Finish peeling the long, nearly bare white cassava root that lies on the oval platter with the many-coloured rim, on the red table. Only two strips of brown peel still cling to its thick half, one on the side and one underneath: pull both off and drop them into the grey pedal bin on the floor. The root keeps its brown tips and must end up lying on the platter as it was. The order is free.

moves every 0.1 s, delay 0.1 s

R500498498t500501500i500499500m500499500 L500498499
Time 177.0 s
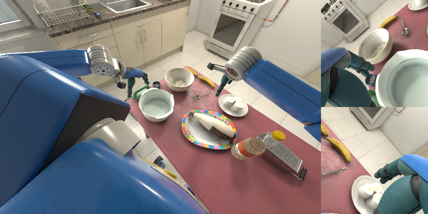C555 R578602349500600500566500575096t515488623i521606624m504606625e606559258 L474603348500600499434500425096t515512623i521394624m504394625e384542293

R502495495501500502500t500511501i500489501m500488500 L505501504499500499500e503504509
R504490491502501504500t500509503i500494502m500496501 L512505513498501498500e506511520
R508485486504501508500t500507501i500494501m500496500 L521509524497502497500e512518534
R511480482505502510500t500503501i500498500m500499500 L528513532496503496500e519514543
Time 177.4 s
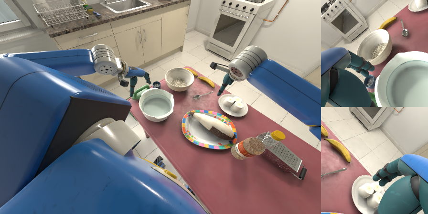C555 R579599346495600503566502575087t515497625i521598626m504600626e609559254 L479605353503600497433499426096t515512623i521394624m504394625e387546301

R513477478505502512500t500516501i500489501m500493500 L534515536495504495500e527497550
R514475477505502513500t500501499i500499499m500496499 L536516537495504494500e534475552
R512478479505502511500t500505500i500497500m500498500 L532512528497503495500
R508484484503501508500t501516499i500490500m500493500 L523509515498501497500
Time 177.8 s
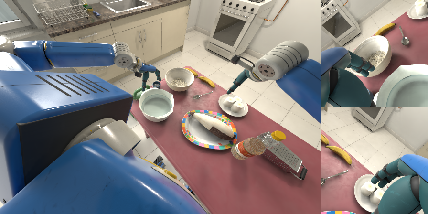C555 R583590338479597510568507573075t515503625i521592626m504595625e617560243 L492612367509599489429498429096t515512623i521394624m504394625e399539320

R505487487502501506500t500495499i500502499m500499500 L518506504499501497500e524477521
R504489489502501505500t500491499i500505499m500501500 L514504502e514496514
R505489490503501505500 L514504502500501498500e504522510
R506486488503501507500 L523507495499501498500
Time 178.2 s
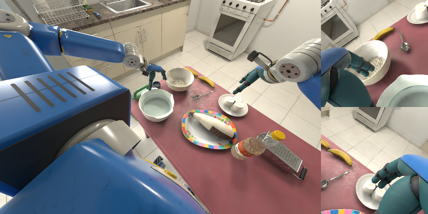C555 R585585334472595514568510573078t515501625i521594625m504594626e620561238 L498614369511599488428499430096t515512623i521394624m504394625e405536327

R509481482504501510500 L537512485498501498500
R512477477505502512500 L547513477498501498500
R514475476506502513500 L550512474
R514475475506502513500 L551513473500501499500
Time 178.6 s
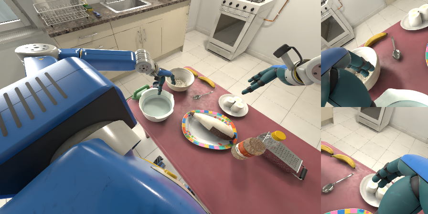C555 R589577327458588521568515572081t515499624i521594625m504595626e624562227 L515620362513598485427499431096t515512623i521394624m504394625e411561332

R513476476506502513500 L550513473499501498500
R512476476506502513500 L549514473
R512476477505502513500 L548514474499501498500
R512476477505502513500 L549514474499501498500
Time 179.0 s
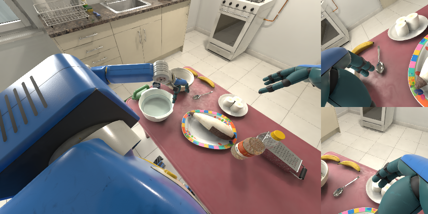C555 R593568319444578529567521571081t515499624i521594625m504595626e626563215 L535626352515597483427499432096t515512623i521394624m504394625e426581337

R512476476506501513500 L549513474499501498500
R512477476506501513500 L548513474499501499500
R512476476506502513500 L548514474499501499500
R512476477506502513500 L548514474499501498500
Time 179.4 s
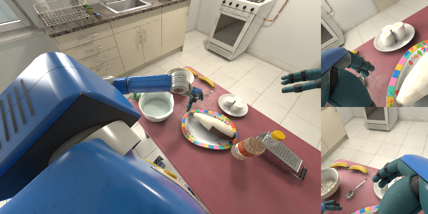C555 R597558310432564536564527572081t515499624i521594625m504595626e627565204 L555632342516597481426499433096t515512623i521394624m504394625e445594337

R511477478505502513500e499503477 L547514475499501498500
R509480480505502511500e499501479 L541512478
R507483484504501509500 L533509482499500499500
R504489489502500506500 L520505488
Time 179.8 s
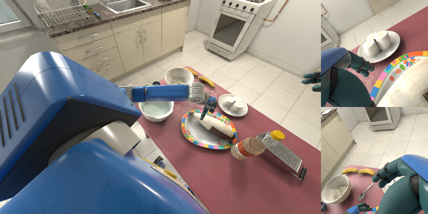C555 R601550303424550542561532572081t515499624i521594625m504595626e626566196 L571637333517596480425499434096t515512623i521394624m504394625e461601335

R501494496501500503500 L508501495500500499500
hold
hold
hold
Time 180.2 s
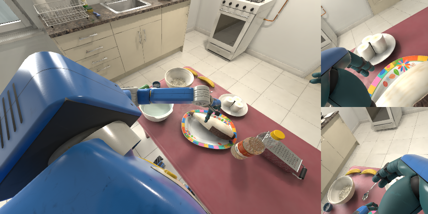C555 R602548302423547543560533572081t515499624i521594625m504595626e626567195 L574638332518596479425500434096t515512623i521394624m504394625e463602334

hold
hold
R498498499 L499498500
R497497499 L498497500
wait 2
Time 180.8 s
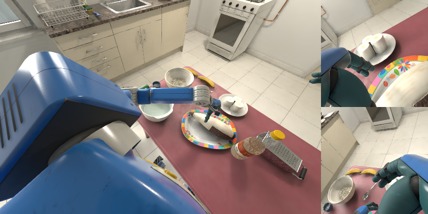C555 R601548302423547543560533572081t515499624i521594625m504595626e626566195 L574638332518596480425500434096t515512623i521394624m504394625e463602334

hold
L504507497
L508515494e508504495
L511525491e511508492
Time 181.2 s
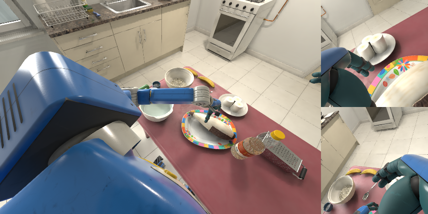C555 R601548302423548543560533572081t515499624i521594625m504595626e626566195 L575641331518596479425500434096t515512623i521394624m504394625e465603333

L511530491
L509534492
L506533494
L503529495
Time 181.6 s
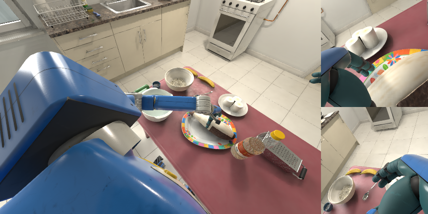C555 R601548302423547543560533572081t515499624i521594625m504595626e626566195 L579654328518596479425499434096t515512623i521394624m504394625e468608328

L501521497
L500514499
L499509499
hold
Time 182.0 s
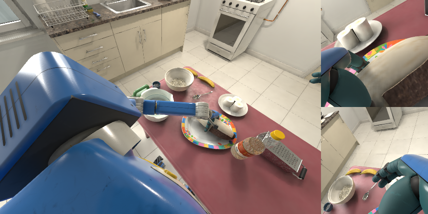C555 R601548302423548543560533572081t515499624i521594625m504595626e626566195 L580661327518596479425500434096t515512623i521394624m504394625e469610326

hold
hold
Lt500496501m500505500
L499499500
Lm500505500
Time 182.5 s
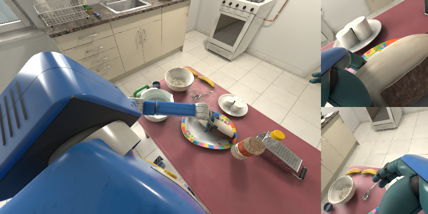C555 R601548302423548543560533572081t515499624i521594625m504595626e626566195 L580661327518596479425500434096t515509624i521394624m504397625e468610325

Lt500493500m500505500
Lm500505500
Lt500494500m500505500
Lt499494500m500505500
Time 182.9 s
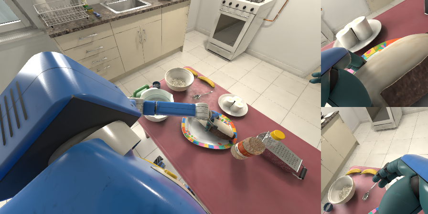C555 R601548302423547543560533572081t515499624i521594625m504595626e626566195 L580662327518596480425500434089t516502624i521394624m504403625e468610325

Lt500493500m500505500
Lt500499500m500505500
Lm500505500
Lm500505500
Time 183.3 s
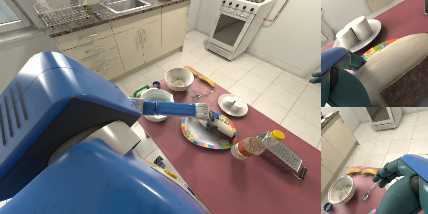C555 R601548302423547543560533572081t515499624i521594625m504595626e626566195 L580662327518596480425500434083t516500624i521394624m504409625e468610325

Lm500505500
Lm500505500
Lm500505500
Lt500486501i500508503m500503500
Lt501473499i499516504m500507499
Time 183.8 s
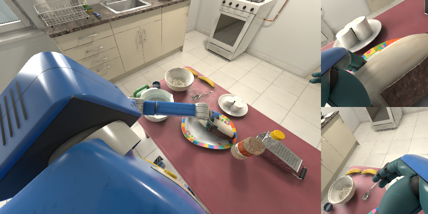C555 R601548302423547543560533572081t515499624i521594625m504595626e626566195 L580662327518596480425500434079t516499624i521396625m504414625e468610325

Lt501463496i499522504m500511498
Lm500512498
R497499501 L499496501499500498500t501465495i500520503m500515498
R495499503 L499493501497500495500i500518503
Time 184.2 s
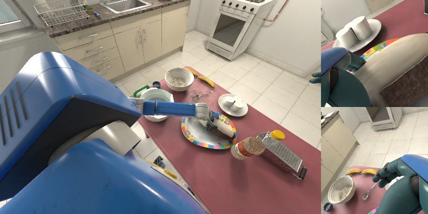C555 R601548302423547543560533572081t515499624i521594625m504595626e626566195 L580661327518596479425500434070t515493624i521402626m504415625e468610325

R491499505 L498486502494500492500
R487499506 L496478502491500489500
R484498507 L493469502489499486500
R483498507 L489460502487498486500t507466495e474492508
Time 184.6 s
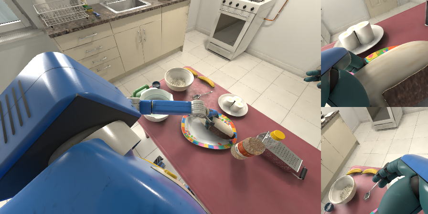C555 R597549304423547542560533572081t515499624i521594625m504595626e626566197 L579656327530590469425502433070t511494624i522402627m503415625e461610325

R484498507 L487456503486498486500e473489509
R485499507 L486455503485498486500e474488508
R485499507 L485458503484497486500t508465495i498517502e474490506
R485499507 L485460503484497486500e475490505
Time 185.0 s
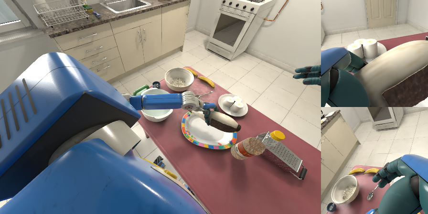C555 R592549307423548542560533572081t515499624i521594625m504595626e626566201 L575640328547575454428502430070t512494624i521403627m503416625e450606328

R485499507 L486464502485498487500e477491503
R485499507 L486467502486498486500e478490502
R485499506 L487471501486498486500e479490502
R486499506 L487472501486498486500e480489503
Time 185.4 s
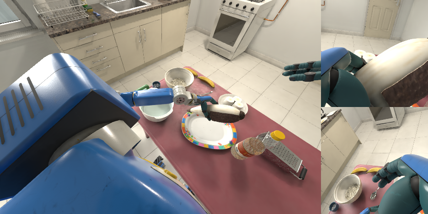C555 R587549311423548542560533572081t515499624i521594625m504595626e626566205 L570627329561555442431501428069t514494624i520404627m503416626e441603328

R486499507 L487472500486498486500e482487504
R485498507 L487471501486498485500e483485506
R485499506 L487472501486498486500e485488503
R485499506 L488472501485498486500e487502492
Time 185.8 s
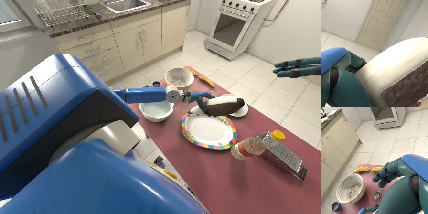C555 R582549314423548542560533572081t515499624i521594625m504595626e626566210 L566617329570530436433500426069t513494624i520404627m503416626e433598329

R486499506 L489472500485498486500e491520476
R486499506 L489472499485498486500
R486498506 L488471498486498486500
R486498506 L488472498486498486500t508466495i499514502
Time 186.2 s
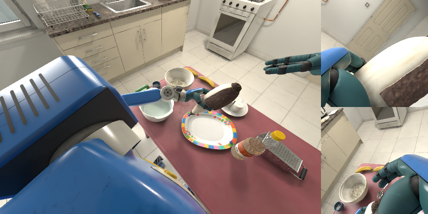C555 R576550318423548542560533572081t515499624i521594625m504595626e625565215 L562606330576503435435497424069t513493624i520403627m503416626e430607318

R487499506 L489472499486498486500
R486499507 L489472499486498486500
R486499507 L490472498486498486500
R486499506 L490473497486498486500
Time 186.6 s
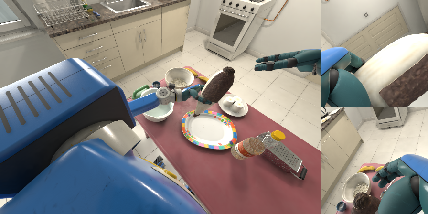C555 R571550321423548542560533572081t515499624i521594625m504595626e625565220 L557595330575476439436494423069t515493624i518403626m503416626e432617303

R486499506 L490472497486498486500
R486499506 L490472497486498486500t504466495i501515502
R486499506 L490471497486498486500
R487499506 L490472497487498486500
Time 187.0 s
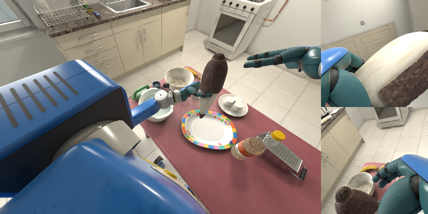C555 R566550325423548542560533572081t515499624i521594625m504595626e623565225 L553584331570450449437491423069t515493624i518403626m503415626e437623291

R487498506 L491471497487498486500e513509476
R486499506 L491472497487498487500e513508477
R487499505 L492474497488498488500e512506480
R490499504 L493478497491499490500e511505483
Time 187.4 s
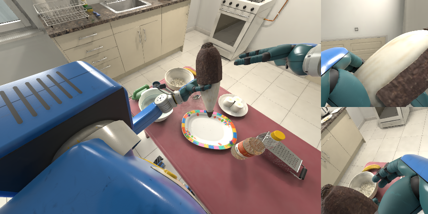C555 R561551328423548542560533572081t515499624i521594625m504595626e622565230 L549574331560429462438488423069t515493624i518403626m503415626e442627280

R493498502 L496484497494499494500t503467495i502514503e508503490
L498490497e504502496
Le500500502
hold
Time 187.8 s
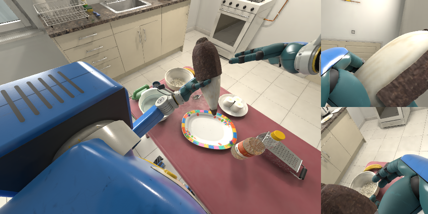C555 R559551329423548542560533572081t515499624i521594625m504595626e621564232 L548571331556424468438487423070t514493624i519400626m503415626e445628277

hold
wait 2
R499498497 L500495496
R500498496 L501495495
hold
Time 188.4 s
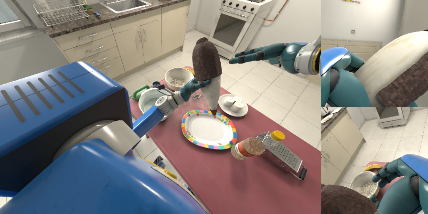C555 R560551329423548542561533572081t515499624i521594625m504595626e621564231 L548571331556424467438487423070t514493624i519400626m503415626e445628277

hold
hold
hold
R493500501499499498500
R487502505497498496500
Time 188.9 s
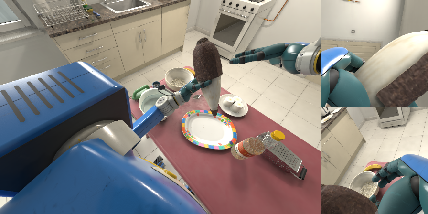C555 R560551329423548542561533572081t515499624i521594625m504595626e621564232 L548571331556424467438487423070t514493624i519400626m503415626e445628277

R481504509496498494500
R479506511496498494500
R481506510498498495500
R484506507499499497500
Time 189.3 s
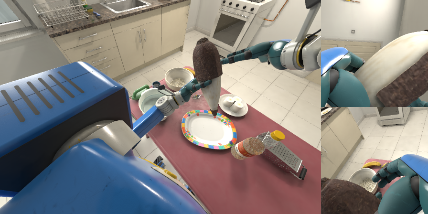C555 R553554333426555537561533573081t515499624i521594625m504595626e618561240 L548571331556424467438487423070t514493624i519400626m503415626e445628277

R489505503
R492503501 L500495497
R496501499 Li502517503
hold
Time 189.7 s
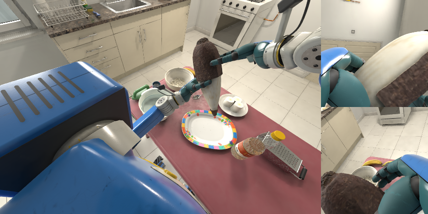C555 R549556335426557537561532573081t515499624i521594625m504595626e616561243 L548570331556424467438487423070t514493624i519400626m503415626e445628277

hold
hold
R499498498t500505500i500495500m500495500
R498499499
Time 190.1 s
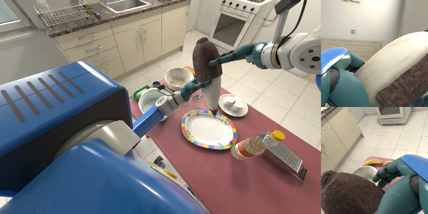C555 R549557335426557537561532573079t515500625i521593625m504594626e616561243 L548570331556424467438487423070t514493624i521401626m504415626e445628277

Ri500495500m500495500
Rt500504500i500495500m500495500
Rt500504500i500495500m500495500
Rt500504500i500495500m500495500
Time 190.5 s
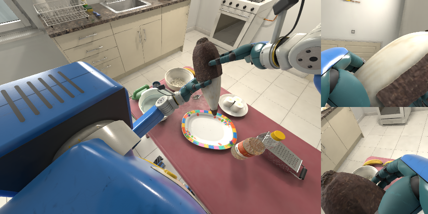C555 R549557336426557537561532573066t515505624i521586625m504587626e616562243 L548570331556424467438487423070t514493624i521402626m504415626e445628277

Rt500504500i500495500m500500499
Rt500499500i500495500m500501500 Lt505467495i500514502
Rt500502500i500499500m500499500
Rt500507500i500496500m500497500
Rm500496500
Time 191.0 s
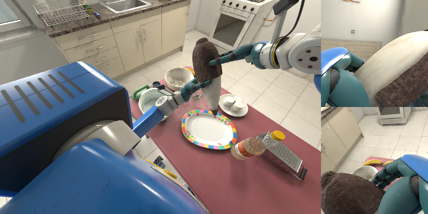C555 R549557336426557537561532573063t515507624i521584625m504587625e616562243 L548570331556424467438487423069t514492624i520402626m504415626e445628277

Rt500507500i500494500m500496500
R500497497t500507500m500496500
Ri500494500 L500496497501500501500
R501497497
Rm500496499 Lt506467495
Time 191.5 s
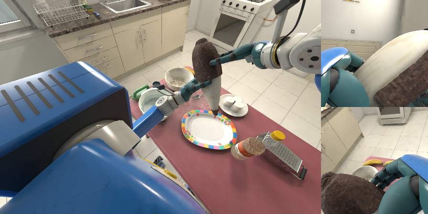C555 R549557335426557536561532573059t515510625i521582626m504585626e616561243 L548570330556424467438488423069t514492624i520402626m504415626e445628277

R501497497t500508499i500493499m500496499
R500496497t501509499m500496499
R501496496t501510499i499492499m500495499
Rt501511499i499491499
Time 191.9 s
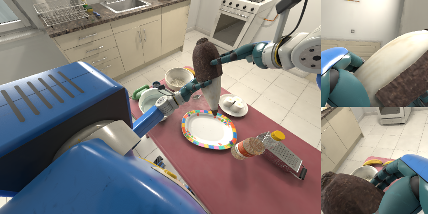C555 R549556335426557536561532573056t515511624i521581625m504583625e616561242 L548570330556424467438488423069t515492624i520402626m504415626e445628277

R501496496t500511499
Rt500512499i500490499m500495499
R501496497t501513499i500489499m500494499
R501496497t501514499
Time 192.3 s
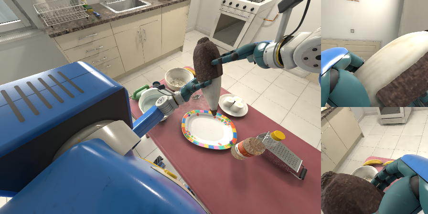C555 R550556335426557536560533573055t515512624i521581625m504583625e617561242 L548570330556424466437488423069t515492624i520402626m504415626e445628277

Rt501515499i500488499
R501496496t501516498i500488498m500494499
R501496496500500499500t501518497i500485498m500490499
R501497497t501514497i500488498m500491499
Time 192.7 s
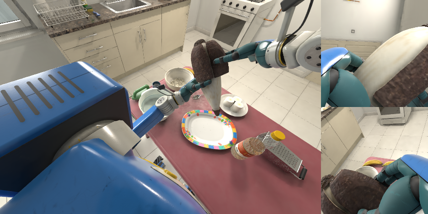C555 R550555335426557536561532573035t516524623i521571624m504576624e617561242 L548571331556424467438487423069t515492624i519402626m504415626e445628277

Rt501514497i499488498m500492499
R501498497t501515497i499489498m500493500
R501498497t501516496i500489498m500494500 L500494497
R501498497t501518495i500489498m500494500
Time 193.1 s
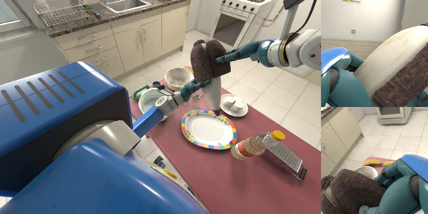C555 R551555334426557536560532573022t516528623i521563623m504566624e617560241 L548571331556424467438487423069t516492624i519402626m504415626e445628276

R501498497t501520494i500489497m500494499 Lt503468495i503513502m499515497
R502498497t501522493i499489497m500495499
R502497497t501523493i499489497m500495499
R502497497t501522492i499488497m500496499
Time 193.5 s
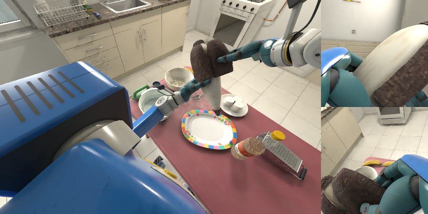C555 R552554334426557536560532573009t516534622i520557623m504560623e618560241 L548571331557424468438487423068t516490624i519401625m503414626e444628277

R503496497t501522492i500488496m500495499 Lt502471496i503514503
R504496496i500489496m500495499
R504494495i500487495m500494498
R505493494t502513495i499488496m501494498
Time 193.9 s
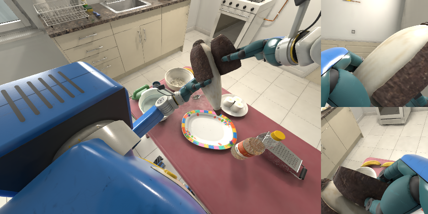C555 R554553333426557536561532573000t515542621i521553623m504557623e618560240 L548570331556424467438487423069t515491624i520401626m503414626e444628277

R507491493t501509497i499492497m501496499
R509490493i499492497
R509490493t502511497i500491497m500496499
R508491493t502512496m500495498
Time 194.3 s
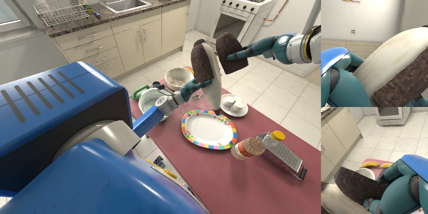C555 R557550331426557536561532573000t515541622i521553623m505556623e620558238 L548570331557424467438487423069t514491624i521401626m503414626e444627277

R505494495
hold
Rt501513495i499490496m500494498
hold
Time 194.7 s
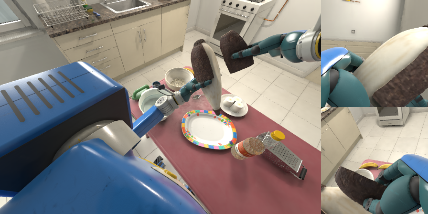C555 R559549331426557536561532573000t515540622i521552624m505555623e620558237 L548570331557424467438487423069t514491624i521401626m503414626e444627277

hold
B500500503
B498501511
B496503523
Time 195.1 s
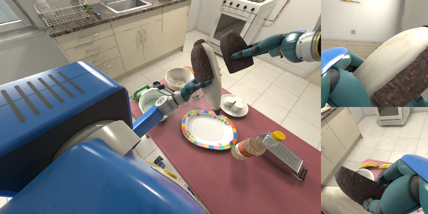C555 R558549331426557536561532573000t515540622i521552624m504555624e619558237 L548571331557424467438487423069t514491624i521401626m503414626e444627277

Rt502514495m500494497 Lt505469496i501514503m501515497 B493504536
B491505547
B490506557
B489507566
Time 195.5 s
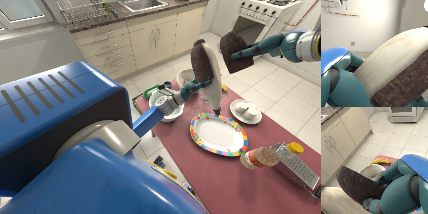C555 R558549331426557536561532573000t516540623i521552624m504554623e620558237 L548570331557424467438487423070t514492624i521400626m503415626e444627277

B487508572
B486508577
Rm500493496 Lt506468496i500514503 B486508578
B486508578
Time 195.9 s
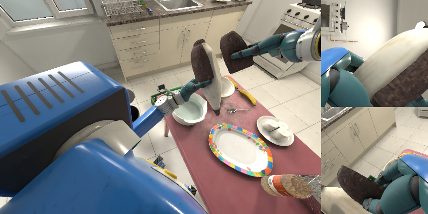C556 R558549331426557536561532573000t516540623i521552624m504554623e620558237 L548571331557424467438487423070t514492624i521399626m503415626e444627277

B485508577
B487507572
B488507565
L502495496501500500500 B490506556
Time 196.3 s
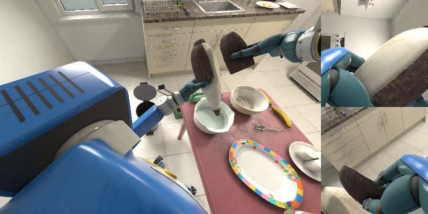C555 R559549331426558536561532573000t516540623i521552624m504553623e621558237 L548570331557424467438487423071t514492625i520399626m503415626e445627277

B491505547
B494504536
B496503524
L501496497
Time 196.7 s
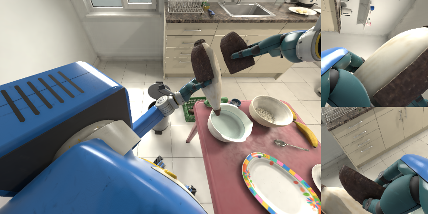C555 R559549331427558536561532573000t516540623i521552624m504553623e621558237 L548570330556424467438487423071t514492625i520399626m503415626e445628277

hold
R502498496
Rt500514495i499491497m501493496
hold
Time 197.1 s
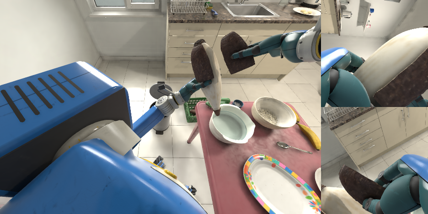C555 R559549331426557536561532573000t516540623i521552624m504553623e620558237 L548571331556424467438487423071t514492625i520399626m503415626e444628277

L499495498501500500500
hold
Rt500516494i499490496m501493496
hold
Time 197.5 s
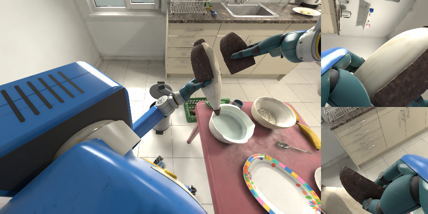C555 R559549331426557536561532573000t516539623i521552625m504552622e620558237 L548570331556424467438488423071t514492625i520399626m503415626e445628276

L500496497
hold
L500495497501500500500
L500495498 B501504500
B502510500
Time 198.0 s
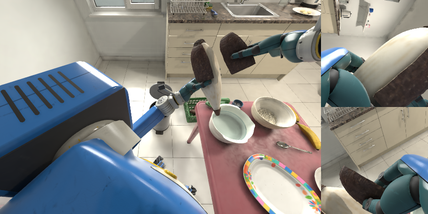C555 R559549331426557536561532573000t516539623i521552625m505552622e620558237 L548570331556424467438488423071t514492625i520399626m503415626e445628277

B503519500
B504527500
Lt506467495i500515503m501513498 B506535500
B507542500
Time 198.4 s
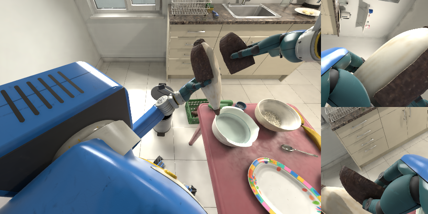C555 R558549331426557536560532573000t516539623i521552625m505552622e618558239 L547570331556424467438488423070t514492625i520399626m503415626e444628278

B508549500
B509555501
B511560501
B511564500
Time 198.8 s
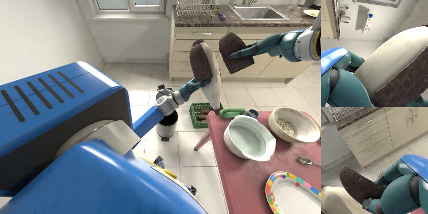C555 R558549331426557536561532573000t516539623i521552625m505552622e619558238 L548570331556424467438488423070t515492625i520400626m503415626e444628277

B512567500
B512569500
B512572501
B512572501
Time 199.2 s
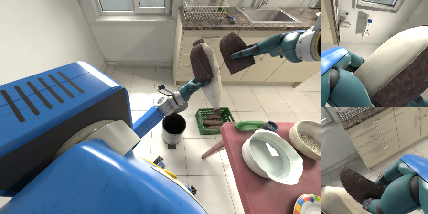C555 R558549331426557536561532573000t516539623i521552625m505552622e619558237 L548570331556424467438488423070t515492625i520400626m503415626e445628277

B512571500
B512570500
B512567500
B511564501
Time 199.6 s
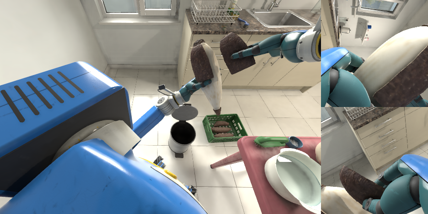C556 R559549331426557536561532573000t516539623i521552625m505552622e621558236 L548570331556424467438488423070t515492625i520400626m503415626e446628276

B510560501
B509553500
Rt500515494 B509549500
Lt503467495 B507542500
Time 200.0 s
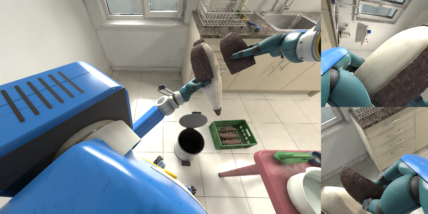C556 R559549330427558536561532573000t516539623i521552625m505552622e621558236 L549570330556424467438488423070t516492625i520400626m503415626e446628276

B506535500
B505527500
B504519500
B502510500
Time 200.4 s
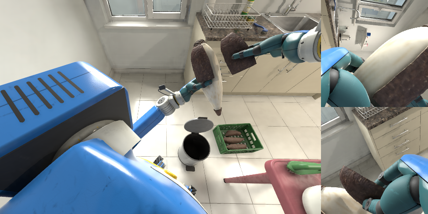C556 R559549330427558536561532573000t516539623i521552625m505552622e622558235 L549570330556424467438488423070t514492625i520400626m503415626e447628275

hold
hold
hold
hold
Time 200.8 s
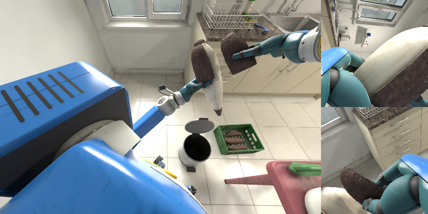C555 R559549330426557536561532573000t516539623i521552625m505552622e620558236 L549570330556424467438488423070t514492624i520400626m503415626e446628277

hold
hold
hold
Lt506467495
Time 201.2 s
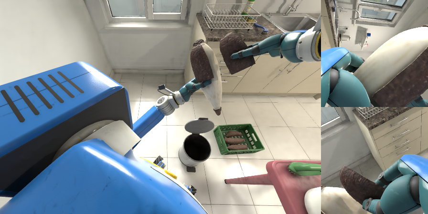C555 R559549331426557536561532573000t516539623i521552625m505552622e620558237 L548570331556424467438488423070t514492624i520400626m503415626e445628276

hold
hold
hold
R499499498 L500497498501500500500
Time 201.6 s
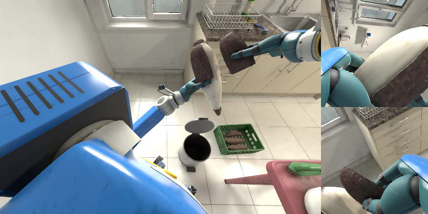C555 R559549331426557536561532573000t516539623i521552625m505552622e620558237 L548570331556424467438488423070t515492625i520400626m503415626e445628276

R499504498t499514495i500491496e500507500 L500501498e501506503
R499512497e500514500 L500509497e500514504
R499520497e500522500 L500517497e499521504
R499525498e500526499 L500523498e500523501
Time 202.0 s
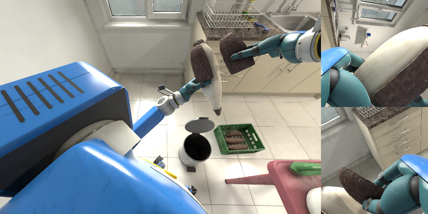C555 R559550331426557536561532573000t515539624i522551624m505552622e620558237 L548571331555424467438489423070t515492625i520400626m503415626e446628276

R499526498i499493497e500526499 L500524498e501522500
R499523498e500524499 L500521498e500522501
R499520498e500523500 L500517497e499522503
R499519498e500522501 L499516497e499522505
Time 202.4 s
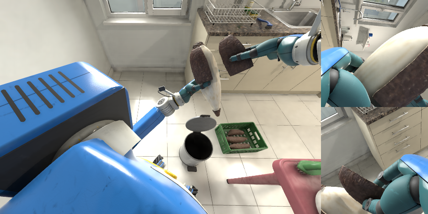C555 R559551331426557536561532573000t515539624i522552624m505552622e620559236 L548572331555424467438489423070t515492625i520400626m503415626e446628275

R499520498e500523500 L499517497e498522504
R499520498e500522500 L500518498e499522504
R499519498e500522500 L500517498e499522505
R499519497e500522500 L500517498e499522505
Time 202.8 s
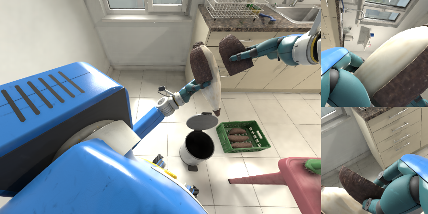C555 R558551331426557536561532573000t515539624i522552624m505552622e620559236 L548572331555424467438489423070t515492625i520400626m503415626e446628275

R499517497e500521501 L500514497e498521507
R499512498e500517502 L500509497e497519509
Rt500515494i499492497
hold
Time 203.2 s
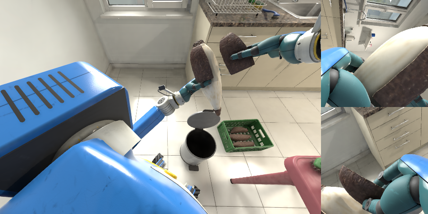C555 R558549331426557536561532573000t516539624i522552625m505552622e620558237 L548570331555424467438488423070t515492625i520400626m503415626e446628276

L500495498501500501500
hold
Lt504467495i501514503
hold
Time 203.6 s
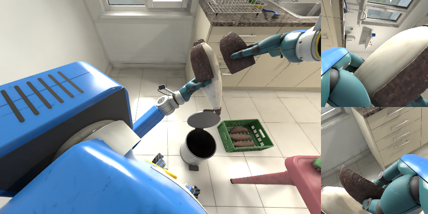C555 R558549331426557536561532573000t516539624i522552625m505552622e620558237 L548570331556424467438488423070t515492625i520399626m503415626e445628277

R502503495500501501500
R507511490500503502500
R514522485501506503500
R519531480501508504500
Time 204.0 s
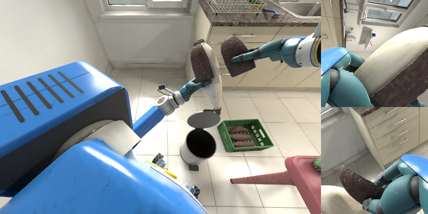C555 R561554328427556539563534570000t516539624i522552625m505552622e622562232 L548570331556424467438488423070t514492625i520399626m503415626e446628277

R522538476501509506500
R524542474500510506500
R526545473500511506500
R526544474501511506500t501516494i498491496m500492495
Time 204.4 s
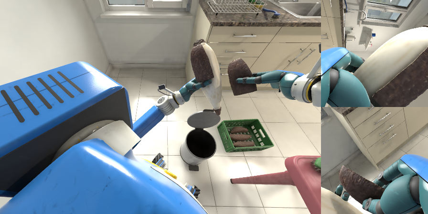C555 R571571320429549550569538561000t516539624i522552625m505552622e623575214 L548570331556424467438488423070t514492625i520399626m503415626e445628277

R525544474501511507500
R525545474500511507500
R525545474500512506500i500490496
R525545474501512506500e485517450
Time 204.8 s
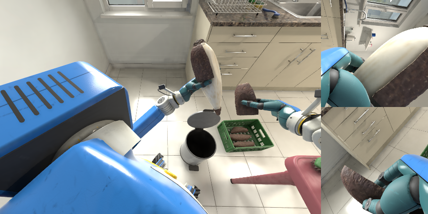C555 R582589310433542561574545550000t516539624i521552625m504552622e618586193 L548570331556424467438488423070t514492625i520399626m503415626e445628277

R525544474501511506500
R525544474500511507500
R525545474500511507500
R526545474501512506500 L499496498
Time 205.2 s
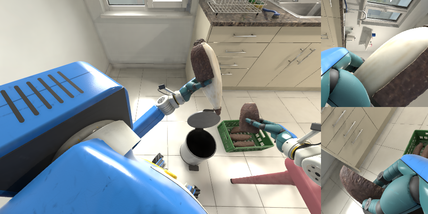C555 R593607301439536571576552539000t516539624i522552625m504552622e611591174 L548570331556424467438488423070t514492625i520399626m503415626e445628277

R525544475501512506500
R524545476500511506500
R520545481500510505500
R514546488500509504500e480516491
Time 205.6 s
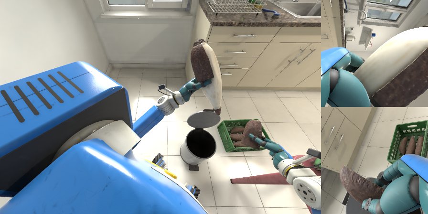C555 R603625292448531580577558528000t516539624i522551625m504552622e602596164 L548570331556424467438488423070t514492625i520399626m503415626e445628277

R504547497499508503500t500518493m501492495e481522503
R496548507497506502500e480528513
R490548515497504501500t501519492i498489495m501491495
R487547520497503500500t501522491i498487494m500490494
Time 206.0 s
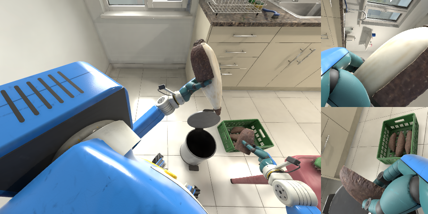C555 R603645294454531583577561520000t516539624i522552625m505552622e594606167 L548570331556424467438488423070t514492625i520399626m503415626e445628277

R484549521496503500500t501523490i498486494
R483549522496502500500
R484549521496502499500
R484548521496503499500e477521533 Lt506467495
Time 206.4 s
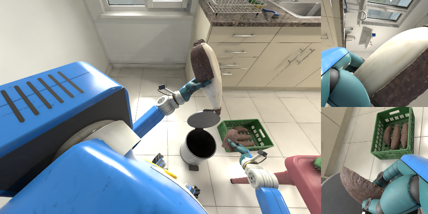C555 R597666303456535583577562514000t516539624i523551625m502550622e584617179 L548570331556424467438488423070t514492625i520399626m503415626e445628277

R484548521496503500500
R484549522496503500500
R484549522497503499500
R484548521497503499500
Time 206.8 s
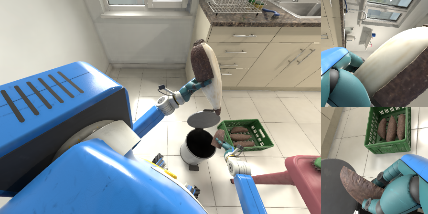C555 R591687312459539582578563509000t516539624i523551625m502550622e575624194 L548570331556424467438488423070t515492625i520399626m503415626e445628277

R485546520496502500500
R486543519496502500500
R488537516497502500500
R490529512498502499500
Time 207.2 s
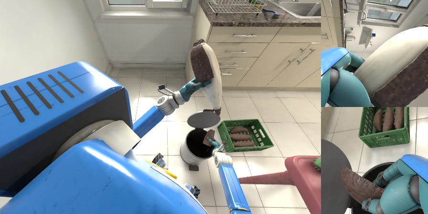C555 R586705320461543582578563504000t516539624i523551625m502550622e567626211 L548570331556424467438488423070t515492625i520399626m503415626e446628277

R495517507
R497506503499501500500
hold
Ri497486493m503490494
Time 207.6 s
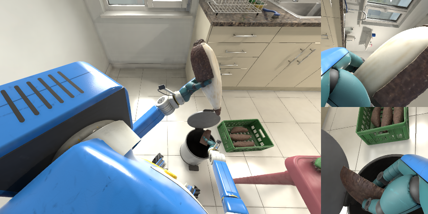C555 R585710322462544582578563502000t516539624i523551625m502550622e565625218 L548570331556424467438488423070t515492625i520399626m503415626e446628277

hold
hold
hold
Rt500524489i499485493
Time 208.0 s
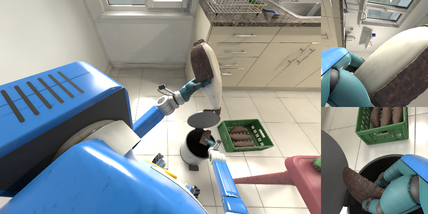C555 R585710322462544582578563502000t516539624i520551625m502550621e565625218 L548570331556424467438488423070t515492625i520399626m503415626e446628277

R500498500
hold
hold
hold
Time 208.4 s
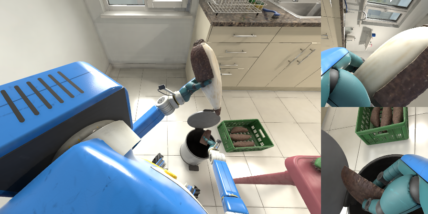C555 R585710323462544582578563502000t516539624i522551625m502550621e565625218 L548570331556424467438488423070t515492625i520399626m503415626e446628277

Rt500517493i498490495m502492495
Rt500505499i499497499m501498499
Rt500499500i500501500m500501500
Rt500497500i501504500m499504500
Rt500496499i501507500m499506500
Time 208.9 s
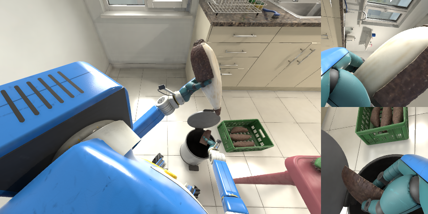C555 R585710323462544582578563502000t516536624i522552625m502551622e565625218 L548570331556424467438488423070t515492625i520399626m503415626e446628277

Rt500485500i500519500m500517502 Lt504467495
Rt500488500i499516500m501515503
Ri499510500
Rt500498500m502505501
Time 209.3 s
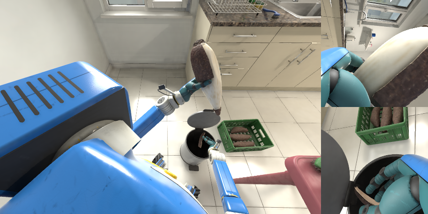C555 R585710323462544582578563502028t516524624i522569625m502567624e565625218 L548570331556424467438488423070t514492625i520399626m503415626e446628277

Rm502502501
hold
Ri499500500
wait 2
R501493498t499493500i500508500m500508500 L501499498503502502500
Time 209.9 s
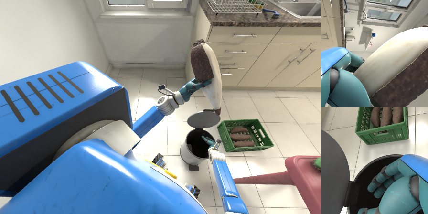C555 R585710323462544582578563502031t516523624i521570625m504570625e565625218 L548570331556424467438488423070t514492625i520399626m503415626e446628277

R501488497500501501500t499481500i500520500m500518500 L503503498506504503500
R502481494t500477500i500523500m500524500e504503481 L504507499509507505500
R502476493501502502500m500517500e505503477 L505510499511509506500
R503472492501503503500i500507500 L505513500512511508500
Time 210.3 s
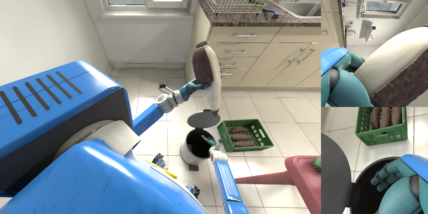C555 R586704321463544582577564501075t515502624i521593625m504592625e566626211 L550575331556431455432492427070t514492625i520399626m503415626e444627284

R503470492501503503500 L506515500514512509500
R504468491501503503500 L506516500514512510500
R504468491501502503500 L507516500514511511500
R504468491501502503500 L507516499513511513500t507467495m500514497
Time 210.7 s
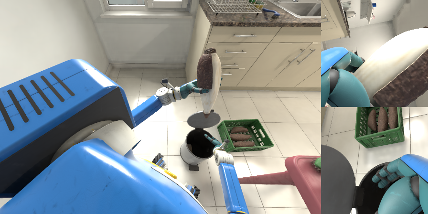C555 R587692318465542584574567498080t515499624i521595625m504594625e566627202 L552583331555448435422495438070t513492624i520399626m503415626e441622298

R504468491502503503500e505499482 L507516498512510514500
R504468491502503503500e505499484 L506516498511509516500
R504468491501502503500 L506516499510507517500
R504467491501502503500 L507516499510506518500
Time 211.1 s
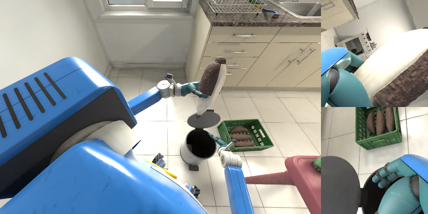C555 R589680315466539586571570496080t515499624i521594625m504594625e567627195 L555592330554469422416486448070t514492625i520399626m502415626e438615312

R503468491501503503500 L507517498509506518500
R504468491501503503500 L507516498509504518500
R504468491501503503500 L506517498508502519500
R504468491501502503500e506498491 L506517498508499519500
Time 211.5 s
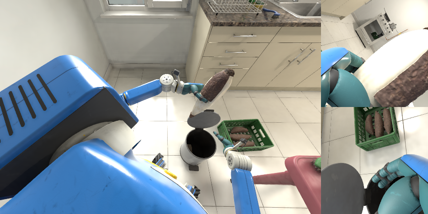C555 R591668311468537587568573493080t515499624i521594625m504594625e567626190 L558602330554492416418471450070t514492625i520399626m502415626e436605324

R503468491501502503500e507497492 L506517497507498519500
R504468491501502503500 L507517497507496519500
R504468491501503504500 L507517497507495519500
R504468491501503503500 L506517497507493518500
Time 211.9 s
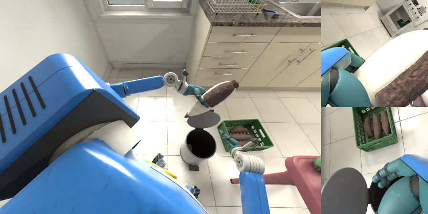C555 R593655308470535589564576492080t515499624i521594625m504594625e569626187 L561611329557514419431455444070t514492625i520398626m502415626e435593334

R503468491501503503500 L506517497507492517500e507472521
R503468491501503503500 L505518497508490516500e509480516
R503468491501502503500 L506517497508488515500e511492509
R504468492501502503500 L506518497508487514500e512505502
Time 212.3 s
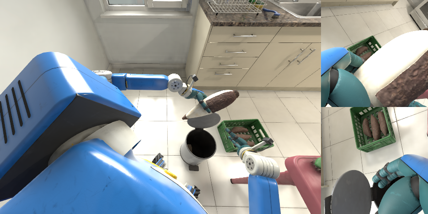C555 R594643305472533590560579490080t515499624i521594625m504594625e570625186 L563621329561535429450447431070t515492625i520398625m502415626e438585340

R502470494501502503500 L507517496508486513500e515515496
R498473498501502502500 L506518496508485512500e516522492
R494475503501502502500 L506517496509484511500e518525489
R489478509 L506518496509484509500t504467495i499516503m502513497e519527487
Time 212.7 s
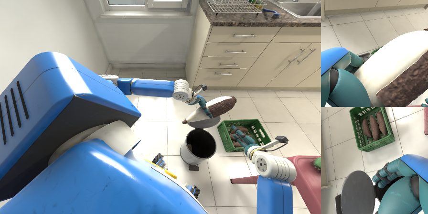C555 R594633305474531591557581489080t515499624i521594625m504594625e571625188 L566630329566552446475448418070t515492625i521398625m502415626e444593338

R486481514 L506518496510484508500e521526485
R484485517 L506517495510485507500e521525485
R484488516 L505514496509486506500e521521486
R487490513 L504511496507489505500e518516489
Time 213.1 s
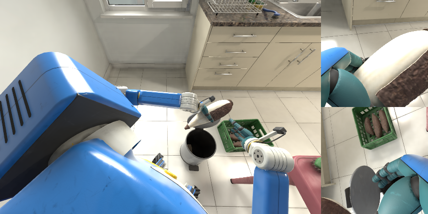C555 R588627311474531591557581489080t515499624i521594625m504594625e571626196 L569639328569565467498457410070t515492625i520400626m502415626e453602332

R490492509 L502507497505492503500e513511492
R494495504 L501501498504496502500e508505496
L499498498502498501500
R499497499
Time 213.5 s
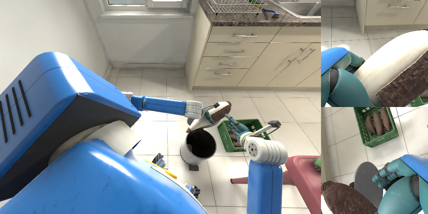C555 R586625314474531591557581489080t515499624i521594625m504594625e570626199 L570642328569569476506462408070t515492625i520400626m502415626e456606329

L499496499500500499500
L499495499
Lt503468495m503514497
R499500502500500502500
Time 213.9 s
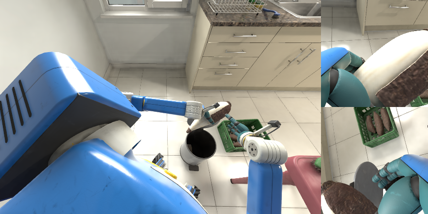C555 R586625314474531591557581489080t515499624i521594625m504594625e570626199 L570642328569568476506461408070t515492625i520400626m502415626e456606329

R499505507500499504500
R498509514500498507500
R498512519499497509500
R497511521499497508500e506497519
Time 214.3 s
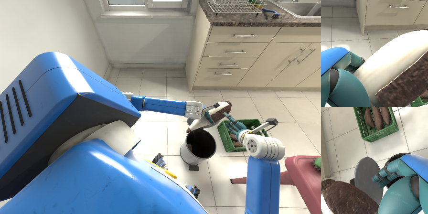C555 R585629320469529590550586489080t515499624i521594625m504594625e571626204 L570642328569568476506461408070t514492625i520400626m503415626e456606329

R496509519500498505500
R495506514500499503500
R495502509e505497508
R496500505e508497504
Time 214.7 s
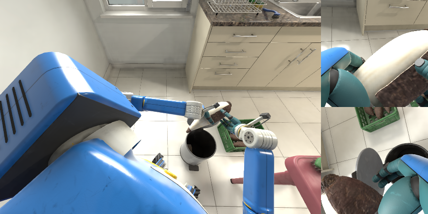C555 R583632326466528590545589490080t515499624i521594625m504594625e572625209 L570642328569568476506461408070t514492625i520400626m503415626e456606329

hold
hold
R500497499
L499495499501500499500
hold
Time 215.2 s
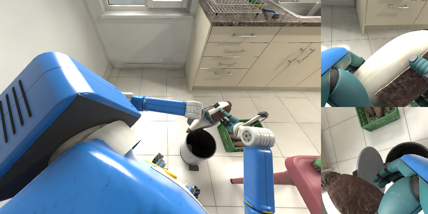C555 R583632327466528590545589490080t515499624i521594625m504594625e573624209 L570642328569568476506461408070t514492625i520400626m503415626e456606329

hold
R498496498t500506500i500495500m500495500
R497495497
Rt500506500i500495500m500495500
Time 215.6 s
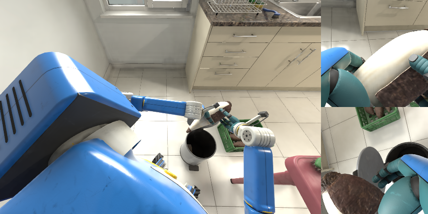C555 R583632327466528590545589490073t516503624i521591625m504591625e573624209 L570642328569568476506461408070t514492625i520400626m503415626e456606329

Rt500506500i500495500m500495500
Rt499506500i500495500m500495500
Rt499500500i500495500m500495500
Ri500495500m500495500
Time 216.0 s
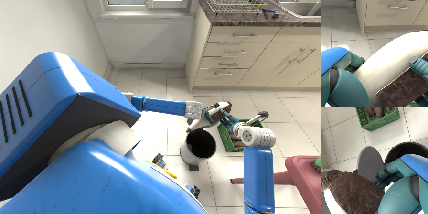C555 R583632327466528590545589490064t515506624i521585625m504585625e573624209 L570642328569568476506461408070t514492625i520400626m503415626e456606329

Rt500499500i500495500m500499500
Ri500499500m500501500 Lt505468495
R499498498t500509500i500497500m500498499
Rt500510500
Ri500496500m500497500
Ri500495500m500497500
R500498498t500507500
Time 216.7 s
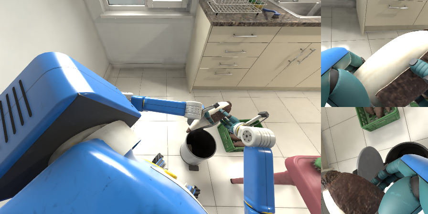C555 R583632326466528590545589490060t515507624i521582625m504583625e573624209 L570642328569568476506461408070t514492625i520400626m503415626e456606329

R500498497i500495500m500497500
R500497497t500508500m500497500
R500497497i500495500m500497500
Rt500507500m500497500
R500498497t500507500i500495500m500496500
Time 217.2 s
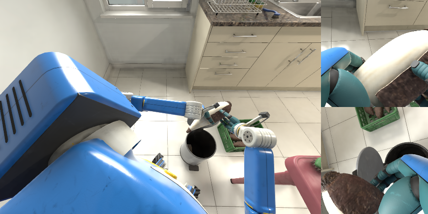C555 R583631326466528590545589490055t515510624i521579626m504581625e573624208 L570642328569568476506461408070t515492625i520400626m503415626e456606329

Rt500507500
R500498497t500508499i500496499m500496499
R499498497i500496499
R499497497t500508499i500496499m500496499
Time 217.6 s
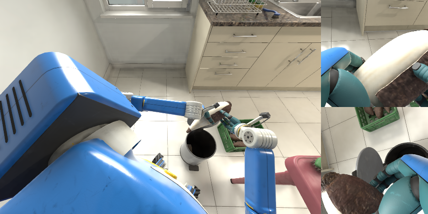C555 R583631325466528590545589490051t515512624i521577625m504578625e573624208 L570642328569568476506461408070t515492625i520400626m503415626e456606329

R500497497i500496500
R500497497
R500498497t501507500i499496500
R500498497t501509499i499494499m500495499
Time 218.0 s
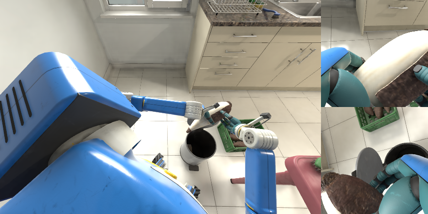C555 R583631325466528590545589490049t515513624i521576625m504578625e573624207 L570642328569568476506461408070t514492625i520400626m503415626e456606329

R500497497t501510499
R500497496t501511499i500493499m500494499
Rt501512499i500493499
R501497496t501513499i500492499m500494499
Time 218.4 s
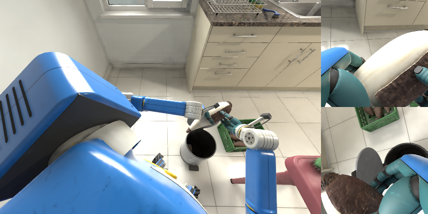C555 R583631324466528590545589490047t515515624i521575625m504577625e573624207 L570642328569568475505461408070t514492625i521400626m503415626e456606329

Rt501513499i500492499m500493499
R501497496t501514498i500491498m500493498
R501497496t502515498i500490498 Lt507468495
R501497495t502516498m500492498
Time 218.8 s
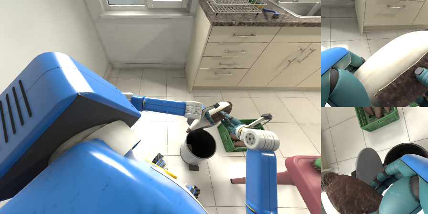C555 R584631324465527590545589490045t515515624i521574625m504577626e573624206 L570642328570567475505461408070t513492625i521400626m503415626e456606329

R501497495t502518497i499489498m500491498
R500497496t501515497i499489498m500493499 Lt503468496
R501497496t500516496i499489498m500493499
R501497496t500518496i500489498m500494499
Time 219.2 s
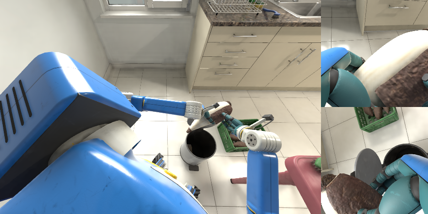C555 R584630323466528590545589490029t516523624i521567624m504568624e574624206 L570642328569568476506461408070t516492625i520400626m503415626e456606329

R501498495t501519495i500489497m500495499
R501498494t502520495i500488497m500496499
R501498493t502520495i500487497m500496500
R502497492t502520494i499487497m500497500
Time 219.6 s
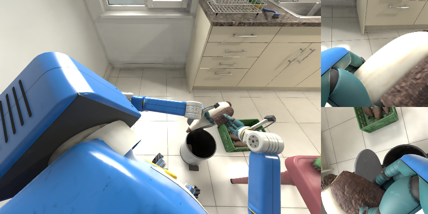C555 R585630321465527590545589490019t515528623i521562624m504562623e574625204 L570642328569568476506461408070t516491625i520399626m503414626e456606329

R502497490t502522493i499487496m500496499
R503496488t502524492i499486495m500496499
R503495488i500489496m500495499 Lt502469495
R504494488t502513495i500490497m500495499
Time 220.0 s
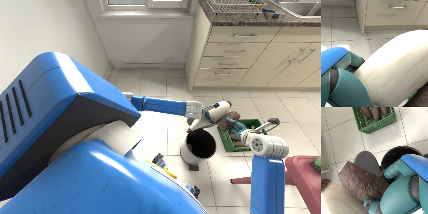C555 R586629317466528590545589490000t516542620i520554622m504558622e574625201 L570642328569568476506461408070t516491625i520399626m503414626e456606329

R504494488t502515494i500488496m500494498
R502496491t502517493i499487495m501493498
Rt503520491i499486494m501493498
Rt503521491i498485494m501492498
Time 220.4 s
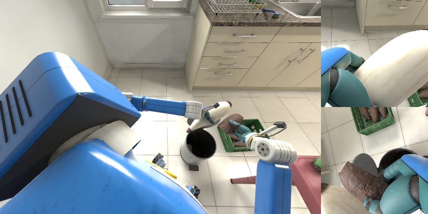C555 R587628314466528590545589490000t516541621i521553623m504556623e574625199 L570642328569568476506461408070t515491625i520399626m503414626e456606329

Rt503521490
Rt503522490i499484493m500492497
R500499496500500499500t504524489i503483492m500494498 L499492500501501499500
R502502491500499498500 L499486502502504499500
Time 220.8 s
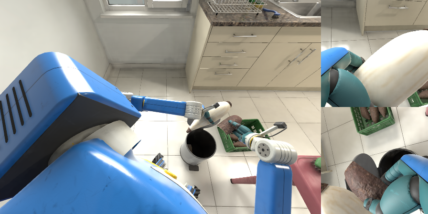C555 R588628314466528590545589490000t516541622i520553623m505553623e574625198 L570642328569568476506461408070t515491625i520399626m503414626e456606329

R505507485500499497500e503498483 L500478505504507498500
R507511480500498497500 L500471508506510497500e494481516
R506518480500498496500 L500466510507512496500e492477519
R505525484500497495500 L500462511507514496500e491474520
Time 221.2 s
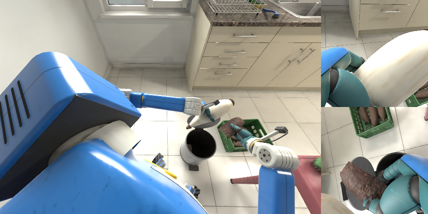C555 R590632308465530589549587490000t516541622i521552623m505554624e575624190 L571635331569567472495466406070t515491625i520399626m503414626e454599335

R502534492500497494500 L500460511507515495500e491472519
R499542501500497493500 L501459511508515495500e491470518
R496549508500497493500 L501460511508515495500e492470517
R495551512500496493500 L501460512507515495500e492469516
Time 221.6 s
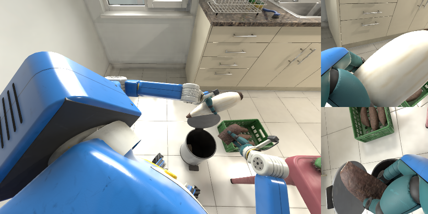C555 R591648306464533587556582492000t516541622i521552623m505554624e572624187 L571621335566566465474477406070t514491625i520399626m503414626e450588342

R494553513500496492500 L501460512507515495500e493468515
R494553514500497492500 L501460512508515495500e494466514
R494554514500497492500 L500460511508515495500
R494553514500497493500 L500459512507514496500
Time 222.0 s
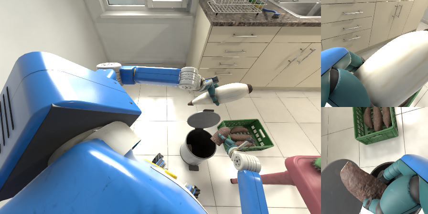C555 R588670312463537585565576496000t516541622i521552623m505554624e569626192 L572606340562566458453488412070t514491625i520399626m503414626e447576347

R494553514500496492500 L501459511507514496500
R494553514500496492500 L502459511507515495500
R495552513500497492500e496499535 L501461511507515495500
R494548513500497493500 L501462511507513495500
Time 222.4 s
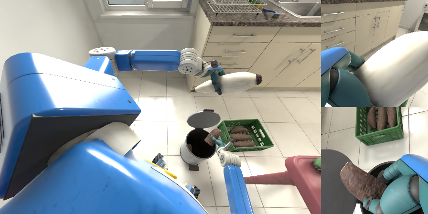C555 R586692318462541583573569500000t516541622i521552623m505554624e566627204 L573592344556567452436499423070t513491625i520400626m503414626e446563351

R496540511500498494500 L501467508506511496500
R496532509499498496500 L501473505505509497500t506468495m502515498
R498520505499499497500 L500480503503506498500
R499508502
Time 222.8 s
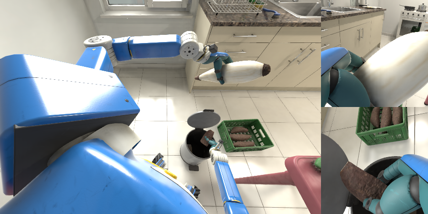C555 R585709322462544582577563502000t516541622i521552623m505554624e565625217 L574581348552569449425508434070t514492625i520400626m503414626e447558352

R499500499
hold
L499495498
Rt503518492i498488494m500494497
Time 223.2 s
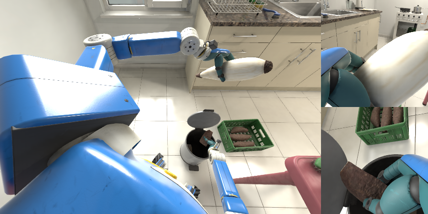C555 R585710322462544581578563502000t516541622i521552623m505554624e565625218 L574581348552569449425508435070t514492625i520400626m503414626e447558352

Rt501507497i499496498m500498499
Rt500499500i501501500m500501500
Rt500497500i501503500m500504500
Rt500495500i501504500m500505500
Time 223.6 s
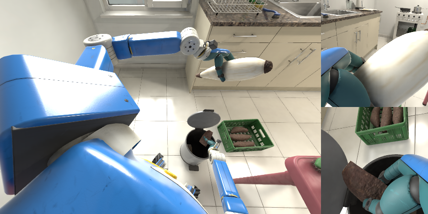C555 R585710322462544581578563502001t516539622i521554624m505555624e565625218 L574581348552568449425508435070t514492625i520400626m503414626e447558352

Rt499485501i501515501m500515501
Ri500515501m500513501
Rt499490502i500511502
Ri499504501m499503500
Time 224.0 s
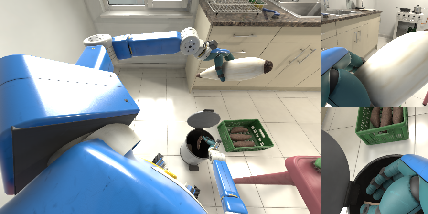C555 R585710322462544581578563502028t515526623i522569625m505569625e565625218 L574581348552568449425508435070t514492625i520400626m503414626e447558352

hold
hold
hold
hold
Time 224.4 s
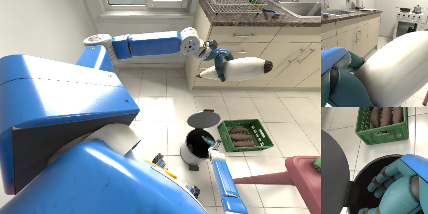C555 R585710322462544581578563502032t515524625i521571626m504570625e565625218 L574581348552568449425508435070t514492625i520400626m503414626e447558352

R504487495501500499500t500489500i500511500m500511501
R508474492502500498500t500477500i500523500m500519501
R513461487503499498500t500468499i500532499m500528501
R515452486504499498500t500474498i500524498m500525500e514502460
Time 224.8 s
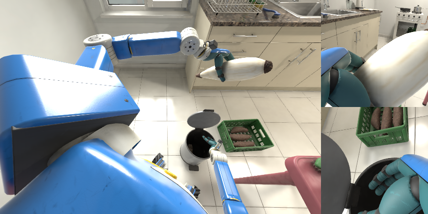C556 R587704321463544582579561503062t515509625i521587626m504584626e565626209 L574581348552568449425508435070t514492625i520400626m503414626e447558352

R517447484505499497500m500517499e517499460
R517446484505499497500i500503499 L499495498
R518444483505499497500
R518444484505499497500 Lt506467495i498514503
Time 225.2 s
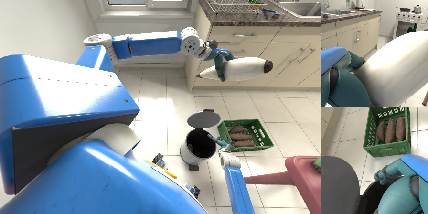C555 R594683315464541584581558507096t515488623i521603625m504605626e571625193 L574580348552568449425508435070t514492625i520400626m503414626e447558352

R518445484505499497500
R518445484505499498500e522488474
R518445483505499498500e524486475
R517446483505499497500e523485477 Li499515503m501513498
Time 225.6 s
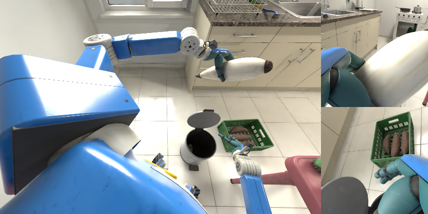C555 R601662309465537586583554511096t515488623i521606624m504606625e579621183 L574580348552568449425508435071t515493625i520398625m503415626e447558352

R518445483505499497500e521484479
R518445484505499497500e521482481
R518445484504499497500
R517445484504499497500
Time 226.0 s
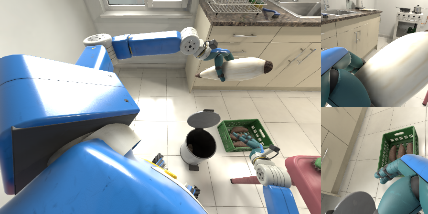C555 R609641303465533588585550515096t515488623i521606624m504606625e586615174 L574580348552568449425508435071t515494625i519399626m503416626e447558352

R517445484505499497500
R518445483505499497500e523476483
R518445483505499497500e524473483
R518444483505499497500
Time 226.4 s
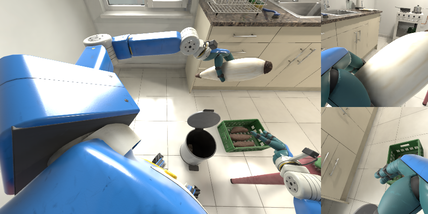C555 R616619297466530589587546518096t515488623i521606624m504606625e595605167 L574580348552568449425508435071t515494625i519399626m503416626e447558352

R517445484505499497500
R517445483504499497500
R517445483504499497500
R517445483504499497500e516467486
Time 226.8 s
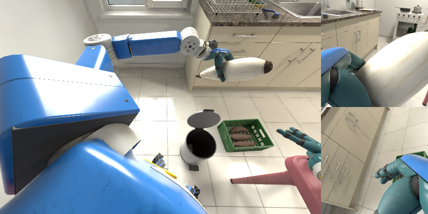C555 R623598290466526590589541522096t515488623i521606624m504606625e602594161 L574580348552568449425508435071t515494625i519399626m503416626e447558352

R517445484505499497500e515466488
R517445484505499497500e512467487
R517445483505499497500e510469489
R517446483505500497500e508471490 Lt504465495i500514503m502511498
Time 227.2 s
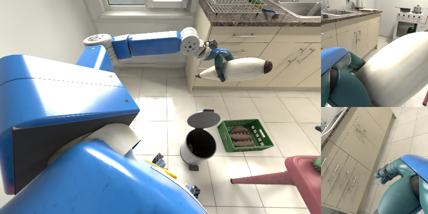C555 R631576285465522591590536525096t515488623i521606624m504606625e607580156 L574581348552569449425508435071t515494625i519399626m503416626e446558352

R517446483504500497500e507473492
R516449484504499497500
R513456486504499498500
R510466489503500498500
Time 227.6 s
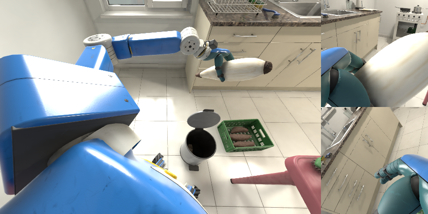C555 R638556279465519592591531528096t515488623i521606624m504606625e609571153 L574580348552569449425508435071t513494625i520399626m503416627e446558352

R505480493
R501491497
hold
Lt507465495
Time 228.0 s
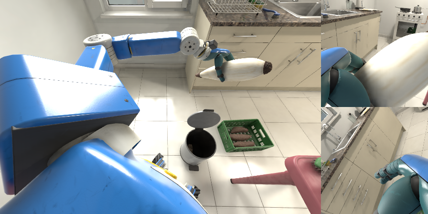C555 R640549277466518592591530528096t515488623i521606624m504606625e610569153 L574580348552569449425508435071t513494625i520399626m503416627e446558352

hold
hold
R497498498
R496498498
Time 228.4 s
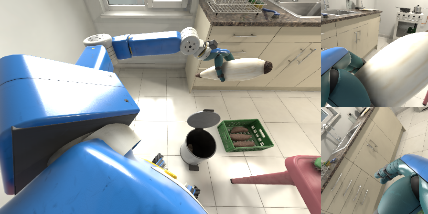C555 R640549277466518592591530528096t515488623i521606624m504606625e610569153 L574580348552569449425508435071t514494625i520399626m503416627e446558352

hold
hold
hold
B500499499
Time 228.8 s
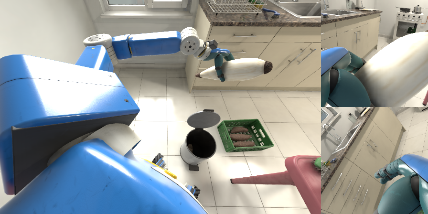C555 R640549277466518592591530528096t515488623i521606624m504606625e609570153 L574580348552569449425508435071t514494625i520399626m503416627e446558352

B500494496
B500486492
B501478487
B501470482
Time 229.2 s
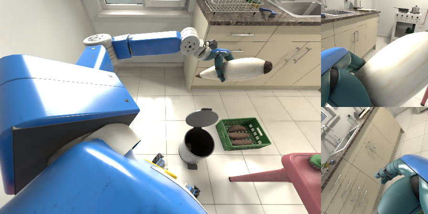C556 R640549276466518592591529528096t515488623i521606624m504606625e611569151 L574580348552568449425508435071t514494625i520399626m503416627e448557351

B501463478
B500457475
B500452471
B500446467
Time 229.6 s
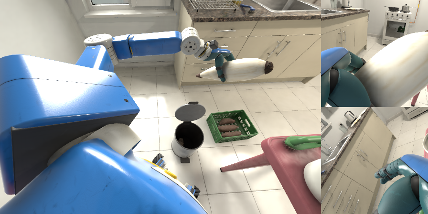C556 R640549276466518592591530528096t515488623i521606624m504606625e610570152 L574580348552568449425508435071t514494625i520399626m503416627e448558351

B500442464
B500437462
B500433459
B500429457
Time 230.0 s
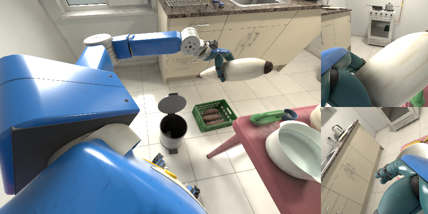C556 R640549276466518592591530528096t515488623i521606624m504606625e610570152 L574581348552568449425508435071t514494625i520399626m503416627e448557351

B499428456
B499426455
B500426455
B500427456
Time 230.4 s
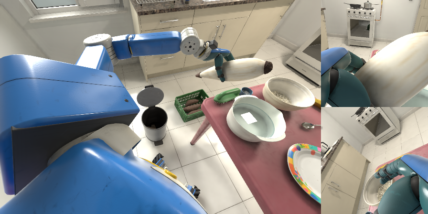C555 R640549277466518592591530528096t515488623i521606624m504606625e609570153 L574580348552569449425508435071t514494625i520399626m503416627e447558352

B499428456
B499429457
B500432459
B500435460
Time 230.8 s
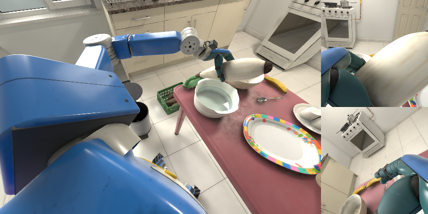C555 R640549277466517592591530528096t515488623i521606624m504606625e609570153 L573580348552569449425508435071t515494625i520399626m503416627e446558352

B500440463
B500445466
R495496500 B500449469
B500455473
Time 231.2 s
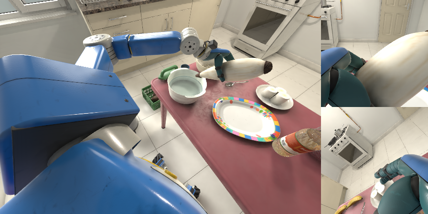C555 R639550277466517592591530528096t515488623i521606624m504606625e609569153 L573580348552569449425508435071t515494625i520399626m503416627e446558352

B501463477
B501469481
B500476486
B500484490
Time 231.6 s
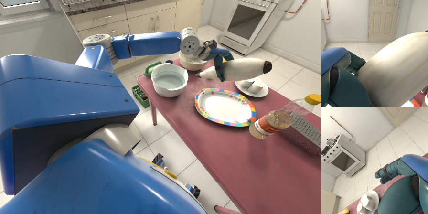C555 R639550277466517592591530528096t515488623i521606624m504606625e608569154 L573581349552569449425508435071t515494625i520399626m503416627e445558353

B500492494
hold
hold
hold
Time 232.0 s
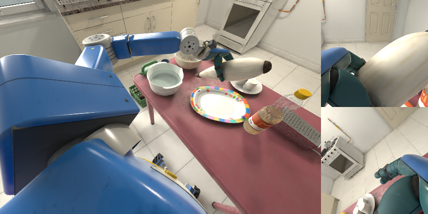C555 R639549277466518592591530528096t515488623i521606624m504606625e609569154 L573580349552569449425508435071t515494625i520399626m503416627e446558352

hold
hold
L503501498501500501500
L506509500502500502500
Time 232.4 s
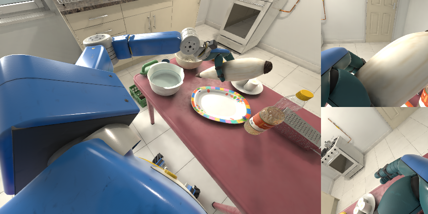C555 R640549277466517592591530528096t515488623i521606624m504606625e609570153 L574581348552569449425508435071t515494625i520399626m503416627e447558352

L510517501502500503500
L513522501503499503500
L517527500504499504500
L519531500504499504500
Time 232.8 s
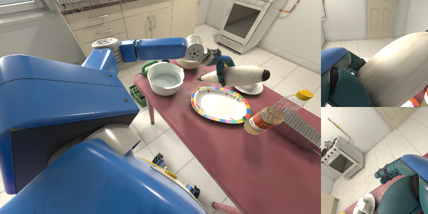C555 R640549277466518592591530528096t515488623i521606624m504606625e609570153 L580592349548573452425507435071t515494625i520399626m503416627e454562353

L521532500504500505500
L520533500504499505500
L517530500504499505500
L514528500504499505500
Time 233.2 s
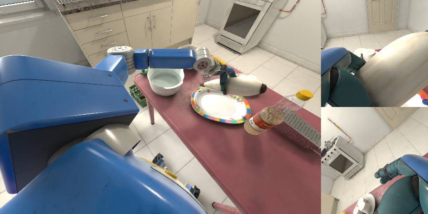C555 R640550277466518592591530528096t515488623i521606624m504606625e609569153 L588607349543579456425504434071t515494625i520399626m503416627e464569352

L511524500505499504500
L509521500505499504500e518507497
L505519500504500504500e515505497
L504515499504500504500e513504497
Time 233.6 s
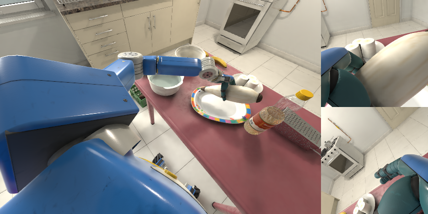C555 R640549277466517592591530528096t515488623i521606624m504606625e609569153 L592618350538584462425503434071t515494625i520399626m503416627e472573350

L502511499503499503500e510503498
L501507499502499502500
R497497499
hold
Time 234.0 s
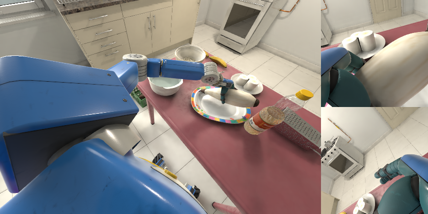C555 R640549277466517592591530528096t515488623i521606624m504606625e609569153 L593623350534587464425502434071t515494625i520399626m503416627e474574350

hold
hold
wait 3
L497494501
hold
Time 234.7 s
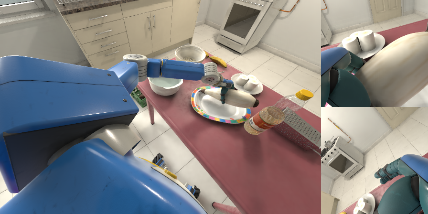C555 R639549277466517592591530528096t515488623i521606624m504606625e609569153 L593623350535587464425503434071t515494625i520399626m503416627e474574350

hold
hold
L498498500503501503500
L497502500506501506500
L497507500508501509500
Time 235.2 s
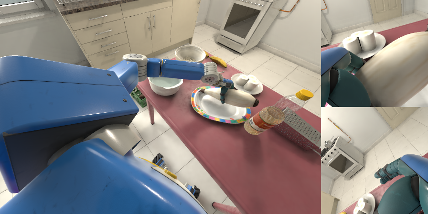C555 R639549277466517592591530528096t515488623i521606624m504606625e609569153 L593624351532589466425502434071t516494625i520399626m504416627e476573350

L496509500510501510500
L496509500510501511500t503465495i499514503m501512497
L497507500509501510500
L498504500507501507500
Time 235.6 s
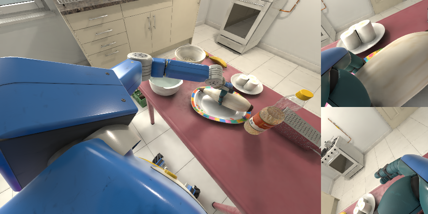C555 R639549277466517592591530528096t515488623i521606624m504606625e609569153 L592630351518596478424499435071t515494625i521399626m503416626e481572349

L498503500505501504500
L498500499502500502500
L498498499
hold
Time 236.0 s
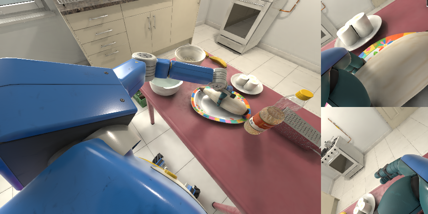C555 R639549277466517592591530528096t515488623i521606624m504606625e609569153 L592633351512598484423498436071t515494625i521399626m503416626e483572348

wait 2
L498500499t503473497i499511502m501509498
Lt501491500i500503501m500503500
Lt500501500i500499500m500499500
Lt500503500i500499500m500496500
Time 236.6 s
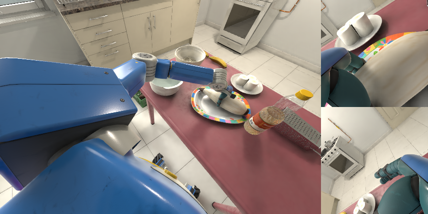C555 R639549277466517592591530528096t515488623i521606624m504606625e610569153 L592633352512598484424499436073t515495625i521398625m503416627e484572349

Lt500504500m500495500
Lt501515498i500499500m501477498
Lt501518497i500499500m501478498
Lt500513498i500499500m501486499
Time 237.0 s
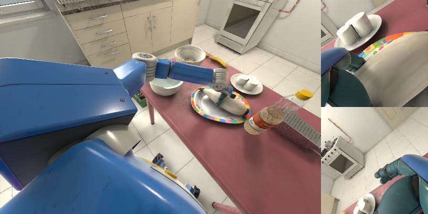C555 R640549277466517592591530528096t515488623i521606624m504606625e610570154 L592633352512598483424499436093t515505624i521395624m503401626e484572349

Lt500504500
Li501500500m500501500
Lt500498501
hold
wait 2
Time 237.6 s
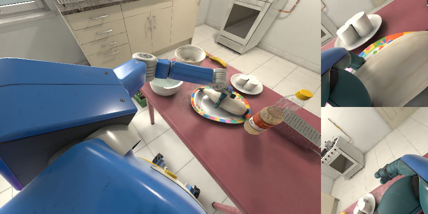C555 R640549277466517592591530528096t515488623i521606624m504606625e610569154 L592633352512598483424498436096t515512623i521393624m504393625e484572349

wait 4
Li499500500
hold
Li499501500
L499499500
hold
hold
Li501499500
hold
hold
hold
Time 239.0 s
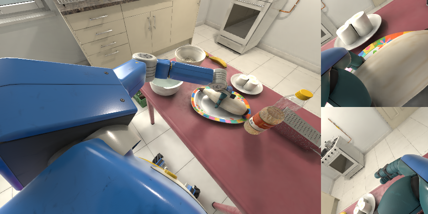C555 R640549277466517592591530528096t515488623i521606624m504606625e610569154 L592633352512598483424498436096t515512623i521393624m504393625e484573349

hold
Li500501500
hold
Li500501500
hold
hold
Li500499500
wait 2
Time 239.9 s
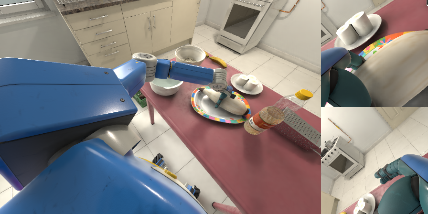C555 R640549277466517592591530528096t515488623i521606624m504606625e610569154 L592633352512598483423498436096t515512623i521393624m504393625e484573349

hold
L499497500
L499491500i500501500
L499484500
L499476500
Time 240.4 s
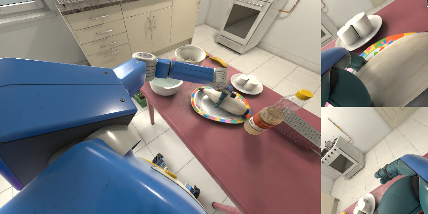C555 R640549277466517592591530528096t515488623i521606624m504606625e610569154 L592630352512598483424498436096t515512623i521395624m504393625e484571349

L498471499e500483505
L498467499
L496466499
L491465498
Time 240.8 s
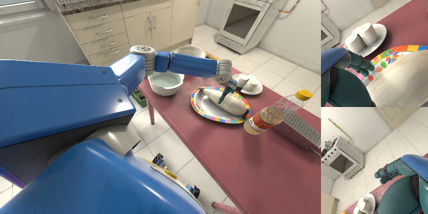C555 R640550277466517592591530528096t515488623i521606624m504606625e609570154 L591619352512598484424499436096t515512623i521395624m504393625e483565351

L485463495
L477460492
L472459490
L470459490
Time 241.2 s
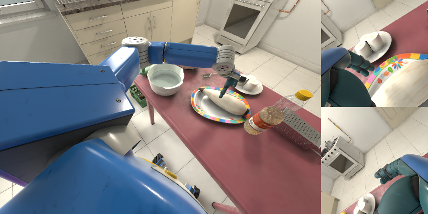C555 R640550277466517592591530528096t515488623i521606624m504606625e609570153 L584604349513598484424499436096t515512623i521394624m504393625e475558354

L470461490e476476505
L474468491
L480474493
L489485496
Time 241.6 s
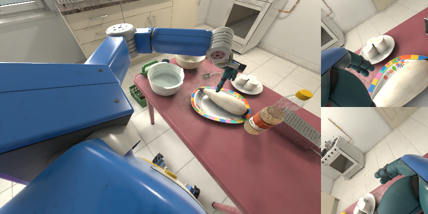C555 R640549277466517592591530528096t515488623i521606624m504606625e610570154 L574591345513598484424499436096t515512623i521394624m504393625e467550356

hold
L499499500
hold
hold
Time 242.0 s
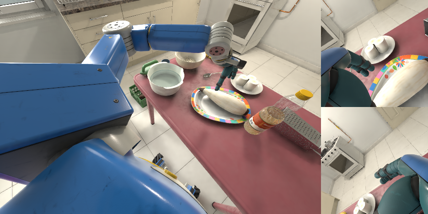C555 R640549277466517592591530528096t515488623i521606624m504606625e610569154 L573589345512598483424499436096t515512623i521394624m504393625e466549356

hold
hold
L499500500
hold
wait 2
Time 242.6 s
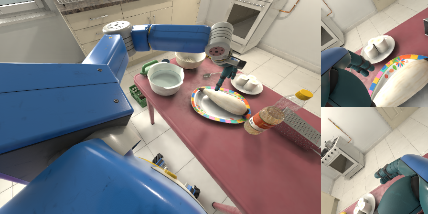C555 R640549277466517592591530528096t515488623i521606624m504606625e610569154 L573590345512598483424498436096t515512623i521394624m504393625e466549355

hold
hold
hold
hold
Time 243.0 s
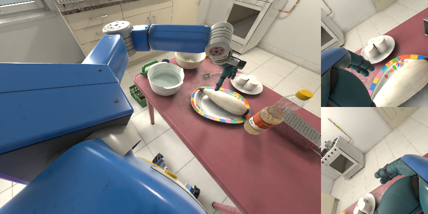C555 R640549277466517592591530528096t515488623i521606624m504606625e610569154 L573590345512598483424498436096t515512623i521394624m504393625e466549355

hold
hold
hold
hold
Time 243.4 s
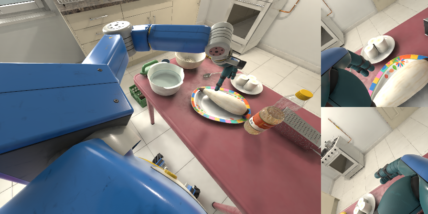C555 R640549277466517592591530528096t515488623i521606624m504606625e610569154 L573590345512598483424498436096t515512623i521394624m504393625e466549355

done
